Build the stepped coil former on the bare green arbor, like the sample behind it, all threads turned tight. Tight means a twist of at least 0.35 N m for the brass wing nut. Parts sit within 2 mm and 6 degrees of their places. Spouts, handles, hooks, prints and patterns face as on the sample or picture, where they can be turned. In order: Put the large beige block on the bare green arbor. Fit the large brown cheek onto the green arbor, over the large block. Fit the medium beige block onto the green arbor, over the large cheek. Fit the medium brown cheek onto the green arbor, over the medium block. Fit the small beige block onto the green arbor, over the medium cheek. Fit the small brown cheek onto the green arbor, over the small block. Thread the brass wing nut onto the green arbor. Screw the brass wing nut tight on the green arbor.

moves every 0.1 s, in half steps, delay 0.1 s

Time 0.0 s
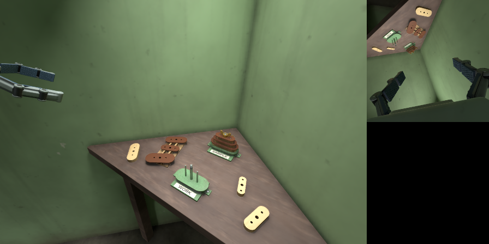C532 R414536361565549558439489578138e379480236

hold
B502499500
B508495500
B517489500
B525484500
B533479500
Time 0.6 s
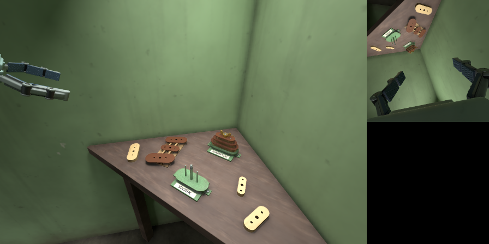C532 R421536364566549558439489578138e386480239

B539475500
B544471500
B548468500
B552466500
B555464500
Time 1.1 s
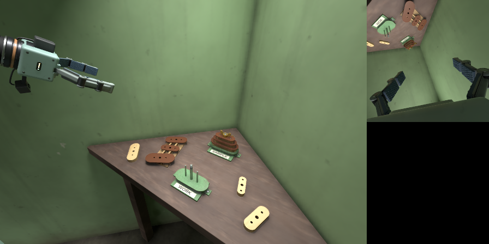C532 R447536376565549558439489578138e413480251

B557463500
B556464500
B554465500
B551467500
B548469500
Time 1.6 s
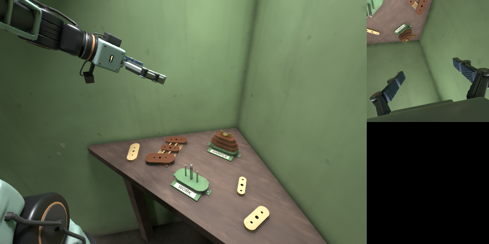C532 R480536391565549558439489578138e445480266

B542473500
B537476500
B530480500
B522485500
B515491500
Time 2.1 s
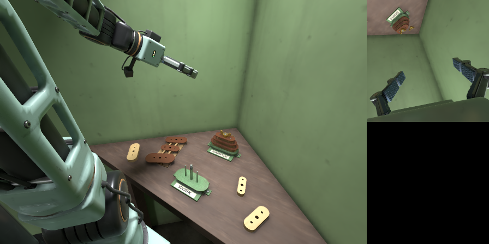C532 R501536401565549558439489578138e466480275

B507496500
hold
hold
hold
hold
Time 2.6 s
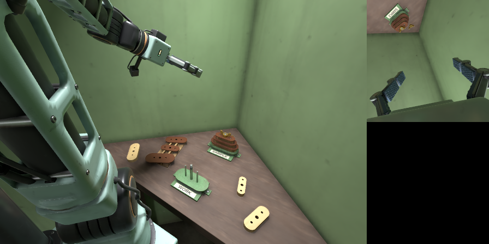C532 R502536401565549558439489578138e467480276

hold
hold
R491512501502502507460
R482524503503504516460
R473540506505506525460
R464550507507510532460
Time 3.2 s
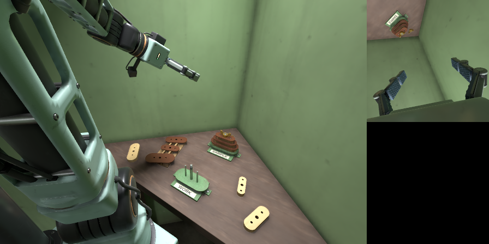C532 R499541402561554557443481580120e467479278

R460554506508512534460
R458554506508514534460
R461554504506516533471
R461552504506516533500
R461550504506516533500
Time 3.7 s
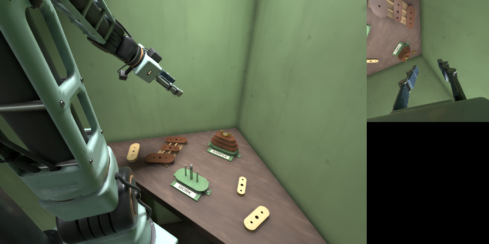C532 R488555404550568554464460584063e466478283

R461550502506518533500
R461550502504520533500
R461550502504520533500
R462548501503520530500
R462548501503522530500
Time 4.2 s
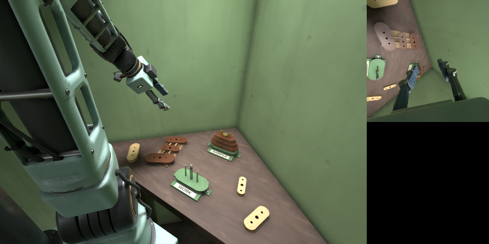C532 R478569404537579549494449586063e465478290

R461546502503522530500
R462546501503524530500
R463544499502524528500
R465542499502524528500
R462544501502526528500
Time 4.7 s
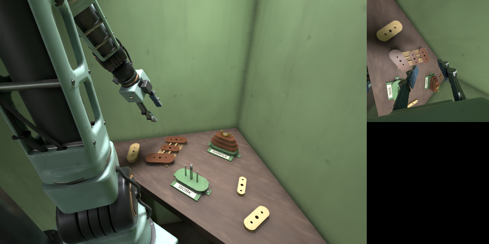C532 R468581404525586545527450582063e463478297

R465544499502528526500
R465542499500526525500
R465540499500526525500
R466540500500528525500
R466542500499530523500
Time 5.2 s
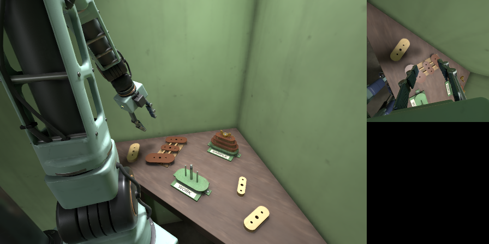C532 R458593404515590540559459570063e461478306

R466540500499530523500
R466538500499528523500
R467538498499530523500
R469540499500530521500
R468540500500532521500
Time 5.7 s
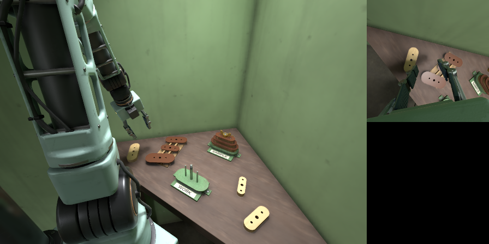C532 R449604404507593536583475550063e458480315

R468538500498532520500
R471538499498532518500
R471538499498532518500
R471536499498532518500
R473534500498532518500
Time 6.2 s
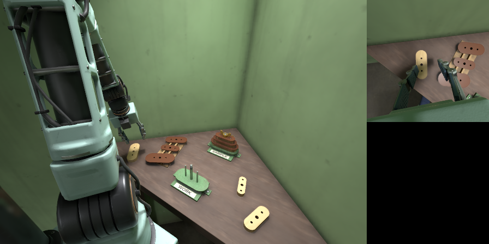C532 R441615404500594534597492522063e454483323

R477530499500526515500
R484522499499520510500
R490512499
hold
R500500500500500500500
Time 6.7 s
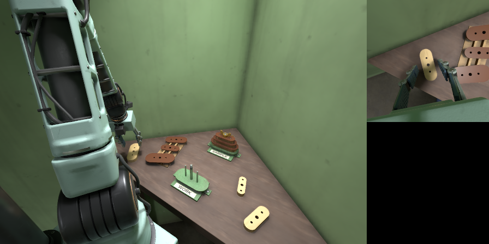C532 R437620404498594533600500507063e451485327

hold
hold
R499508502
R499518502
R499532504502500501500
R497540501
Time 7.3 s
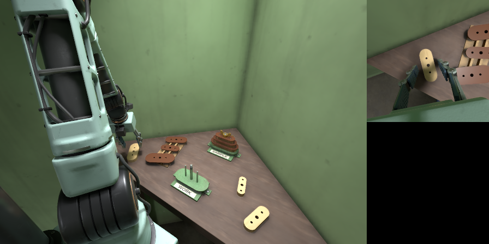C532 R437623405498594533600500507063e450486330

R497538501
R500530500
R500520500
R500514500
R500508500
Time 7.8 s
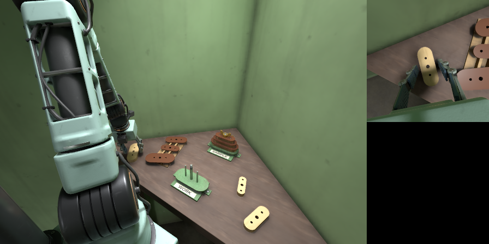C532 R436631405498594534600500507063e447489336

hold
hold
R500500500500500500460
R500500500500500500460
R500500500500500500460
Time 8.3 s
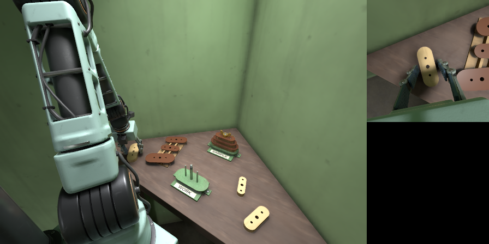C532 R436631405498594534600500507051e447490336

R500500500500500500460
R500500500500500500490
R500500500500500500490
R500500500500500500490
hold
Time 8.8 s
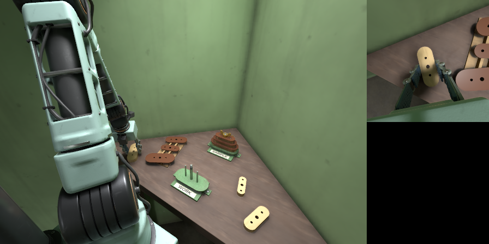C532 R436631405498594534600500507046e447490337

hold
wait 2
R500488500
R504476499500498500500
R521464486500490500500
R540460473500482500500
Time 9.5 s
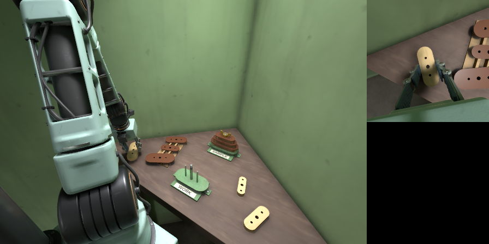C532 R438627404497594534600500510046e451487333

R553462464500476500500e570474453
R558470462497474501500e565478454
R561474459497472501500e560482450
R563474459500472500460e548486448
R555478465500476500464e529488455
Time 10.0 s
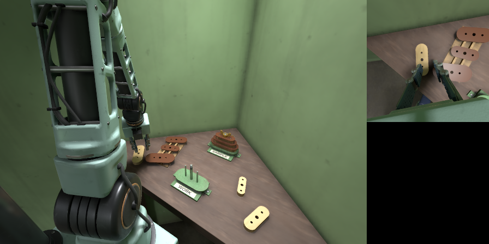C532 R454618393489594532594500533034e467481319

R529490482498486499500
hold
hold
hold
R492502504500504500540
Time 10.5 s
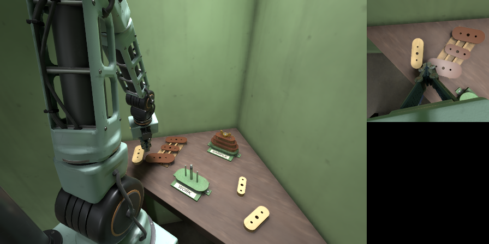C532 R458617391487594530592500539000e469480316

R481504513500510500540
R470508522500520500540
R462512528498528499540
R454514532501530498540
R454512532503528499530
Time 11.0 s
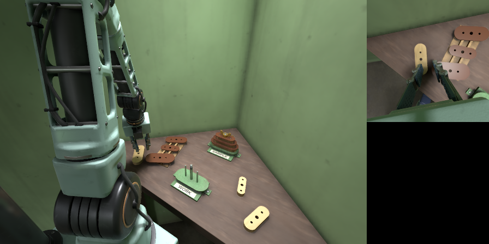C532 R449619397493595532598500521047e461482323

R464510522502524501500
R478506516500516500500
R489502509
R495500503500502500500
hold
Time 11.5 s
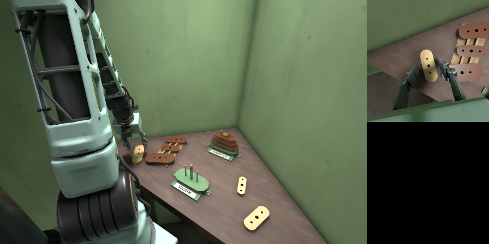C532 R444621401498594533600500508063e453484326

R501500498
hold
hold
R500514500
R500530500
R500542500502502501500
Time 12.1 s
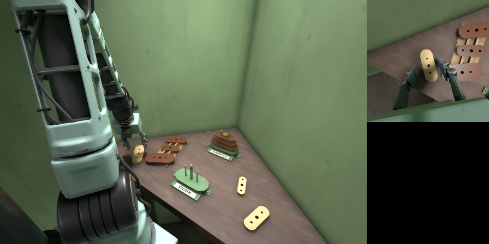C532 R444623401498594533600500508063e453485329

R500542500
R500534500
R500522500
hold
R500502500
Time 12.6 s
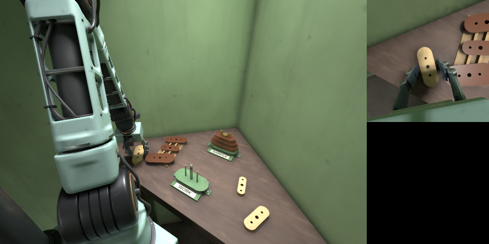C532 R444631401497594534600500507063e450488335

hold
R500500500500500500460
R500500500500500500460
R500500500500500500460
R500500500498500499460
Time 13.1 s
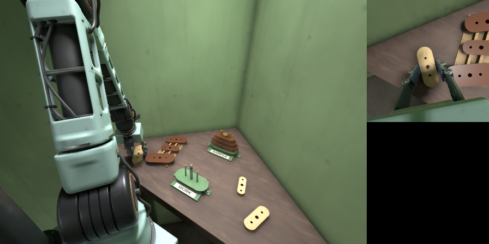C532 R444632401497594534600500507046e450488335

R500500500500500500490
R500500500500500500490
R500500500500500500490
hold
hold
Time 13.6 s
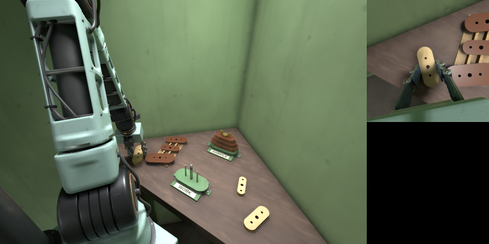C532 R444631401498594533600500507046e450488335

hold
R500488500
R501474498
R509450492500496500500
R519430487498490499500
R538432474498480499500e551470426
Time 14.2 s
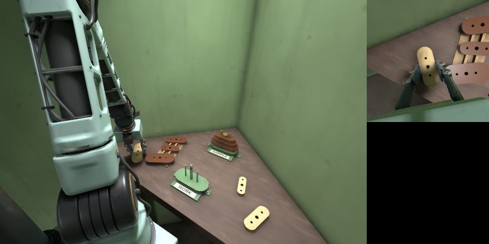C532 R445624400497594533600500510046e456483326

R553444464499472502500e551474424
R562460457499468502500
R567472454500466500500
R569478455500464500500
R571480455500462500500
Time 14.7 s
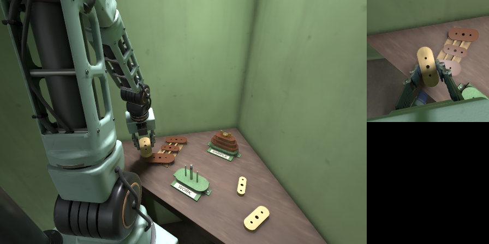C532 R461611389488594531593500535046e465479308

R571480455501462498500
R569480455501464498500
R570480453501464498500
R571480455501464498500
R570480457499464497500
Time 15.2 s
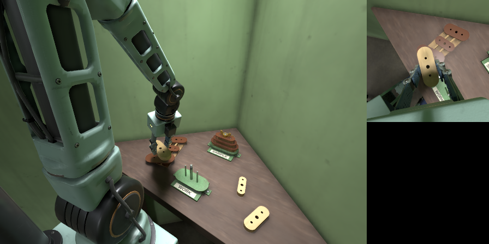C532 R480605376479594526576499565046e467478301

R566482458499466497500
R552486468499474497500
R534492479499484497500
R516498488498492499500
R505500497
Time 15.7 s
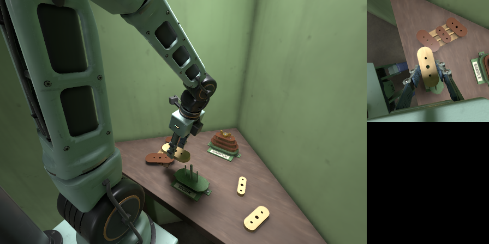C532 R494602367474594520559499580046e469478302

hold
hold
R506502495
R514504490
R527506481
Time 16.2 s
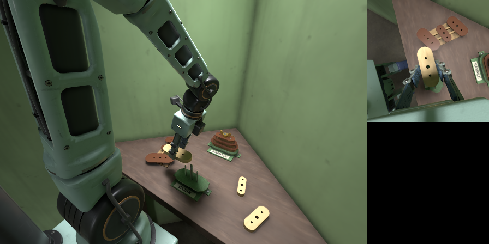C532 R495602367474594520559499581046e469478302

R538510474499498497500
R543510470
R541510471
R530508478
R521506488
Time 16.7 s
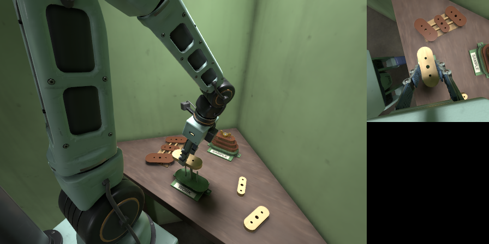C532 R504604359474595519558499581046e473479304

R510508495
R503510499
R500512500
R500514500
R500514500
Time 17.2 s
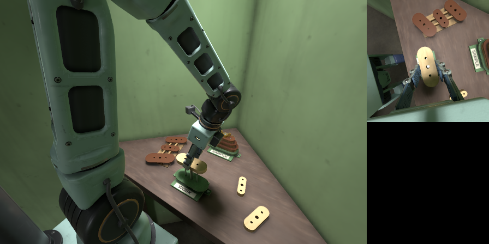C532 R506607358475595519558500581046e475479306

R500514500
hold
hold
hold
R500508500
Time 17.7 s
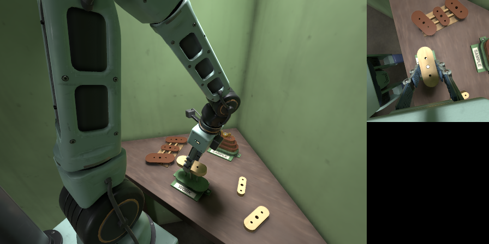C532 R506609358475595519558499581046e476479307

R500516500
R500524500
R500528500
R500540500
R500548500
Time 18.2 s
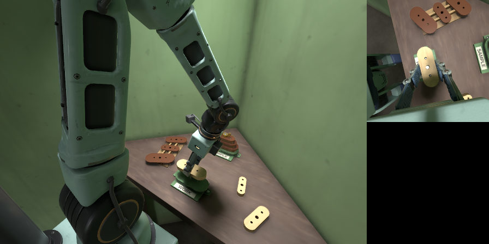C532 R506617358474595519558500581046e480481312

R500546500
R500538500
R500526500
R500516500
hold
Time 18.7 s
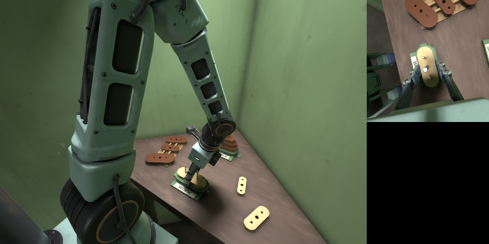C532 R506625358474595519558500581046e486484319

R500504500501500498515
hold
hold
hold
hold
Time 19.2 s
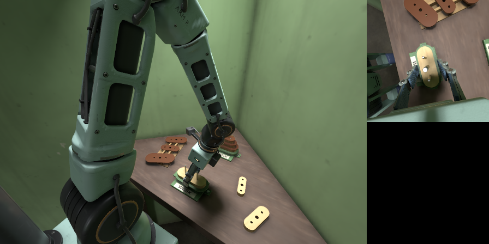C532 R506626358475595519558499581061e486484319

hold
R500490500
R500474500
R499450502
R497430503500500500508
R488422511500494500500
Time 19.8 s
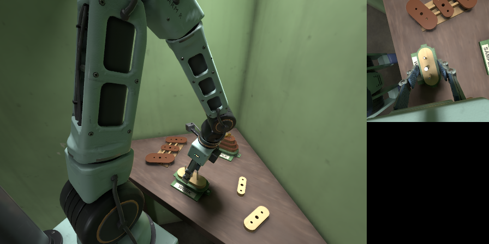C532 R506618359475595519558499581061e479481311

R474430523498488499500
R453468542498480499500
R435506559498472499500
R428528567498468499500
R428528567500466500500
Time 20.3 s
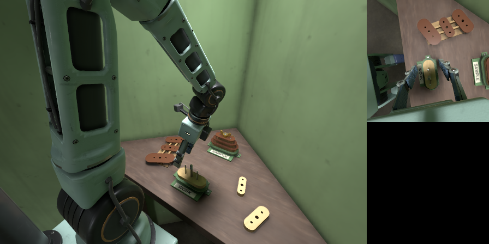C532 R495609369474596513544499590069e474480312

R429528564502466501500
R432528562501468503500
R434526561501472503500
R443522553502476501500
R459514537502482501500
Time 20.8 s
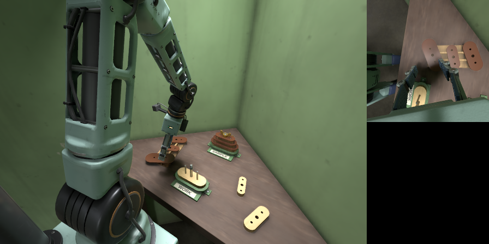C532 R476616386470595504515500599069e477485328

R476508524501490503500
R490504512501496503500
R499502504502498501500
hold
hold
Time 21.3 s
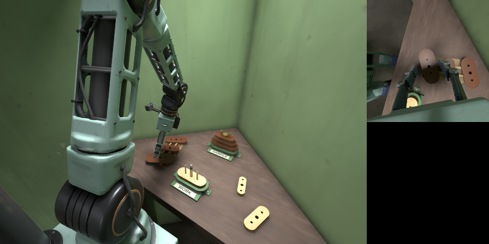C532 R472618391470595503508500600069e477486331

R500512500
R500528500
R500540500
R500540500
R501532498
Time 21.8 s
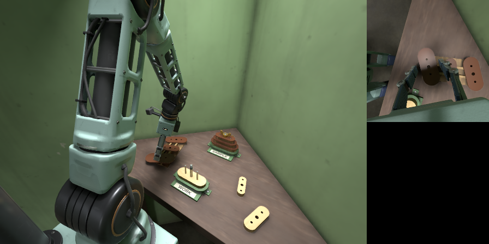C532 R471624391469595503508500600069e479489336

R500522500
R502510501
hold
hold
R500502500500500500460
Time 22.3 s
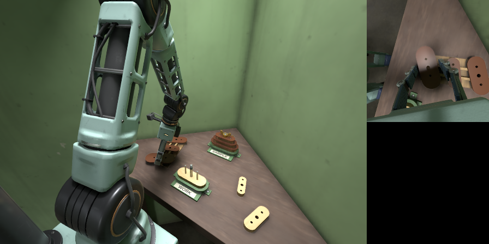C532 R472628391469595503508499600069e480491338

R500500500500500500460
R500500500500500500460
R498502499500500500460
R498502499500500500490
R498502499500500500490
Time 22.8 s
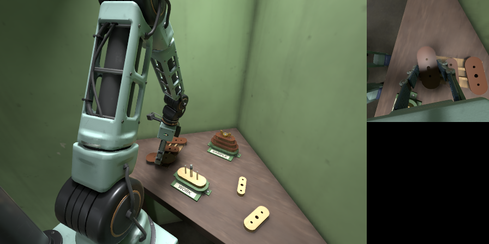C532 R472628391469595503508499600058e480490338

R500502500500500500490
hold
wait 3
R500502500500500500510
R500500500500502500507
R500500500500508500500
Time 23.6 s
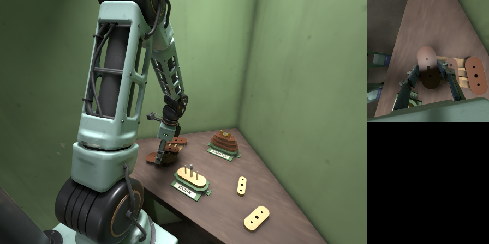C532 R472628391469595503508499600062e480490337

R502500501500512500500
R502500501500510500500
hold
hold
R500500500500500500460
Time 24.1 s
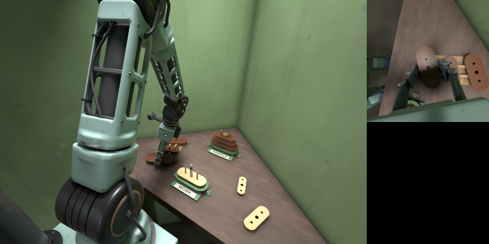C532 R472628391470595506515499599065e480490337

R500500500500500500460
R500500500500500500460
R498500499500500500490
R498500499500500500490
R500500500500500500490
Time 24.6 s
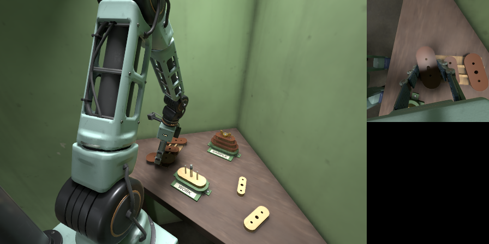C532 R472628391470595506515499599058e480490337

hold
hold
hold
hold
R500490500
R501476498
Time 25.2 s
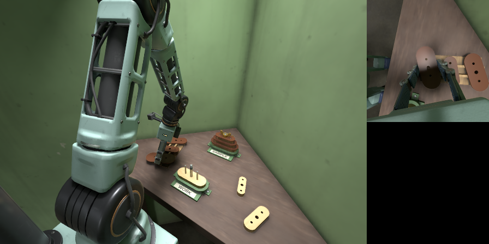C532 R472628391470595506515499599058e480490336

R512460487500508500500
R527450475500518500500
R541446465500526500500
R549446459500530500500
R550448455497532501500
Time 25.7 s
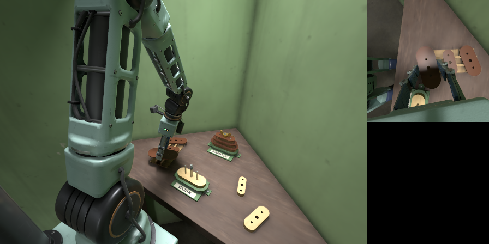C532 R479616385471595511530498596058e476482321

R549448457497532501500
R549452459500532500500
R546456462500530500500
R532468472498520499500
R519482485498512499500
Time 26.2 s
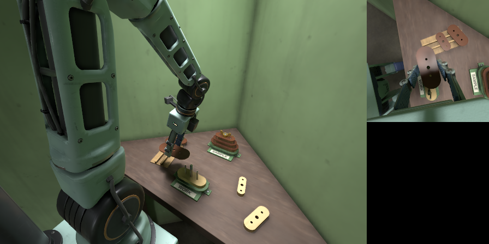C532 R492602374475595519556498583058e470478305

R509492492
hold
hold
hold
hold
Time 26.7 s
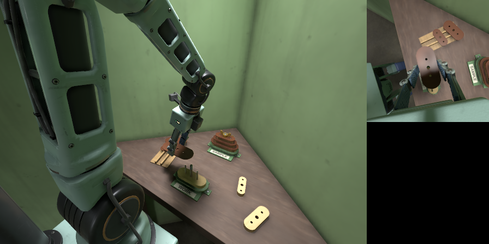C532 R493601372476595519559499581058e469478304

R506502494
R515506486
R527510473
R536514461
R539516456498500499500
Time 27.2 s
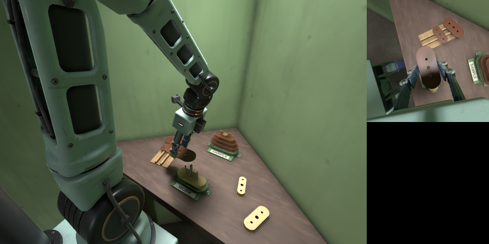C532 R498602368476595519559498581058e471478304

R539514458
R531512468
R519508479
R507508490
R503510497
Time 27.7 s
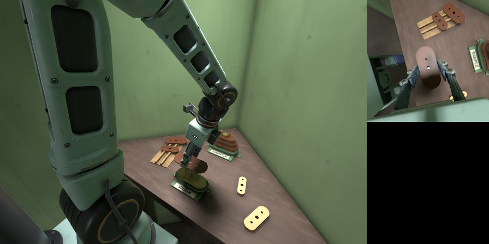C532 R505606359476595518559499581058e473479304

R500512500
R500510500
R500510500
R500508500
R500506500
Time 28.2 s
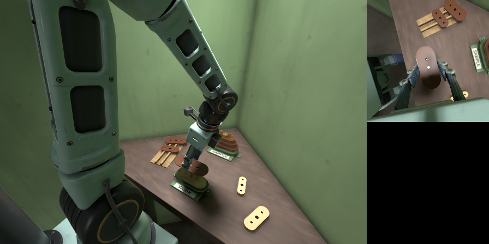C532 R506608359476595518559499581058e475479306

hold
hold
hold
R500506500
R500514500
R500520500
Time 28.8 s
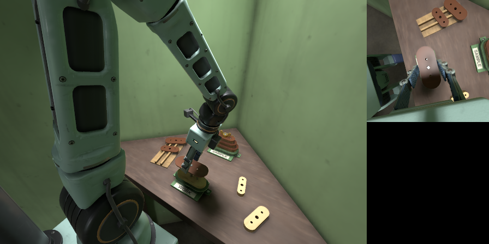C532 R506610359476595518559499581058e476479307

R500522500
R500530500
R500538500
R500538500
R500532500
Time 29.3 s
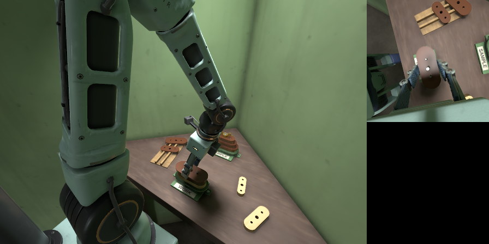C532 R505618359476595518558500581058e481481313

R500524500e510506522
R500516500
hold
R500504500500500500515
hold
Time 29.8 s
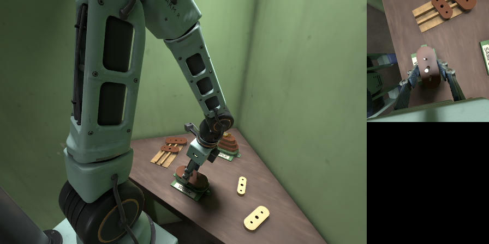C532 R506622359476595518559499581058e483482317

R500502500
hold
hold
hold
R500486500
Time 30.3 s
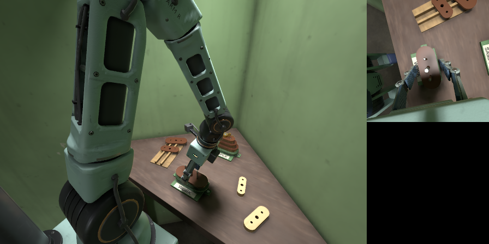C532 R506623359476595518559499581073e483483317

R500470500
R498444499
R501428498500502500480
R511438491498514499500
R523458482498526499500
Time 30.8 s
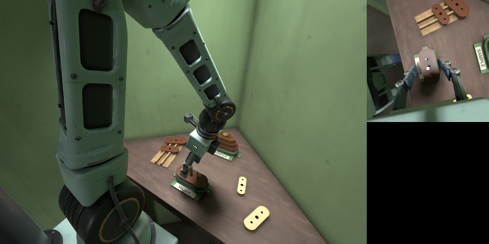C532 R506610358477595519560499580069e474479306

R530484478496534499500
R533502475496536499500
R533512475496538499500
R533512475496538499500
R533510475496536499500
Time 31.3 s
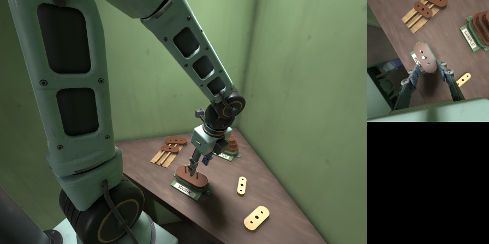C532 R514608352485596523583500556053e472478302

R533512477497536497500
R533512475499538497500
R533510475498538499500
R533510475498538499500
R533512477498536499500
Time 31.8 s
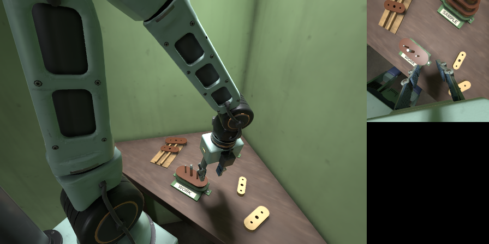C532 R523611345494597525597500524053e473478301

R533512475498536499500
R533512475499538497500
R533510475501538498500
R533510475501538498500
R534512473500538500500
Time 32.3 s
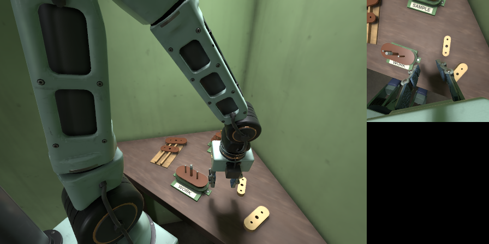C532 R532614338504597525599499488053e476479302

R533512475500538500500
R533510475501536498500
R533510475501536498500
R531512474501538498500
R533512475501538498500
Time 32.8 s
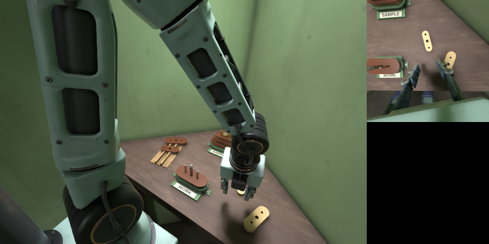C532 R541617331513596523589499455053e479480304

R533510475503538499500
R533510475503536497500
R534512473503536497500
R531510474503536497500
R528508479503530497500
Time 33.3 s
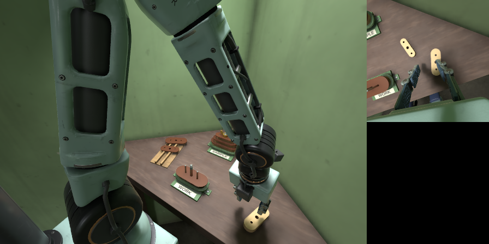C532 R550620324523595519568499427053e484481306

R519506485501522498500
R511504493501512498500
hold
hold
hold
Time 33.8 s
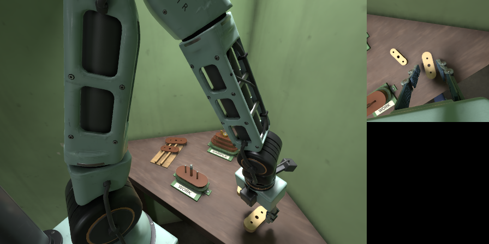C532 R554621321527595517557499418053e486481307

R500514500
R500528500
R500538500
R500540500
R501532498500502500500
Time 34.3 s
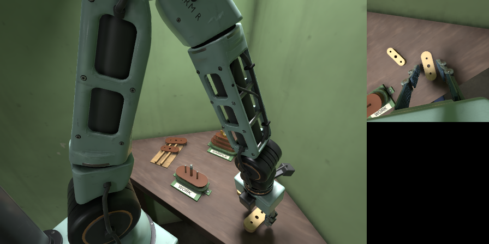C532 R554627321527595517557499418053e494484307

R499522497
R498510499500500500500
hold
hold
R500500500500500500460
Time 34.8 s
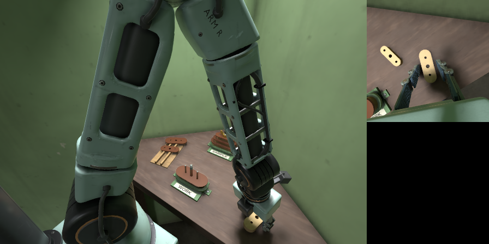C532 R553632321526595517557499418053e497485306

R500500500500500500460
R500500500500500500460
R500500500500500500460
R500500500500500500464
hold
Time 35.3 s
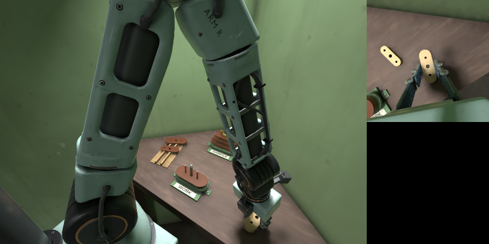C532 R553632321526595517557499418036e497485306

hold
hold
hold
hold
R500488500
R499472502
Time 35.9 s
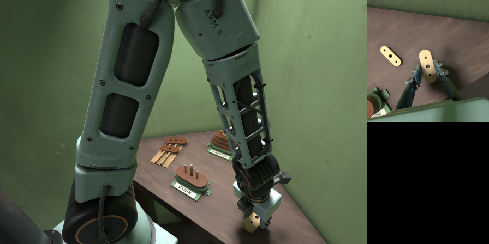C532 R553631321526595517557499418036e496485306

R492450506500506500500
R486434510499512502500
R481438513499516502500
R481450513499518502500
R479454514499520502500
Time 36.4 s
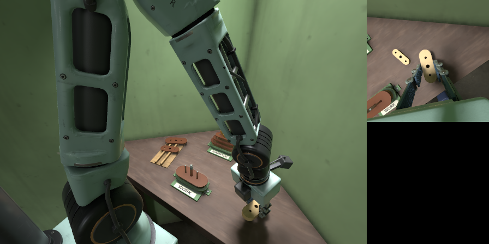C532 R551617323528595515549499413036e477479304

R478458516499520502500
R477464518500522500500
R476468517498524499500
R473470519498526499500
R469472524500532500500
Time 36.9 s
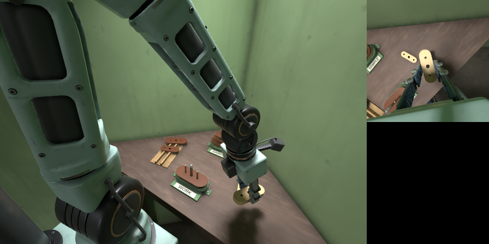C532 R544606329530595509531499405036e467478291

R464476528500536500500
R463482530500536500500
R461488530500538500500
R461494530500538500500
R461496532500538500500
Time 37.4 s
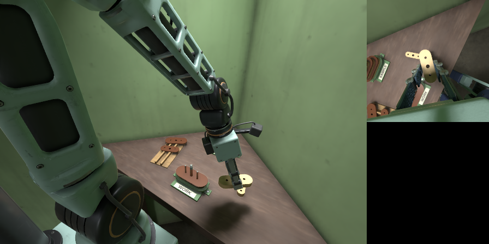C532 R534601337532595498498499400036e464478290

R461498532502538501500
R461500532502538501500
R461500532500536500500
R461500532499536502500
R460500533499538502500
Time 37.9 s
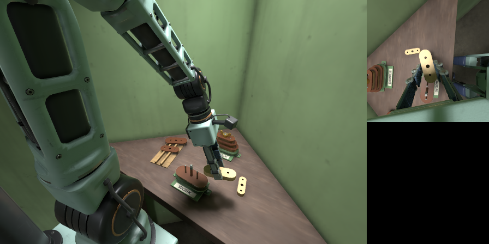C532 R524600345530594488464499407036e466478298

R461500530500536500500
R469500524500528500500
R478500516502520501500
R489500509502510501500
hold
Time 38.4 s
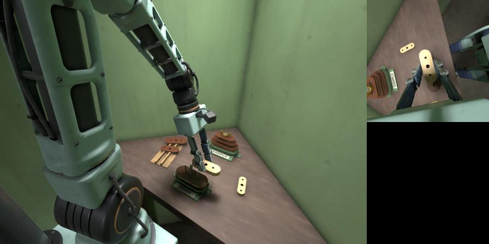C532 R515601352526595481441500419036e467478304

hold
R500500500
R494502505
R489504509
R477508518
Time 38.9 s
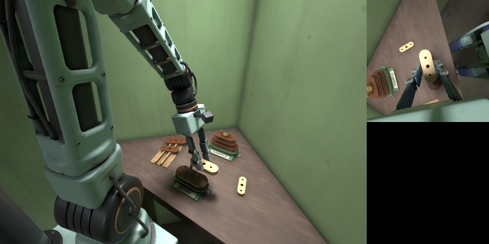C532 R514601353526595481441500419036e467478305

R467512525
R462514528502500501500
R464514526
R472510521
R483506514
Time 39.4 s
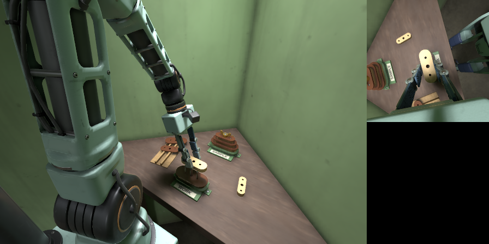C532 R505604360526595482441501420036e467479310

R492508506
R497510501
R500510500
R500510500
R501510498
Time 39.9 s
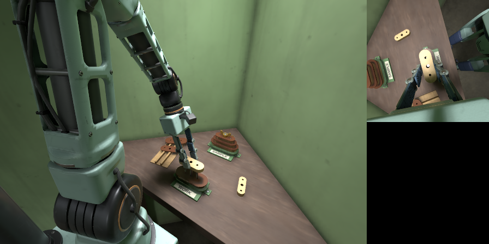C532 R504607361526595482440501420036e468479312

R500510500502498501500
hold
R500500500500500500500
hold
R500500500
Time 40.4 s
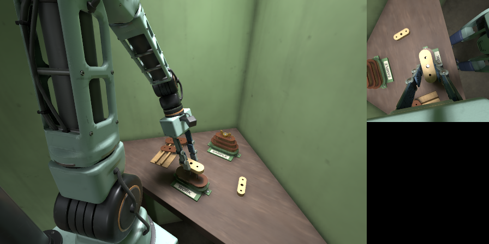C532 R504608361525595482441501419036e468479313

R500502500
R500508500
R500518500
R500526500
R500530500
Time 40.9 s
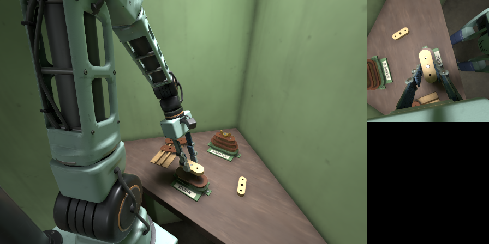C532 R504612361525595482441501419036e468480316

R500538500
R500542500
R500534500
R500518500
R500508500
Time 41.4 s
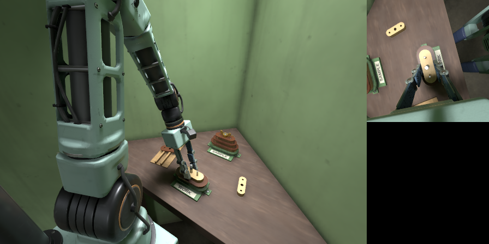C532 R504620361526595482441501419036e470482323

R500504500500500500515
hold
hold
hold
hold
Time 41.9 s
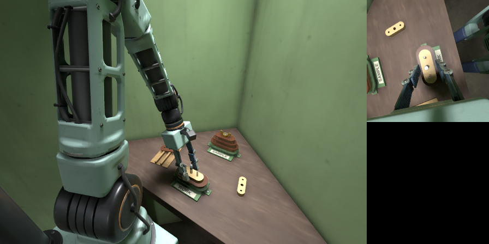C532 R504621361526595482441501419051e470483324

hold
R500488500
R500470500
R500446500
R498430506504498501508
R495444523513492504500
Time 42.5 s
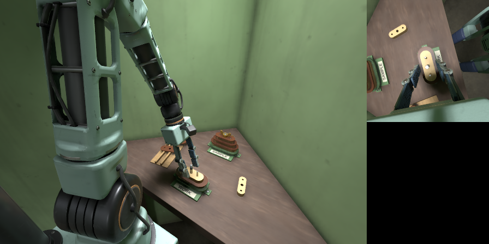C532 R504612361526595483441501419051e468480314

R490468545523486505500
R488492559527484507500
R485508567529482507500
R482518576528478511500
R480520582525476512500
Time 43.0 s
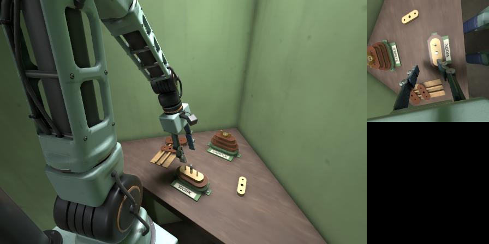C532 R501607375520598508453517414059e467479309

R479518592522476516500
R477518598517474520500
R477520598509472524500
R476522595500474525500
R476518587493476527500
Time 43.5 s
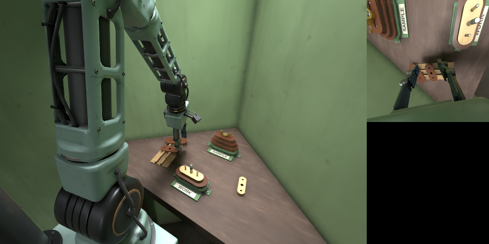C532 R495613400499597523470522407059e476484326

R479516579489476528500
R482514570487478527500
R482514562485480527500
R487510546487486521500
R492506531491490514500
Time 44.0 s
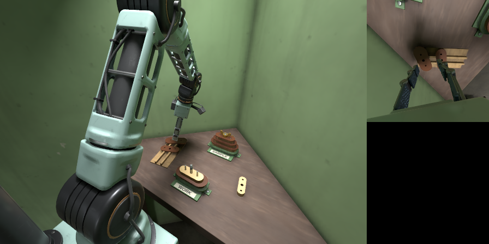C532 R490617419472596508486504401059e489499346

R495502515495494509500
hold
hold
R500500500
R500502500
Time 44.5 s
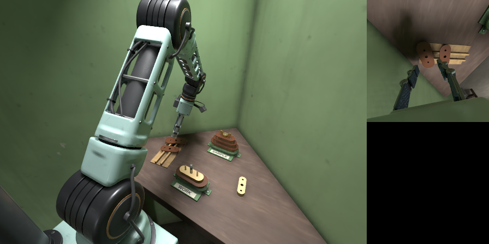C532 R489617422467594503490500401059e491502349

R500514500
R500528500
R500540500
R500542500
R500534500
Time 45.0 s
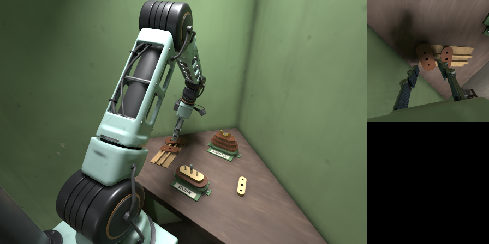C532 R489624422467594503490500401059e493505352

R500522500
hold
hold
R500500500501500498460
R500500500501500498460
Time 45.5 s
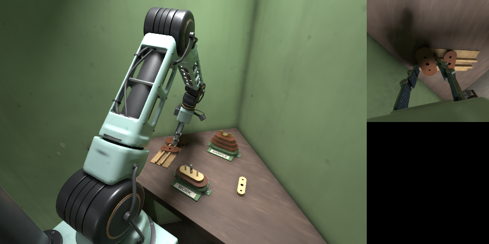C532 R489628422467594504490500401059e493506353

R500500500500500500460
R500500500500500500460
R500500500500500500490
R500500500500500500490
R500500500500500500490
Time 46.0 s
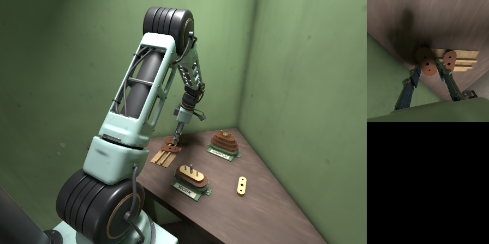C532 R489628422468595504490500401048e493506353

hold
hold
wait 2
R500488500
R501476496
R504462474500508500500
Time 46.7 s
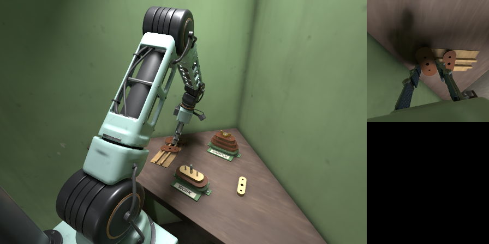C532 R489626422468595504490501401047e493505352

R508456450500516500500
R512452428500524500500
R517456415499528502500
R516458409497530501500
R516458411497528501500
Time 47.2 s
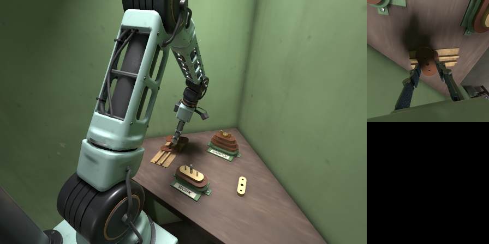C532 R492615405469594511471502404047e487490333

R516458409497528501500
R516458409497530501500
R514462416498528499500
R512466428498524499500
R510476449497516501500
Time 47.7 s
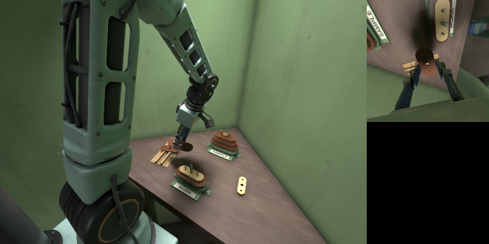C532 R496604381473594519446502416047e476480310

R508486469497510501500
R502494486
hold
hold
hold
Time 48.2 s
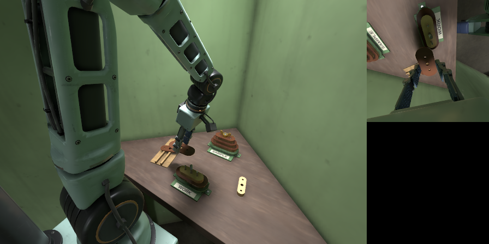C532 R497601375474595520440500420047e473479307

R504502493
R510504482
R519510466
R526514452
R528516446
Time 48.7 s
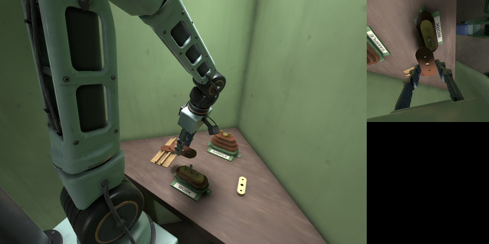C532 R500602369474594520441500420047e473479305

R527514448
R521512461
R514508477
R506510489
R501512496
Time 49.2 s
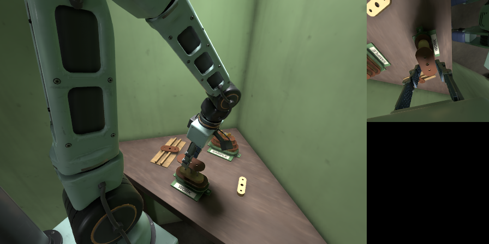C532 R506605359474594520441500420047e475479304

R500512500
R500510500
R500508500
R500508500
hold
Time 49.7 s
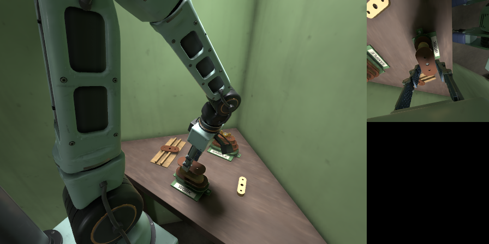C532 R506608358474595519441500419047e476479306

R500502500
hold
hold
R500506500
R500514500
R500520500
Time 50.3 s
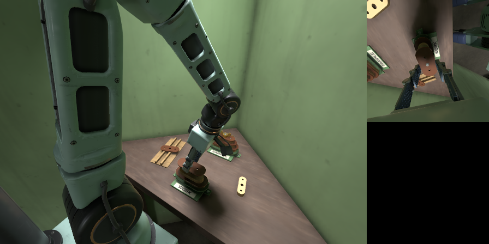C532 R506610358474595519441500419047e477480307

R500522500
R500526500
R500528500
R500522500
R500514500
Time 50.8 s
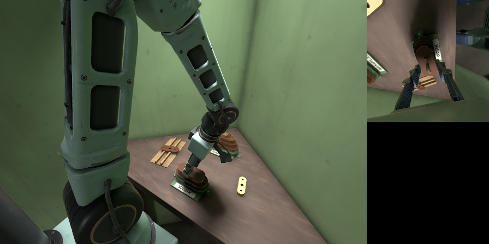C532 R506617358474595519441500419047e482481311

R500506500
R500504500500500500515
hold
hold
hold
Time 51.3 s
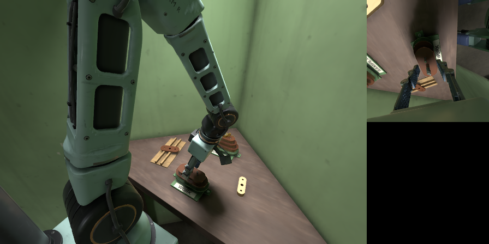C532 R506618358474595519441500419063e483481311

hold
hold
R500486500
R500472500
R501452498501498498500
R507442498503492497480
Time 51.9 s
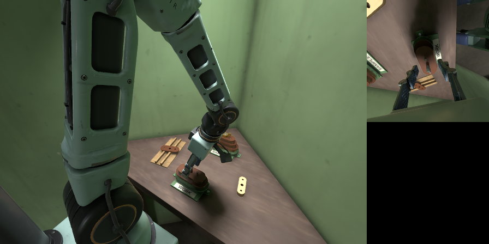C532 R506614358474595519441500419063e478480308

R518456497506482494500
R526482498508474488500
R530502497509468486500
R531508495509468486500
R531510495509468486500
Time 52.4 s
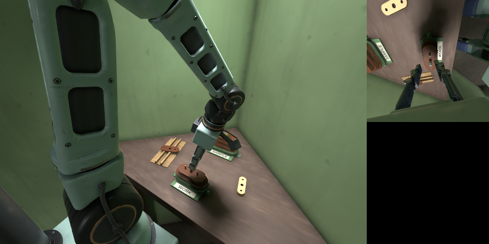C532 R512607358479596521460511409043e476479305

R531512495509468484500
R531512495509468484500
R531510495507468483500
R531510495507470483500
R530512497507470485500
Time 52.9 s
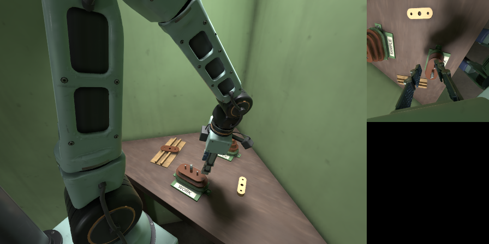C532 R520609356486596523492522403043e479480306

R531512495505468485500
R531510495505468483500
R529510495505468483500
R531510495505468483500
R531512495504468482500
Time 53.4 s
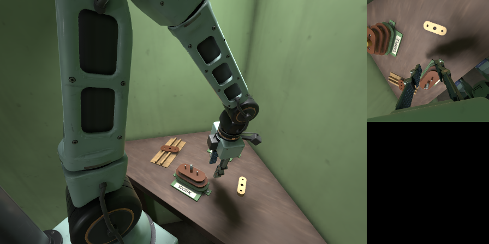C532 R529613355493597525524526406043e482480307

R531512495503468484500
R531510495503468484500
R531510495503468484500
R531510495502468482500
R531510495502468482500
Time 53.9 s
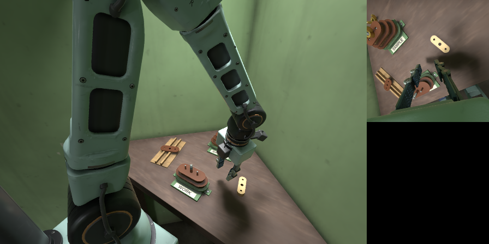C532 R537616354500597526555522420043e486482307

R531512495502468482500
R531510495501470484500
R529510495499470483500
R531510495500468481500
R530510497500468481500
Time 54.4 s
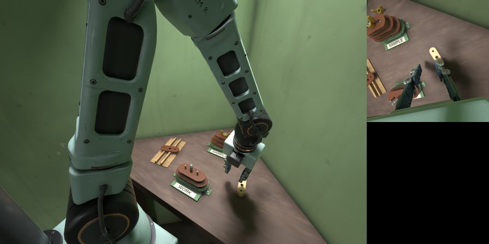C532 R545619352507596528579511440043e491483307

R531510495499470483500
R525510495499474485500
R518506497499482489500
R507504498500490494500
hold
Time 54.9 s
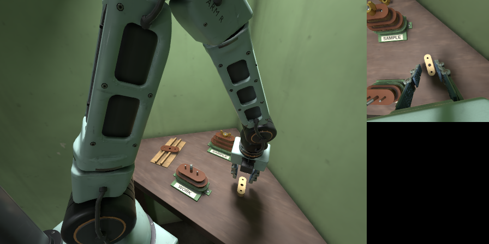C532 R552621351513595529592499460043e495484306

R500500500
hold
R500502500
R501514498
R501528498
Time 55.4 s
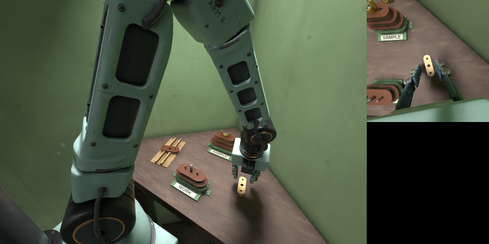C532 R552622351514595530592499461043e496485306

R500538500
R497542501
R500534500
R500522500
hold
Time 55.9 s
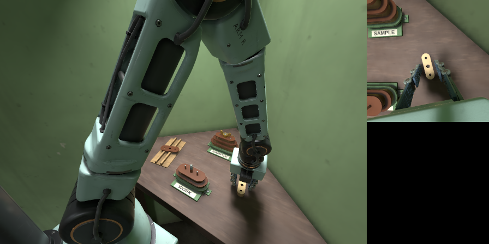C532 R552631351514595530592499461043e505489306

R500502500
hold
R500500500500500500460
R500500500500500500460
R500500500500500500460
R500500500499500502467
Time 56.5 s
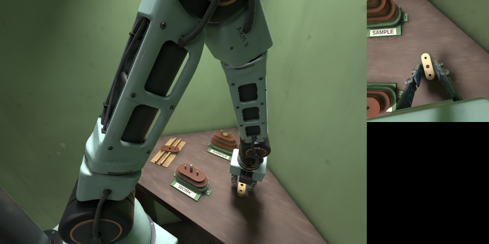C532 R552631351514595530592499461027e506489306

hold
R500500500
hold
hold
hold
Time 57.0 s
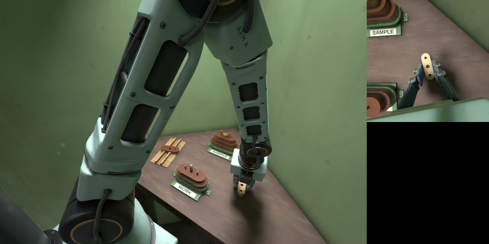C532 R552631351513595529592500461026e506489306

hold
R500488500
R498472499
R491448501500494500500
R482430503500484500500
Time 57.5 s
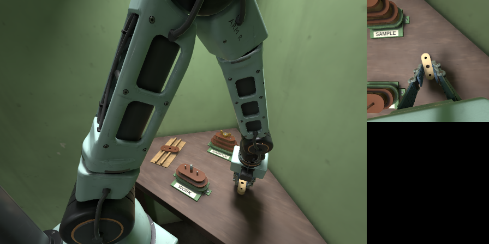C532 R551625351512595530593500462025e499486306

R471424505500476500500
R462428507500468500500
R458444508500464500500
R460458508499464502500
R460470506499466502500
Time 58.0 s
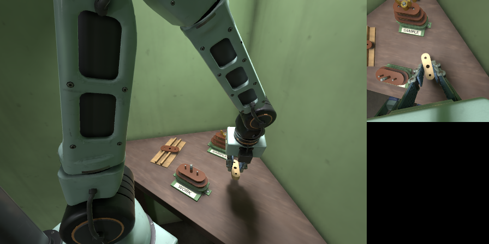C532 R542608353504595531600499490025e483480302

R460476508499466502500
R458482508502464501500
R458488506502464501500
R458492506500464500500
R458494508499464502500
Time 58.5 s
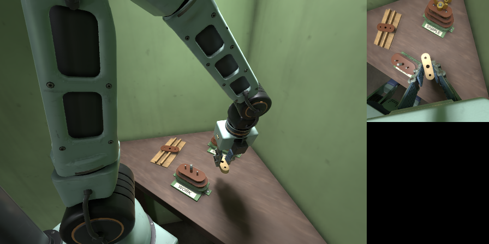C532 R530603355494595531597499523025e477479300

R458498508499464502500
R460500506500466500500
R458500506500466500500
R458500506500464500500
R458500506499464502500
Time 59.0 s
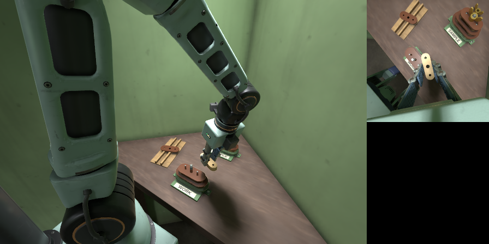C532 R519603356484595526584499554025e475479301

R458500506499466502500
R458500506500464500500
R461500504500466500500
R467500504499472502500
R475500505500480500500
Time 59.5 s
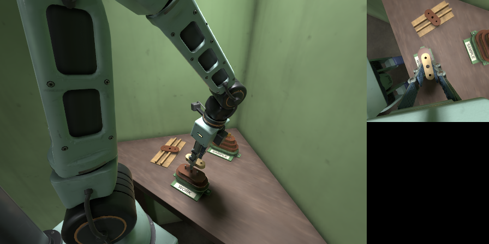C532 R508603358476595519563500578025e474478302

R487500502500488500500
hold
hold
hold
R500504500
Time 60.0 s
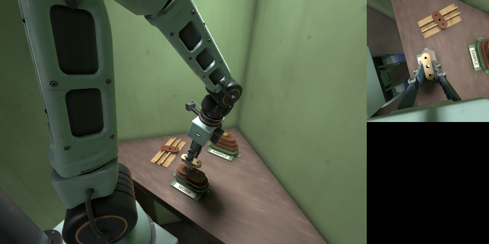C532 R507603358475595518559500581025e474478302

R500510500
R500514500
R500512500
R500510500
R500510500
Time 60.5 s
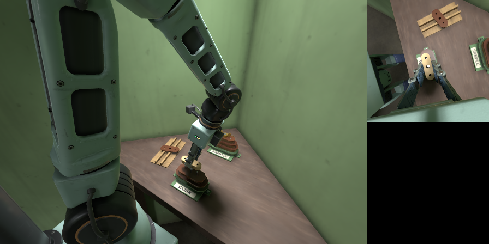C532 R506606358475595518559500581025e476479303

R500510500
R500508500
R500506500
hold
hold
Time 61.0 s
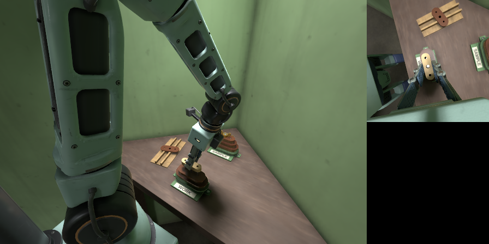C532 R507608358475595518559500581025e478479303

hold
R500506500
R500512500
R500518500
R500520500
R500522500501500498500
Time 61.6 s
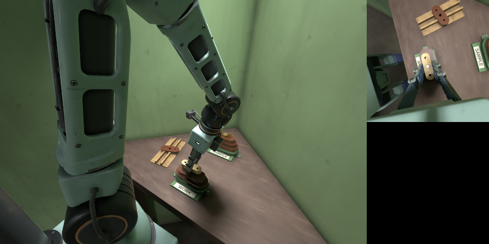C532 R506612358474595518559501581025e481480305

R500522500
R500518500
R500512500
R500508500
R501504498500500500515
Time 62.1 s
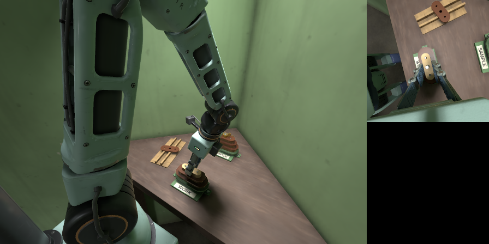C532 R506615358475595519559499581025e484481306

hold
R500502500
hold
hold
hold
R500490500
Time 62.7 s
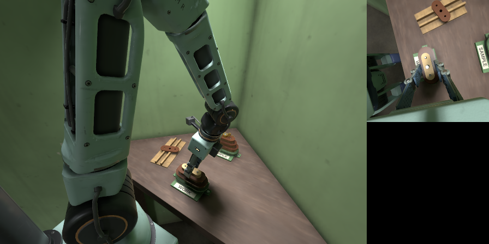C532 R507616358475595518559500581041e484481306

R499476502500500500508
R498454506
R493442517500496500500
R478466543500490500500
R463500570500484500500
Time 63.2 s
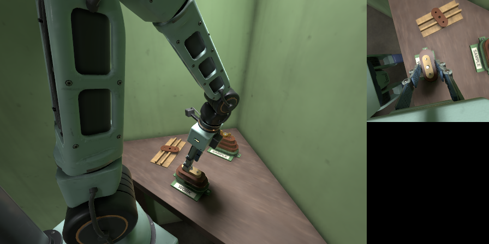C532 R505606361475595518557499582049e477479304

R459520583499480502500
R456522585499478502500e553520544
R457522583500480500500e551522550
R457522583502480501500e543524556
R456524585502480501500
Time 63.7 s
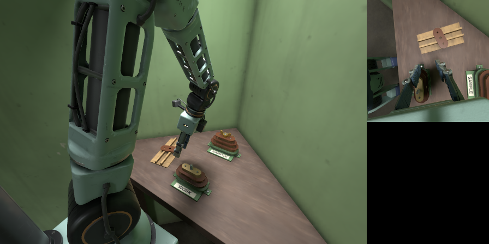C532 R494611383472595512541501591049e490484317

R459524583502480501500
R461520578504482501500
R467518565504486501500
R477512547502490501500
R486508529502494501500
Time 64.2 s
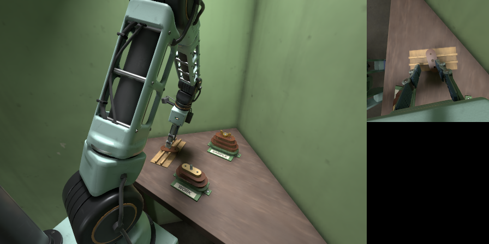C532 R483617404469595508525500597049e496493333

R494502513
R499500504502498501500
R500500500
hold
R500502500
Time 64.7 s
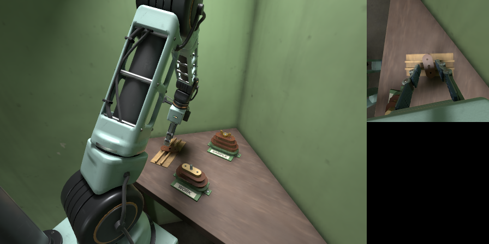C532 R482617406469595508523500597049e496494334

R500512500501502498500
R501526498
R501538498500502500500
R500542500
R500534500
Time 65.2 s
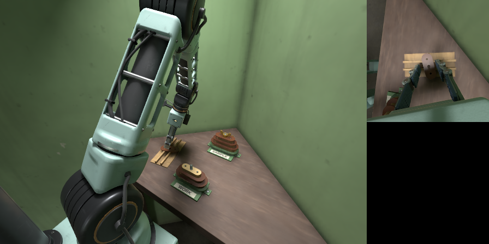C532 R482624406469595508524499597049e498497338

R500522500
R500510500
hold
hold
R500500500500500500460
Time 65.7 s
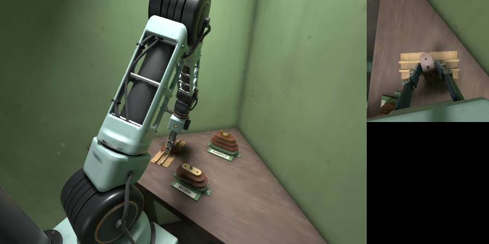C532 R482628406469595508524499597049e499498339

R500500500500500500460
R500500500500500500460
R500500500500500500460
R500500500500500500490
R500500500500500500490
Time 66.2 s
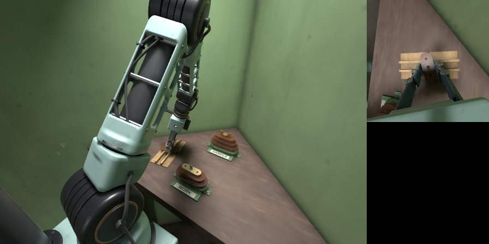C532 R482628406469595508524499597038e500498339

R500500500500500500490
hold
hold
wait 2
R500490500
R501478496500502500500
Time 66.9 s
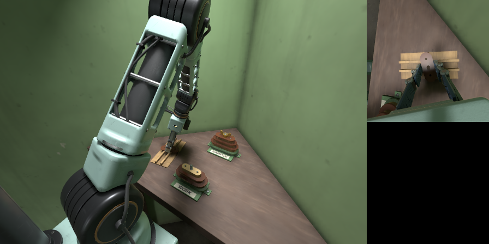C532 R482627406469595508524499597037e499498339

R510464480500506500500
R520456462500510500500
R533456443500516500500
R539458431500520500500
R543460425499522502500
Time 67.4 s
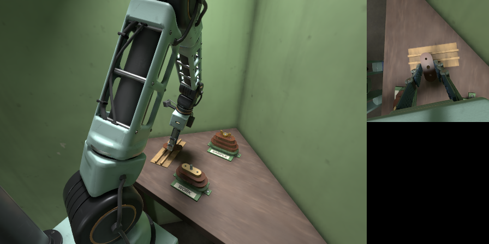C532 R488616395471595513535498593037e494488324

R545460424497524501500
R545462426497522501500
R542464427498520499500
R538466432498520499500
R533468441498518499500
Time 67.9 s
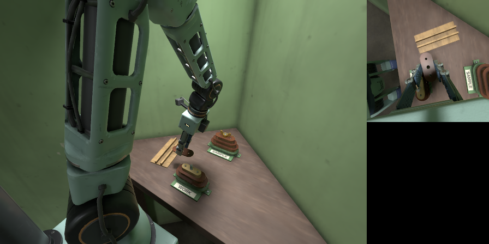C532 R500606374474595518554499584037e482480307

R523478459497512501500
R514488475499506502500
R507496490500502500500
hold
hold
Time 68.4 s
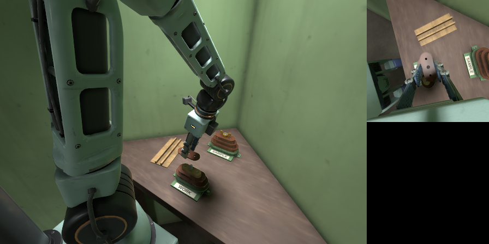C532 R504602368475595520560499580037e477479304

hold
R502502492
R504504482
R508508469
R508512461498500499500
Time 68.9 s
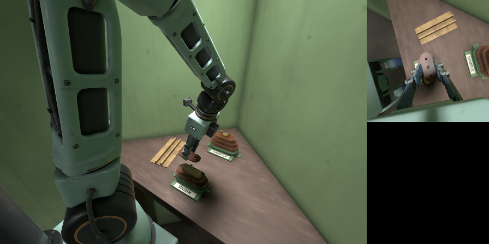C532 R505603364475595520560499580037e476479303

R507510466
R503508476
R504510489
R501512496
R500512500
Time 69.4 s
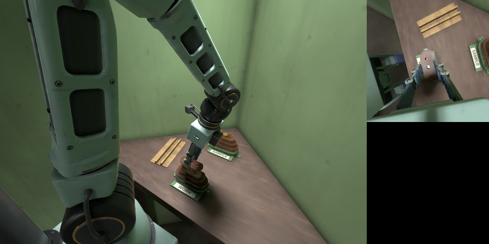C532 R506606359475595519560500580037e477479302

R500510500
R500510500
R500508500
hold
R500502500
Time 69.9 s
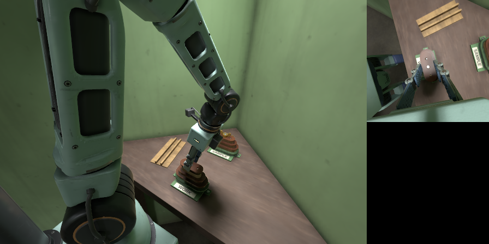C532 R506609359475595519559500580037e478479303

hold
hold
R500508500
R500516500
R500518500
R500516500
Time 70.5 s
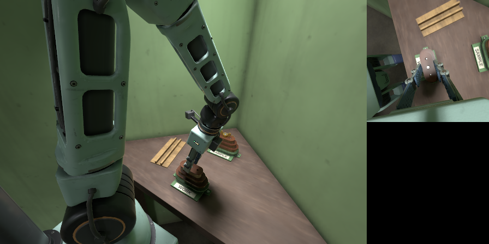C532 R506611359475595519559500580037e481480304

R500510500
R500504500500500500515
hold
hold
hold
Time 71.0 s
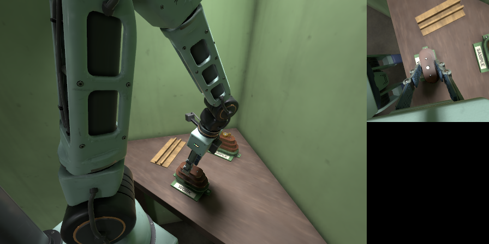C532 R506613359475595519559500580053e482480304

hold
hold
R500488500
R502472501
R503450503
R509434511500502500485
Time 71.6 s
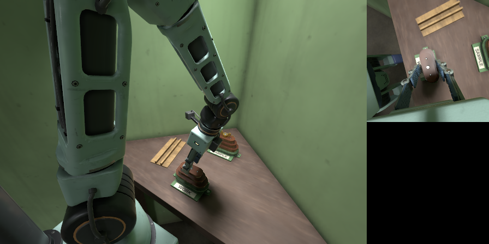C532 R506608359475595519560500580053e477479303

R525440535497502497500
R542456560494504494500
R554478576492504493500
R559494580494504494500
R562502583494506494500
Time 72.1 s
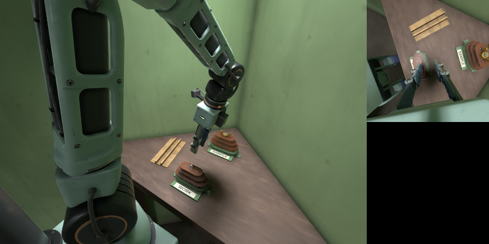C532 R516596372480597515562501579038e484481307

R562502583494506492500
R560500582495506490500
R560500582495506490500
R561502585493506489500
R562502583493506489500
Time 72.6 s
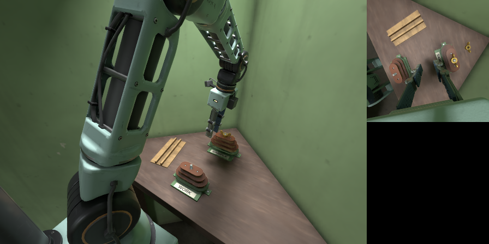C532 R532597394487599509566501575038e500490323

R561500585495504490500
R560504582495504490500
R559516580495506490500
R557530579497506491500
R550550568496504492500
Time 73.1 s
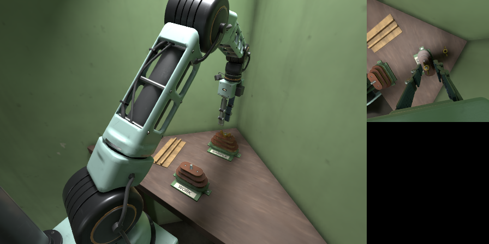C532 R549599417496600503570501571038e509508344

R543566558498504493500
R532576544500502494500
R522574530499502496500
R514554517
R507534511501500498500
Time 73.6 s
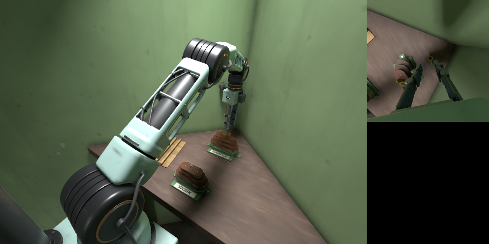C532 R558617429500600500572500569038e514526356

R505514504
R502504501
hold
hold
R500508500500498500500
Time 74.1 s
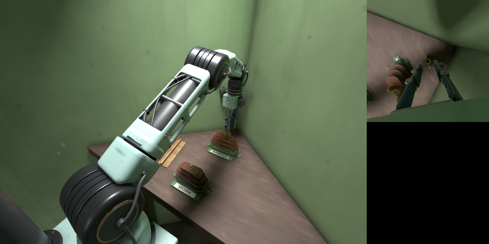C532 R559620430501600500572499569038e514527357

R500520500500496500500
R500534500500492500500
R502540501500492500500
R502538501
R500530500
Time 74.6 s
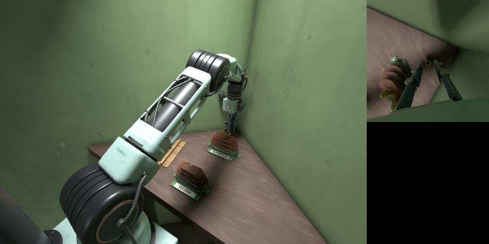C532 R559627430501600500568500573038e516531358

R500524500
R500516500
hold
hold
R500500500500498500462
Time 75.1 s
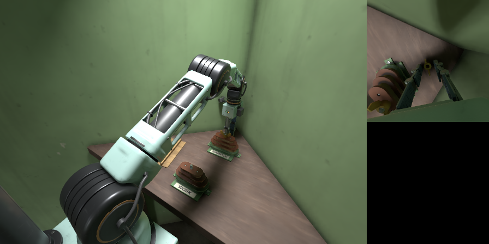C532 R559632430501600500568499573038e516532358

hold
hold
hold
hold
hold
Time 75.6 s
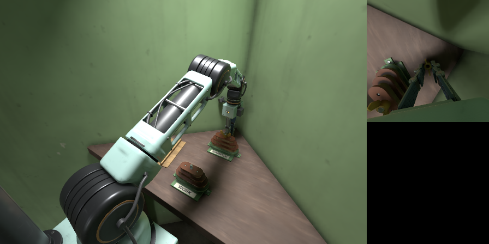C532 R559632430501600500568500574021e516532358

hold
hold
hold
hold
R500488500
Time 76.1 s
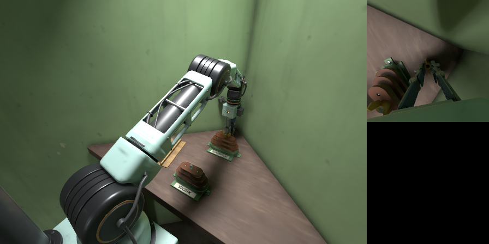C532 R559632430501600500568499574021e516532358

R498472499
R495446494500498500500
R491426489500494500500
R485414481500490500500
R476410469500484500500
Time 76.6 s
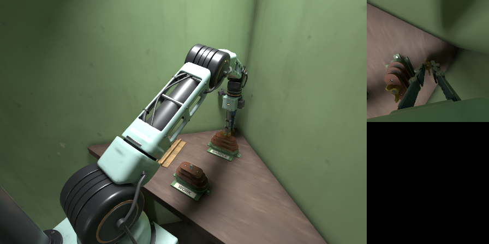C532 R557617428501600500565499576021e514522354

R468414456499478502500
R461422445499474502500
R455440437497470501500
R450456432497466501500
R447474431497464501500
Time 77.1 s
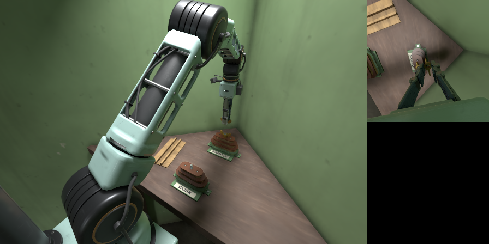C532 R546598413501600501543499590021e506501338

R447486429499464502500
R447494429499466502500
R447498429499466502500
R447500431497466501500
R449500429498464499500
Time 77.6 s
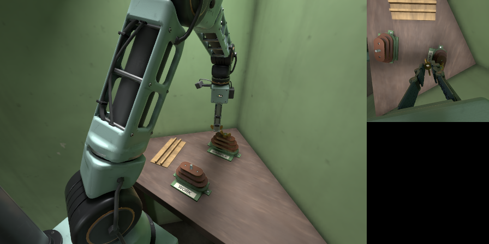C532 R531596394501600501511499599021e495488322

R449500429498464499500
R447500431499466502500
R447500431499466502500
R448498431499466502500
R447498429497464501500
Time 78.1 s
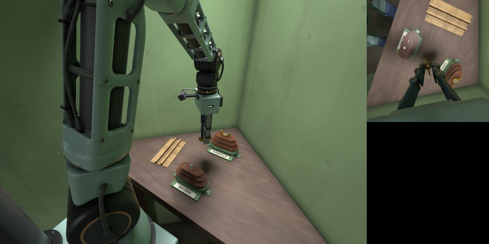C532 R517596375501600501478499597021e479480308

R448502431497464501500
R454518439497470501500
R461532450499474502500
R477534467499484502500
R490526484500492500500
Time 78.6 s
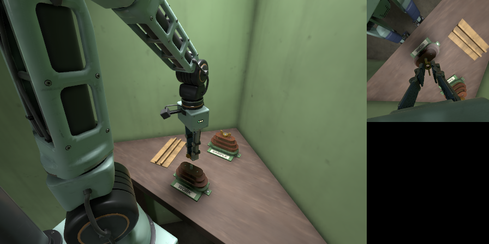C532 R506601360501600501454499589021e466478301

R497516495
hold
hold
hold
R499504502
R499510502
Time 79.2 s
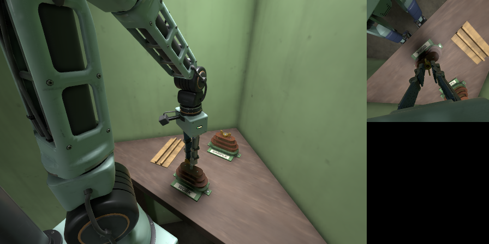C532 R505604360501600501452500588021e468478302

R500514500
R501514498
R500516500
R500518500
R500518500
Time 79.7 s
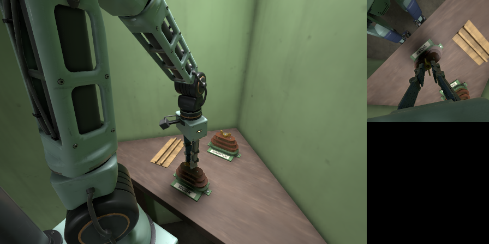C532 R505608360501600501452500588021e471478304

R500514500
R500508500
hold
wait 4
Re496500507
hold
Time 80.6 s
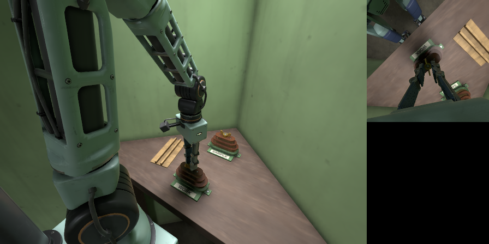C532 R505609360501600501452500588021e472478305

hold
Re496502507
hold
hold
hold
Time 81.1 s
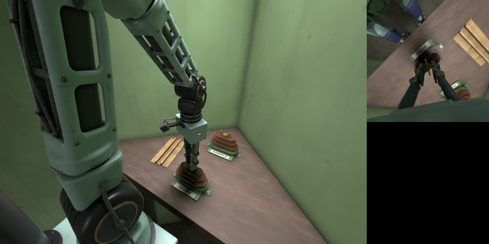C532 R505609359501600501452500588021e471478305

Re493500508
hold
R499506502
hold
Re493502508
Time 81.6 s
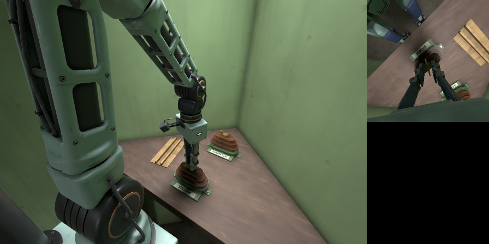C532 R506609359501600500452500588021e470478306

hold
hold
Re493500510
hold
hold
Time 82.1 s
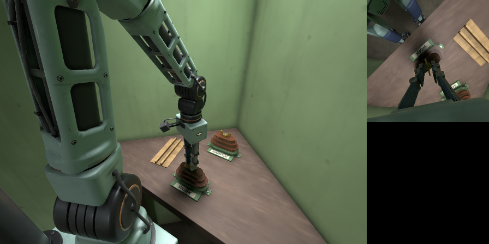C532 R506609359501600500452500588021e468478307

R499502502499500502500e493502508
R499500502499514502500
R497500501499556502500
R497500501499594502500
R497500501499608502500
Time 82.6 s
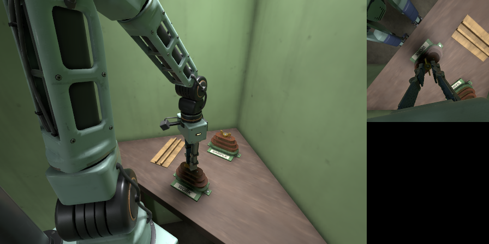C532 R506609359500600500479500598021e467479308

R497500501500608500500
R497502501497610501500
R497502501497610501500
R497502501497610501500
R497502501497612501500
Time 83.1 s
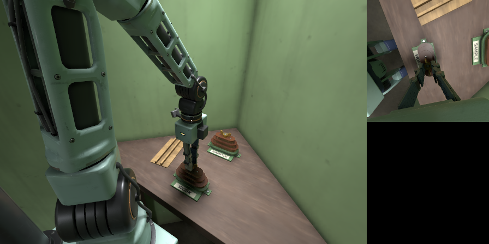C532 R506609359501600500572499569021e467479308

R497502501497610501500e493500510
R497502501499612502500
R497502501499612502500
R497502503499610502500
R497502503499610502500
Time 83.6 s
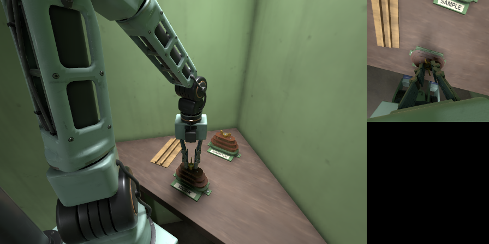C532 R506609359501600500596499473021e466479309

R497502503499610502500e489502513
R497502503499610502500
R497502503499610502500
R497502503499610502500
R497502503497612501500
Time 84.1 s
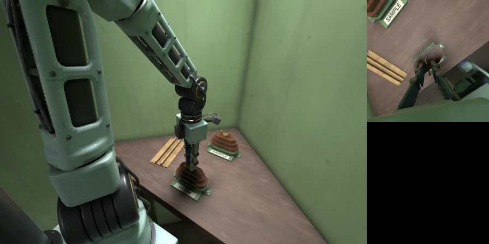C532 R506609359500600500526500403021e464479310

R497502503497610501500e482504517
R497502503497610501500
R497502503498610499500e471506524
R497502503497612501500
R497502503497612501500
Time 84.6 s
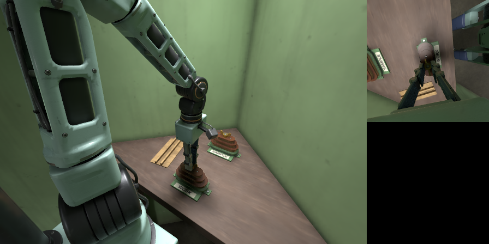C532 R506609359500600500431500428021e458480315

R499502504497612501500
R499502504497612501500e442522549
R499502504500610500500
R499502504500610500500
R498502506499596502500e438540562
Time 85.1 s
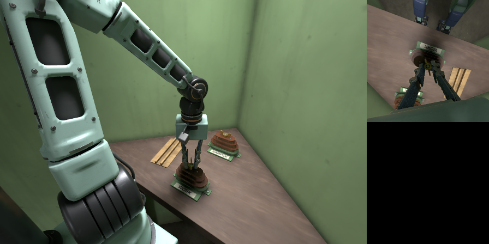C532 R506609359500600500403500523021e444486327

R498502506499556502500
R498502506500518500540
R498502506500502500540
R499502504500500500539
hold
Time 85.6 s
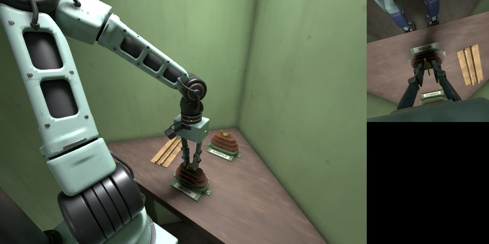C532 R505610360500600500417500556037e438490332

hold
hold
hold
hold
R499498497
R499498496500492500500
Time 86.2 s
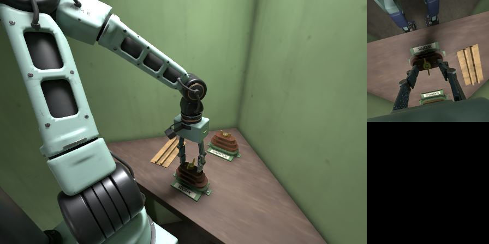C532 R506610359500600500417500556062e438490332

R501498496500454500500
R501500498500414500500
R500500500502396501500
R500500500502392501500
R502500501500394500500
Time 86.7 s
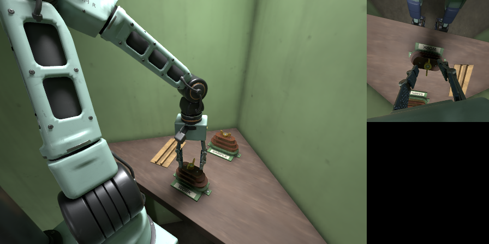C532 R506609359500600500400500495062e449483322

R502500501503392499500
R500500500502392501500
R498500499502392501500
R499500502502394501500
R500500500503394499500
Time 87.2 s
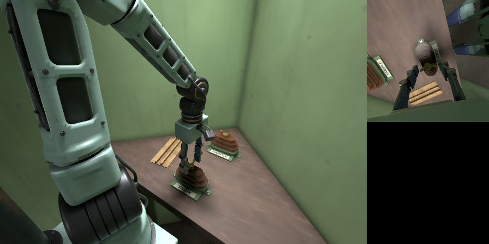C532 R506610359500600500451500413062e461480313

R500500500503394499500
R500500500500392500500
R500500500500394500500
R500500500502392501500
R501500498502392501500
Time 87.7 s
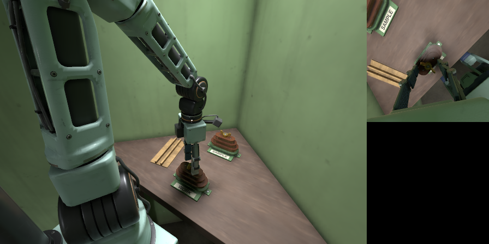C532 R506610359500600500548500412062e465479310

R500500500502392501500
R500500500502394501500
R500500500502392501500
R500500500502392501500
R500500500503390499500
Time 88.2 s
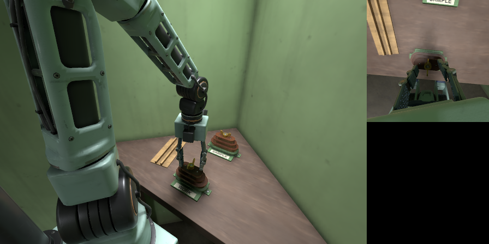C532 R506610359500600500600500494062e466479309

R500500500503392499500
R500500500500392500500
R500500500500392500500
R500500500502392501500
R500500500502392501500
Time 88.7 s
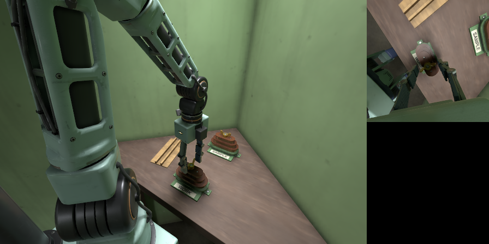C532 R506610359500600500557500582062e467479308

R500500500503392499500
R500500500503392499500
R500500500502392501500
R500500500500392500500
R500500500500398500500
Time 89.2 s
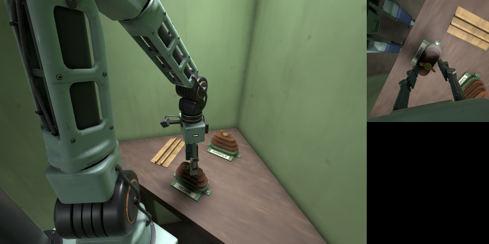C532 R506610359500600500461500592062e468479308

R499502497502434501500
R498502499500470500500e510498495
R500500500500488500500
R504498501501492498500e512500489
R502498501501494498500e512500489
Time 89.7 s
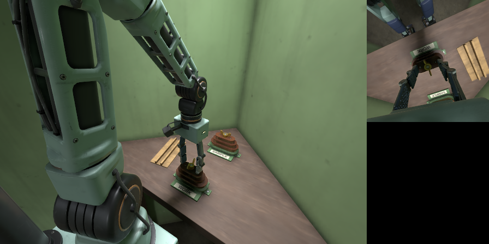C532 R505610359500600500425500566062e470479307

R500498500500496500500e509500492
R500500500e506500495
R500500500500498500500e505500497
R500500500500498500500
R500500500
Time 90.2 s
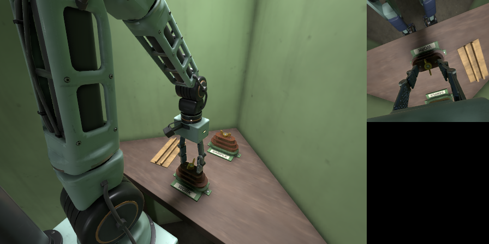C532 R506609359500600500423500564062e471478306

hold
hold
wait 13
R500500500500504500460
R497502501500506500460
R497502501500506500460
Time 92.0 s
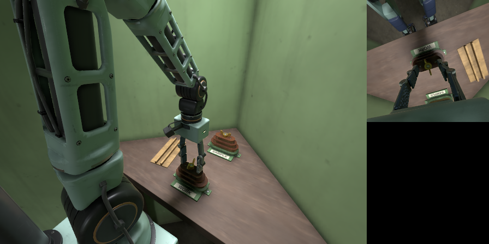C532 R505610359500600500425500566050e471478306

R500500500500502500460
R501500498500500500462
R500500500
R500500500
hold
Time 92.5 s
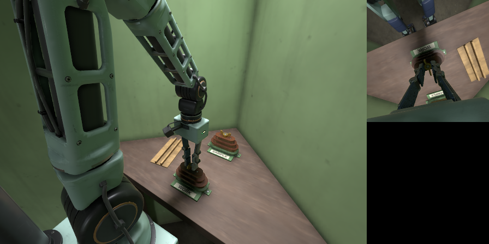C532 R505610359500600500425500566021e471479306

hold
R500500500500546500500
R500500500500592500500
R500500500500610500500
R500500500498612499500
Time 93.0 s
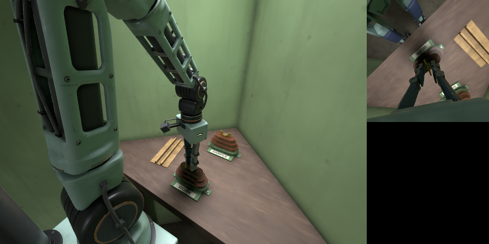C532 R505610359500600500470500595021e471478306

R500500500498612499500
R500500500498612499500
R500500500498610499500
R500500500498612499500
R500500500498612499500
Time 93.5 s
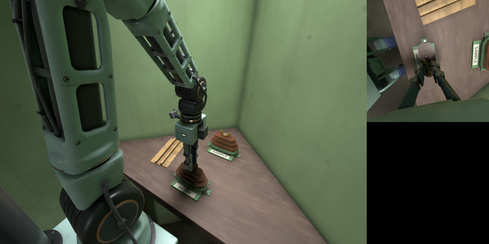C532 R505610359500600500568499573021e471478306

R500500500498610499500
R500500500499610502500
R500500500499612502500
R500500500498612499500
R500500500498612499500
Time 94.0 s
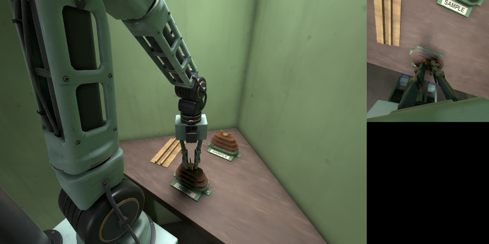C532 R505610359501600500598499478021e471478306

R500500500500612500500
R500500500500612500500
R500500500500612500500
R500500500500614500500
R500500500498612499500
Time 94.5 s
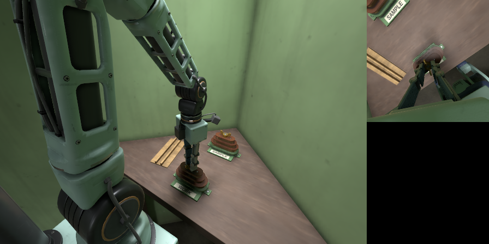C532 R505610359500600500530500405021e471479306

R500500500498612499500
R500500500498610499500
R500500500498612499500
R500500500498612499500
R500500500500612500500
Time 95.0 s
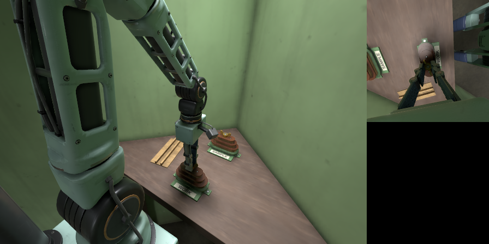C532 R505610359500600500432500426021e471479307

R500500500500612500500
R500500500497610501500
R500500500497612501500
R500500500498604499500
R500500500500570500500
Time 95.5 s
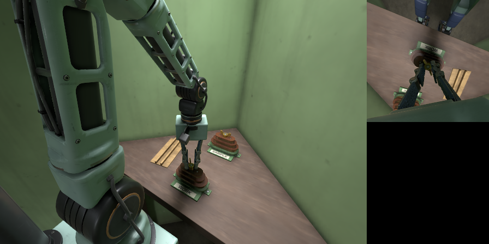C532 R505610359500600500402500520021e470479307

R500500500500534500500
R500500500500516500500
R500500500500512500500
R500500500500512500500
R500500500500512500500
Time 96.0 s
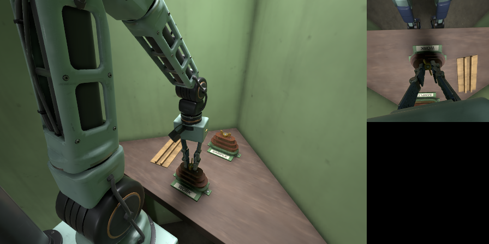C532 R505610359500600500408500540020e470479307

R500500500500512500500
R500500500500514500500e489500507
R498500499500514500500
R497502501499514502500e480502517
R497502501499512502500e477502520
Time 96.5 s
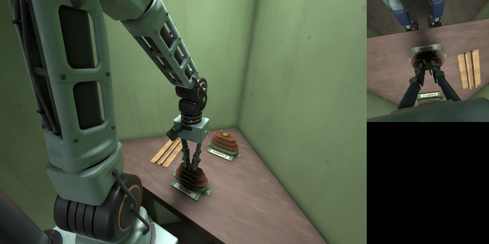C532 R506610359500600500414500550020e468479308

R497502501500514500500e472502521
R497502501500514500500e475502519
R497502501500512500500e477504518
R497502501499512502500e478504516
R497502501499512502500e480504517
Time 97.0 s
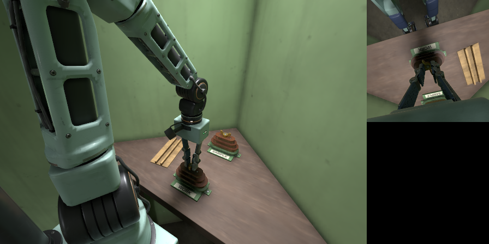C532 R506610359500600500420500560020e462479313

R497502501500512500500e480504517
R497500501500510500500
hold
R497500501500502500540
R497500501500500500540
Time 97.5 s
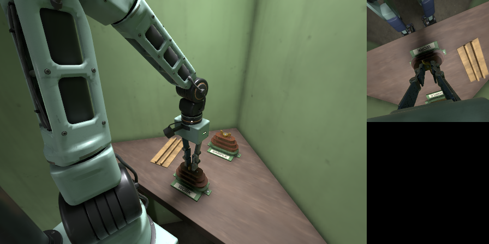C532 R506610359500600500425500566020e459480314

R497500501499500502540
R500502500499500502535
R500502500500500500500
R500500500
hold
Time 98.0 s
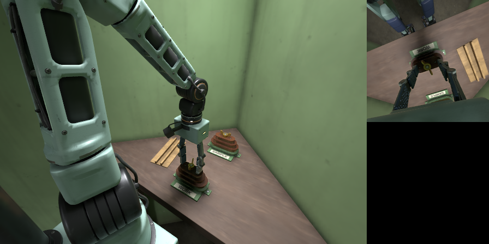C532 R505610359500600500425500566062e459480315

hold
hold
hold
R500498500500456500500e497500501
R501498498502412501500
R503500499502396501500
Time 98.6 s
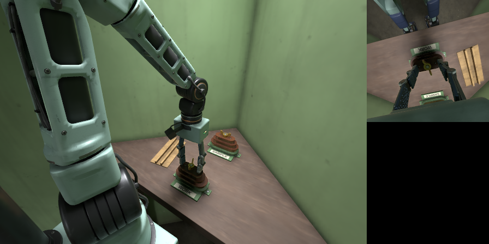C532 R505610359500600500408500538062e460480314

R503500499503396499500
R499500502503394499500
R498500499502394501500
R500500500500396500500
R500500500500394500500
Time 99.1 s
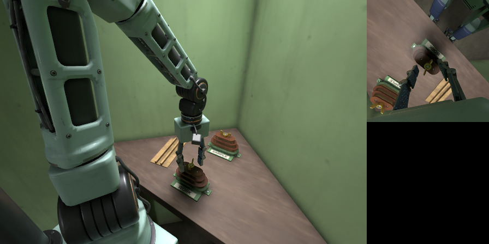C532 R506610359500600500417500444062e464479311

R500500500502396501500
R500500500502396501500
R501500498502396501500
R500500500502394501500
R500500500502398501500
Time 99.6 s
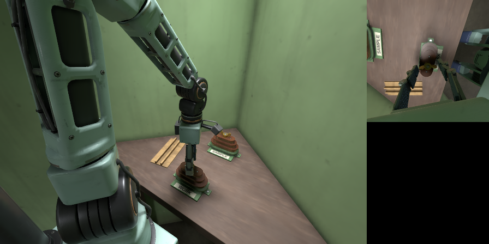C532 R506610359500600500501500400061e466479310

R500500500502396501500
R500500500502396501500
R500500500503394499500
R500500500501396498500
R500500500500396500500
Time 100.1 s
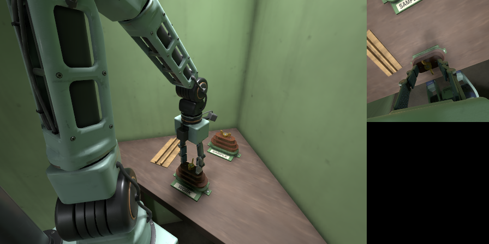C532 R506610359500600500583500445062e467479309

R499500502502394501500
R502500501502402501500
R501500498500440500500
R500500500500478500500
hold
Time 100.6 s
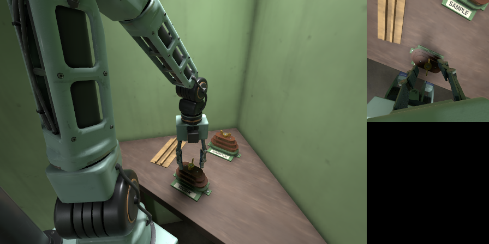C532 R506610359500600500600500509062e467479309

R500500500500500500460
R500500500500500500460
R500500500500500500460
R500500500500502500460
R500500500500502500460
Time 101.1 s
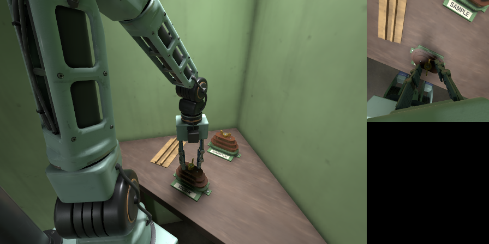C532 R506610359500600500600500508029e467479309

R500500500500500500471
hold
hold
hold
hold
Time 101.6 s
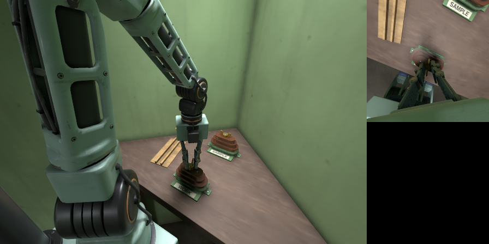C532 R506610359500600500600500508020e467479309

hold
hold
R500500500500544500500
R500500500498588499500
R500500500498602499500
R500500500498604499500
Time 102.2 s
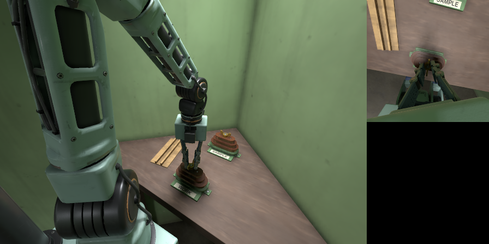C532 R506610359500600500594500467020e467479309

R500500500498606499500e492502506
R500500500498608499500
R500500500498604499500
R500500500498604499500
R500500500497606501500
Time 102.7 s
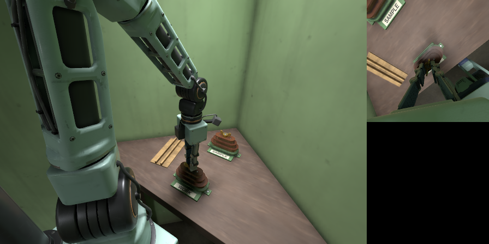C532 R506610359500600500525500403020e466479309

R500500500497608501500
R500500500498606499500
R499500502498604499500e489500509
R499500502497606501500
R499500502497606501500
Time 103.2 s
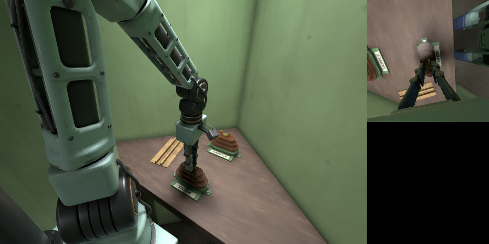C532 R506610359500600501432500427020e464479311

R499500502497606501500
R499500502497606501500
R499500502497606501500
R499500502497606501500e480504517
R499500502497604501500
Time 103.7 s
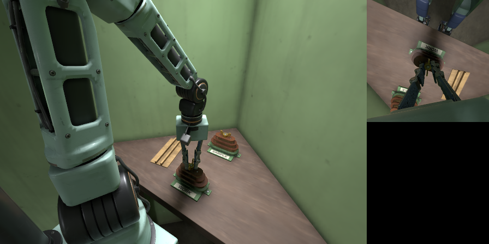C532 R506610359500600500402500517020e462479313

R499502502497598501500e454510538
R499500502500564500500
R499500502500522500540e477506518
R499500502500504500540
R499500502498498499540
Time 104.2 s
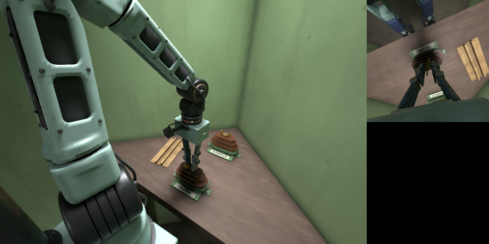C532 R506610359500600501427500568022e454481318

R500500500500498500536
hold
hold
hold
hold
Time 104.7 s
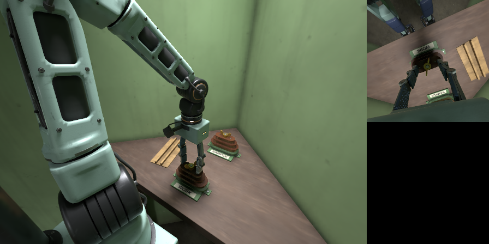C532 R506610359500600500426500568061e454481318

R501500498500456500500e505500497
R501500498500412500500
R500500500502396501500
R500500500502396501500
R500500500503396499500
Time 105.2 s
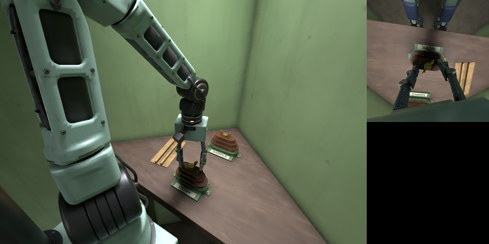C532 R506610359499600500400499502061e460480315

R500500500503398499500
R500500500502396501500
R500500500500394500500
R500500500500394500500
R500500500502396501500
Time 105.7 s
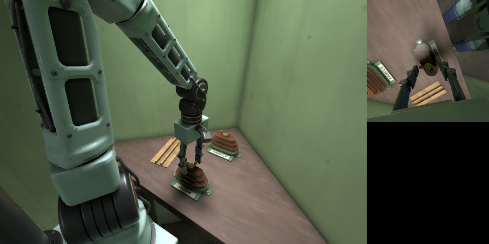C532 R506610359500600499442500419061e464479312

R500500500502396501500
R500500500502398501500
R500500500502396501500
R500500500502396501500
R500500500502396501500
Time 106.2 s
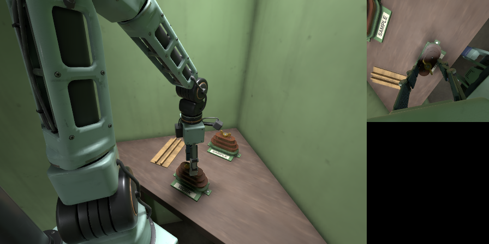C532 R506610359500600500535500407061e466479310

R500500500502396501500
R500500500503396499500
R500500500501398498500
R500500500500396500500
R500500500502396501500
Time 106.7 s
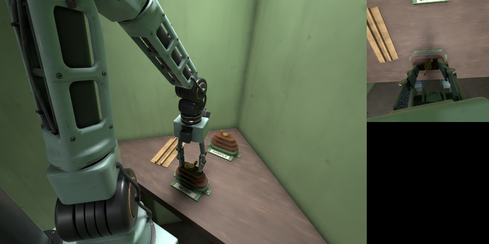C532 R506610359500600500597500477061e467479309

R500500500502396501500
R500500500502394501500
R500500500500394500500
R500500500501398498500
R500500500503398499500
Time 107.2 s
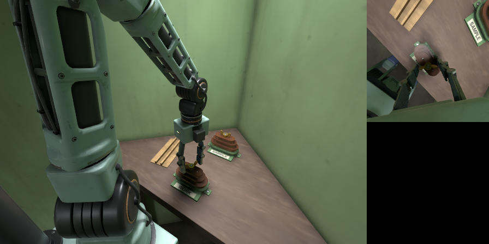C532 R505610359500600500573500568061e468479308

R500500500502396501500
R500500500502396501500
R500500500500396500500
R500500500500396500500
R500500500502402501500
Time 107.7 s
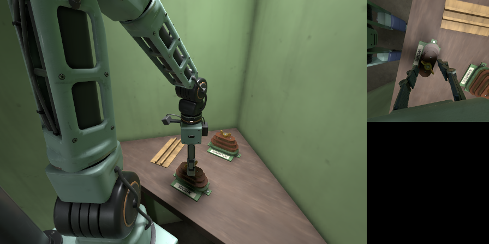C532 R505610359500600500484500599061e468479308

R502500501502432501500
R500500500500464500500
R500500500500480500500
R500500500500484500500
R500500500500484500500
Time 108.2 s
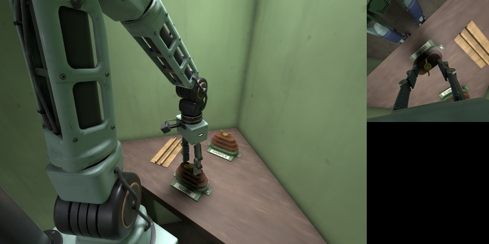C532 R506610359500600500447500585061e469479308

R500500500500484500500
R500500500500484500500
R500500500502484501500
R500500500502484501500
R500500500500482500500
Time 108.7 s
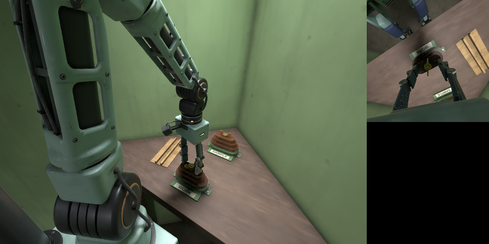C532 R506610359499600500435499576061e469479308

R500500500500482500500
R500500500500484500500
R500500500501490498500e508500494
hold
R503500499500500500500
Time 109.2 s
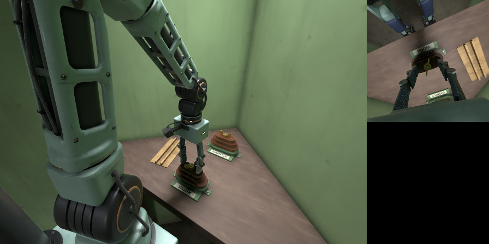C532 R506610359500600500426500568061e470479307

R500500500500500500460
R500500500500500500460
R500500500500500500460
R500500500500500500460
R500500500500500500460
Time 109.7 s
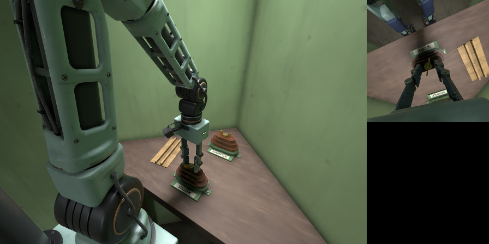C532 R506610359500600500426500568026e470479307

hold
hold
hold
hold
hold
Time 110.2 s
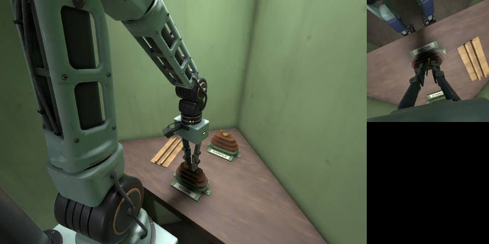C532 R506610359500600500426500568020e470479307

R500500500500542500500
R500500500500586500500
R500500500498602499500
R500500500497602501500
R500500500497602501500
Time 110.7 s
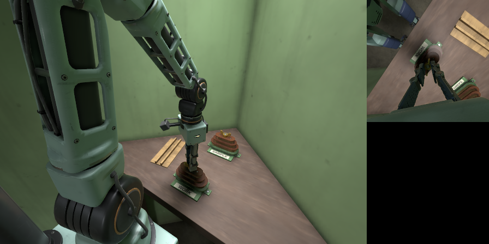C532 R506611359500600500487500599020e470479307

R500500500498602499500
R500500500498602499500
R500500500498602499500
R499500502497602501500
R499500502497602501500
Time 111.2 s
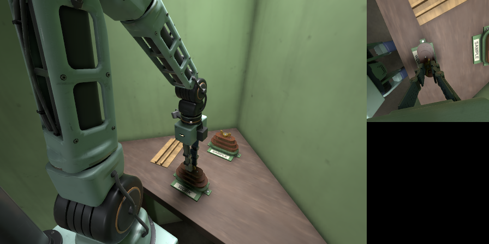C532 R506611359500600501574499568020e469479307

R499500502497602501500
R499500502497604501500
R499500502498602499500
R499500502500602500500
R500500500500602500500
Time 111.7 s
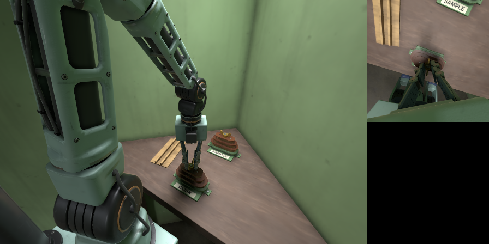C532 R505611359500600500598500479020e469479308

R500500500500602500500
R500500500500604500500
R500500500498602499500
R500500500497604501500
R500500500497602501500
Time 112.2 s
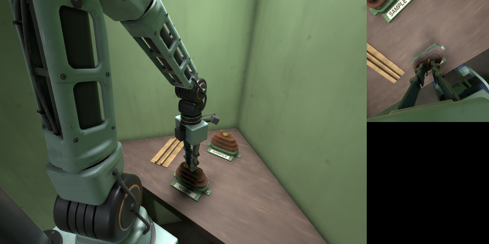C532 R505611359500600500539500408020e469479308

R500500500498602499500
R500500500498602499500
R500500500498602499500
R500500500498596499500
R500500500497560501500
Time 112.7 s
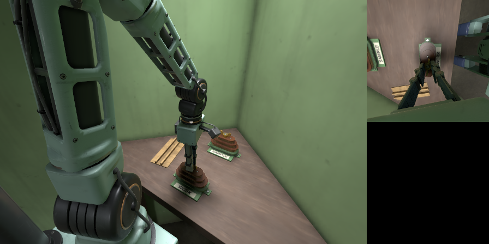C532 R505611359500600501449501414020e469479308

hold
hold
hold
R500500500498536499500
R500500500497574501500
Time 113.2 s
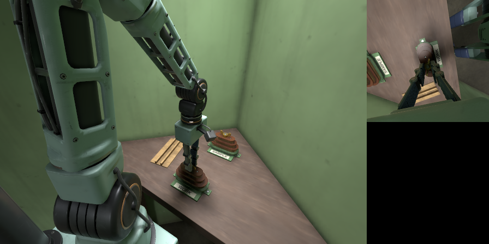C532 R505611359500600500433500426020e469479308

R500500500497590501500
R500500500497590501500
R500500500497590501500
R500500500497588501500
R500500500497588501500e492500506
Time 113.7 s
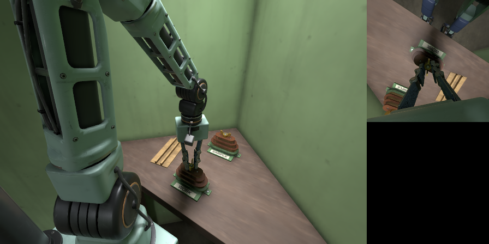C532 R506611359500600500400500501020e468479309

R500500500498584499500
R500500500500560500500
R500500500500532500500
R500500500500520500500
R498500499500518500500
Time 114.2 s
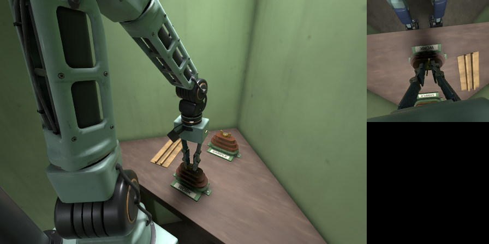C532 R506611359500600500412500547020e467479309

R498502499499516502500e490500512
R498502499499516502500e477502520
R498502499500516500500e472504523
R498500499500516500500e472504523
R498502499500518500500e474506521
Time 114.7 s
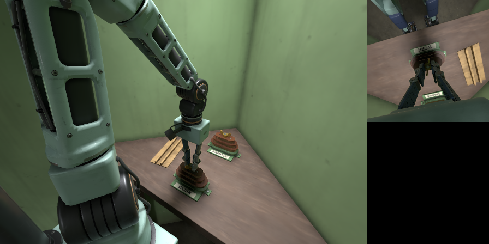C532 R506611359500600500420500561020e462479313

R497502501500518500500e475506519
R497500501500512500500
hold
hold
R497500501500500500540
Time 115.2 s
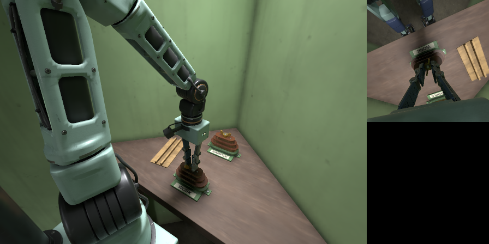C532 R506611359500600500426500568020e459480315

R497500501500500500540
R497500501500500500540
R500500500500500500533
hold
hold
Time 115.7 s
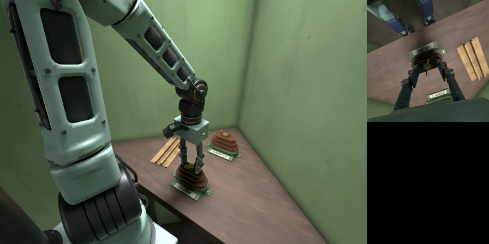C532 R505611359500600500427500568061e459480315

R500500500500490500500e493502508
R501500498500452500500e496502505
R500500500500414500500
R502500501502398501500
R502498501502394501500
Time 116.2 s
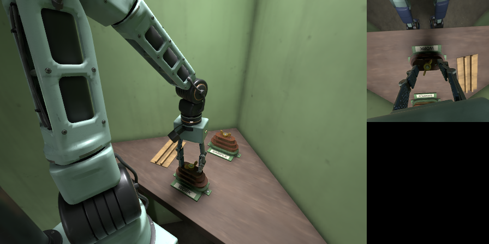C532 R506611359500600500402500521062e461480315

R500498500502396501500
R500500500502396501500
R500500500503396499500
R500500500503398499500
R500500500502396501500
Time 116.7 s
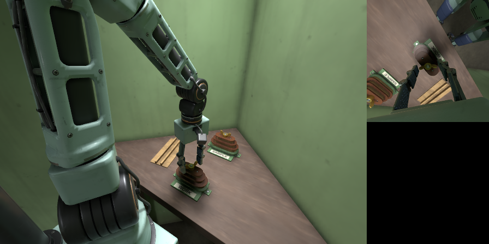C532 R506611359500600500429500430062e464479311

R500500500500396500500
R500500500500396500500
R500500500502396501500
R500500500502398501500
R500500500502396501500
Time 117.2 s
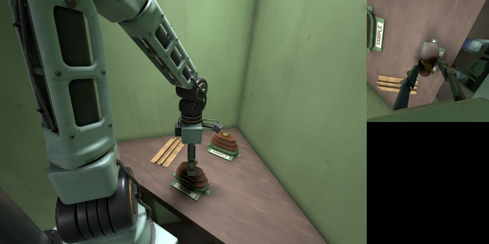C532 R506611359500600500519500402062e466479310

R500500500502396501500
R500500500502394501500
R500500500502396501500
R500500500503396499500
R500500500501398498500
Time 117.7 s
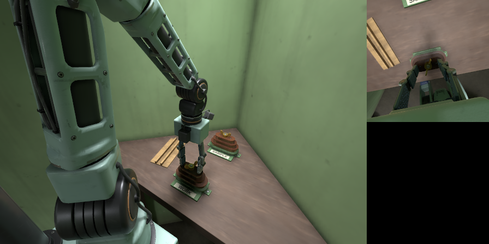C532 R506611359500600500592500460062e467479309

R500500500500396500500
R500500500502396501500
R502500501502396501500
R501500498500394500500
R500502500500394500500
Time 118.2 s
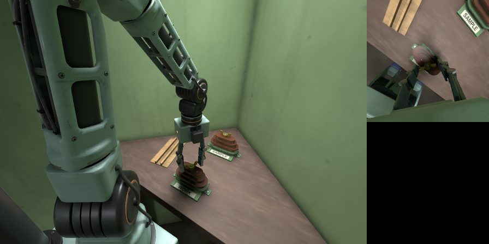C532 R506611359500600500583500555062e468479309

R500500500502398501500
R500500500502398501500
R500500500503394499500
R500500500503396499500
R500500500502396501500
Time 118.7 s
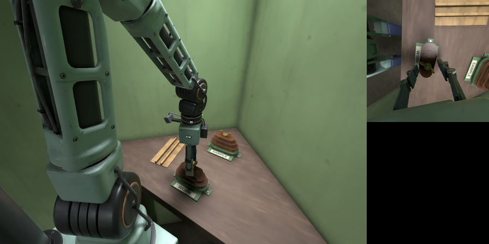C532 R506611359500600501501499600062e469479308

R500500500500404500500
R500500500500434500500
R500500500500466500500
R500500500500480500500
R500500500500480500500
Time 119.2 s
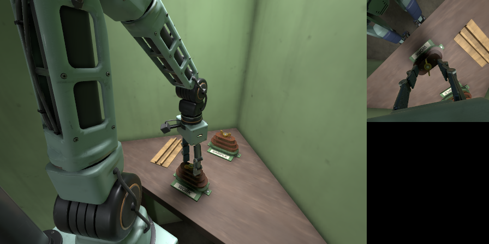C532 R506611359500600500449500586062e469479308

R500500500500480500500
R500500500500482500500
R500500500502482501500
R500500500502482501500
R500500500500482500500
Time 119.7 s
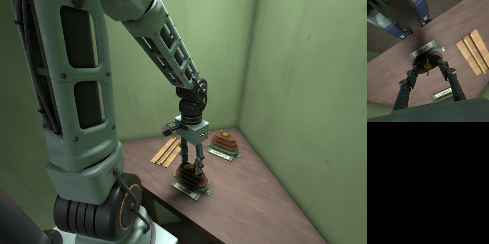C532 R506611359500600501434499575062e469479308

R500500500500480500500
R500500500500484500500
Re506500494
hold
R502500501500500500500
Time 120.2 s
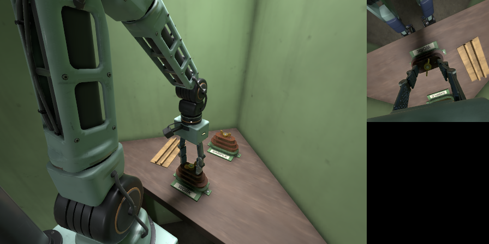C532 R506611359500600500427500568062e470479307

R499500502500498500460
R500500500500500500460
R501500498500500500460
R501500498500500500460
R500500500500500500464
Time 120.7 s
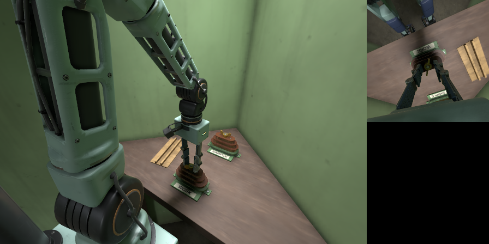C532 R506611359500600500426500567022e470479308

hold
hold
hold
hold
hold
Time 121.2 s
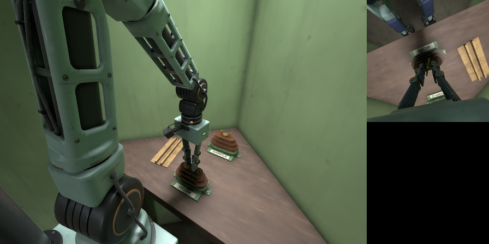C532 R506611359500600500426500567020e470479308

R500500500500544500500
R500500500498588499500
R500500500498604499500
R500500500498606499500
R500500500498604499500
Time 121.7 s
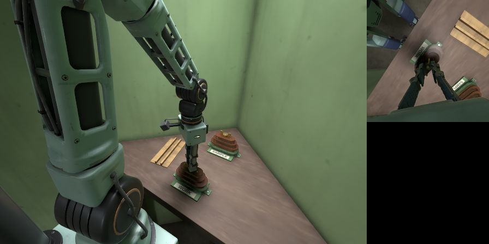C532 R506611359500600501488499599020e470479307

R500500500498604499500
R500500500497606501500
R500500500497598501500
R500500500497562501500
R500500500498524499500
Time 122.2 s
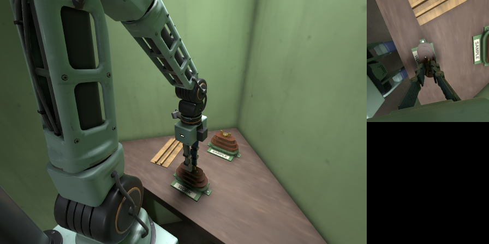C532 R505611359500600500565500576020e470479308

hold
R500500500500506500500
R500500500500512500500
R500500500500544500500
R500500500500578500500
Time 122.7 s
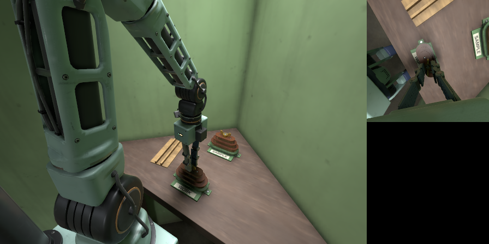C532 R505611359500600500575500566021e469479308

R500500500500596500500
R500500500500596500500
R500500500498582499500
R500500500497564501500
R500500500499560502500
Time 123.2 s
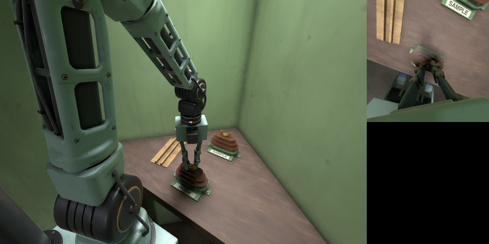C532 R506611359500600500600500495021e469479308

R500500500500554500500
R500500500500536500500
hold
hold
R500500500500508500540
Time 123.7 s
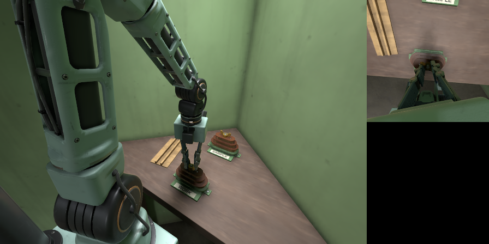C532 R506611359500600500596500474021e469479308

R500500500500508500540
R500500500500506500540
R500500500500504500537
hold
hold
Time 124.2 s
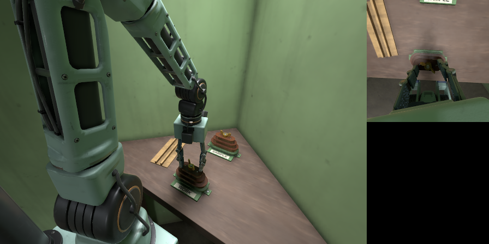C532 R506611359500600500595500470071e469479308

R500498500
R500488500
R500474500500500500530
R500450500
R500430500
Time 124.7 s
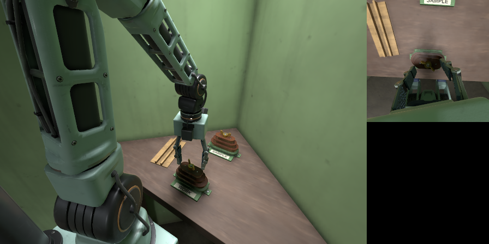C532 R506605359501600500595500470088e468478303

R500420500
R500424500499500502500
R500444500
R500466500
R500484500
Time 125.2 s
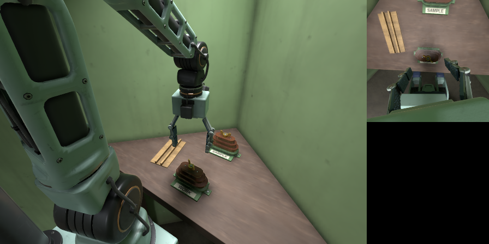C532 R506588359500600500595500470100e465478292

hold
hold
hold
hold
hold
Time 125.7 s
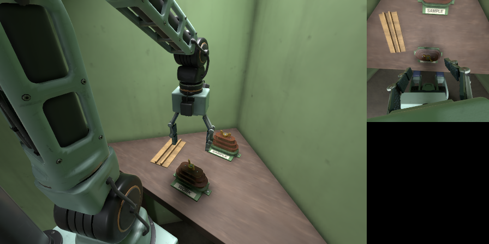C532 R506587359500600500595500470100e465478292

hold
hold
hold
hold
hold
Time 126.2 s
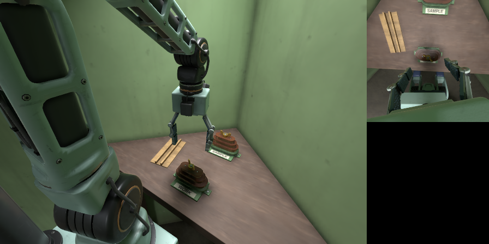C532 R506587359500600500595500470100e465478292

done
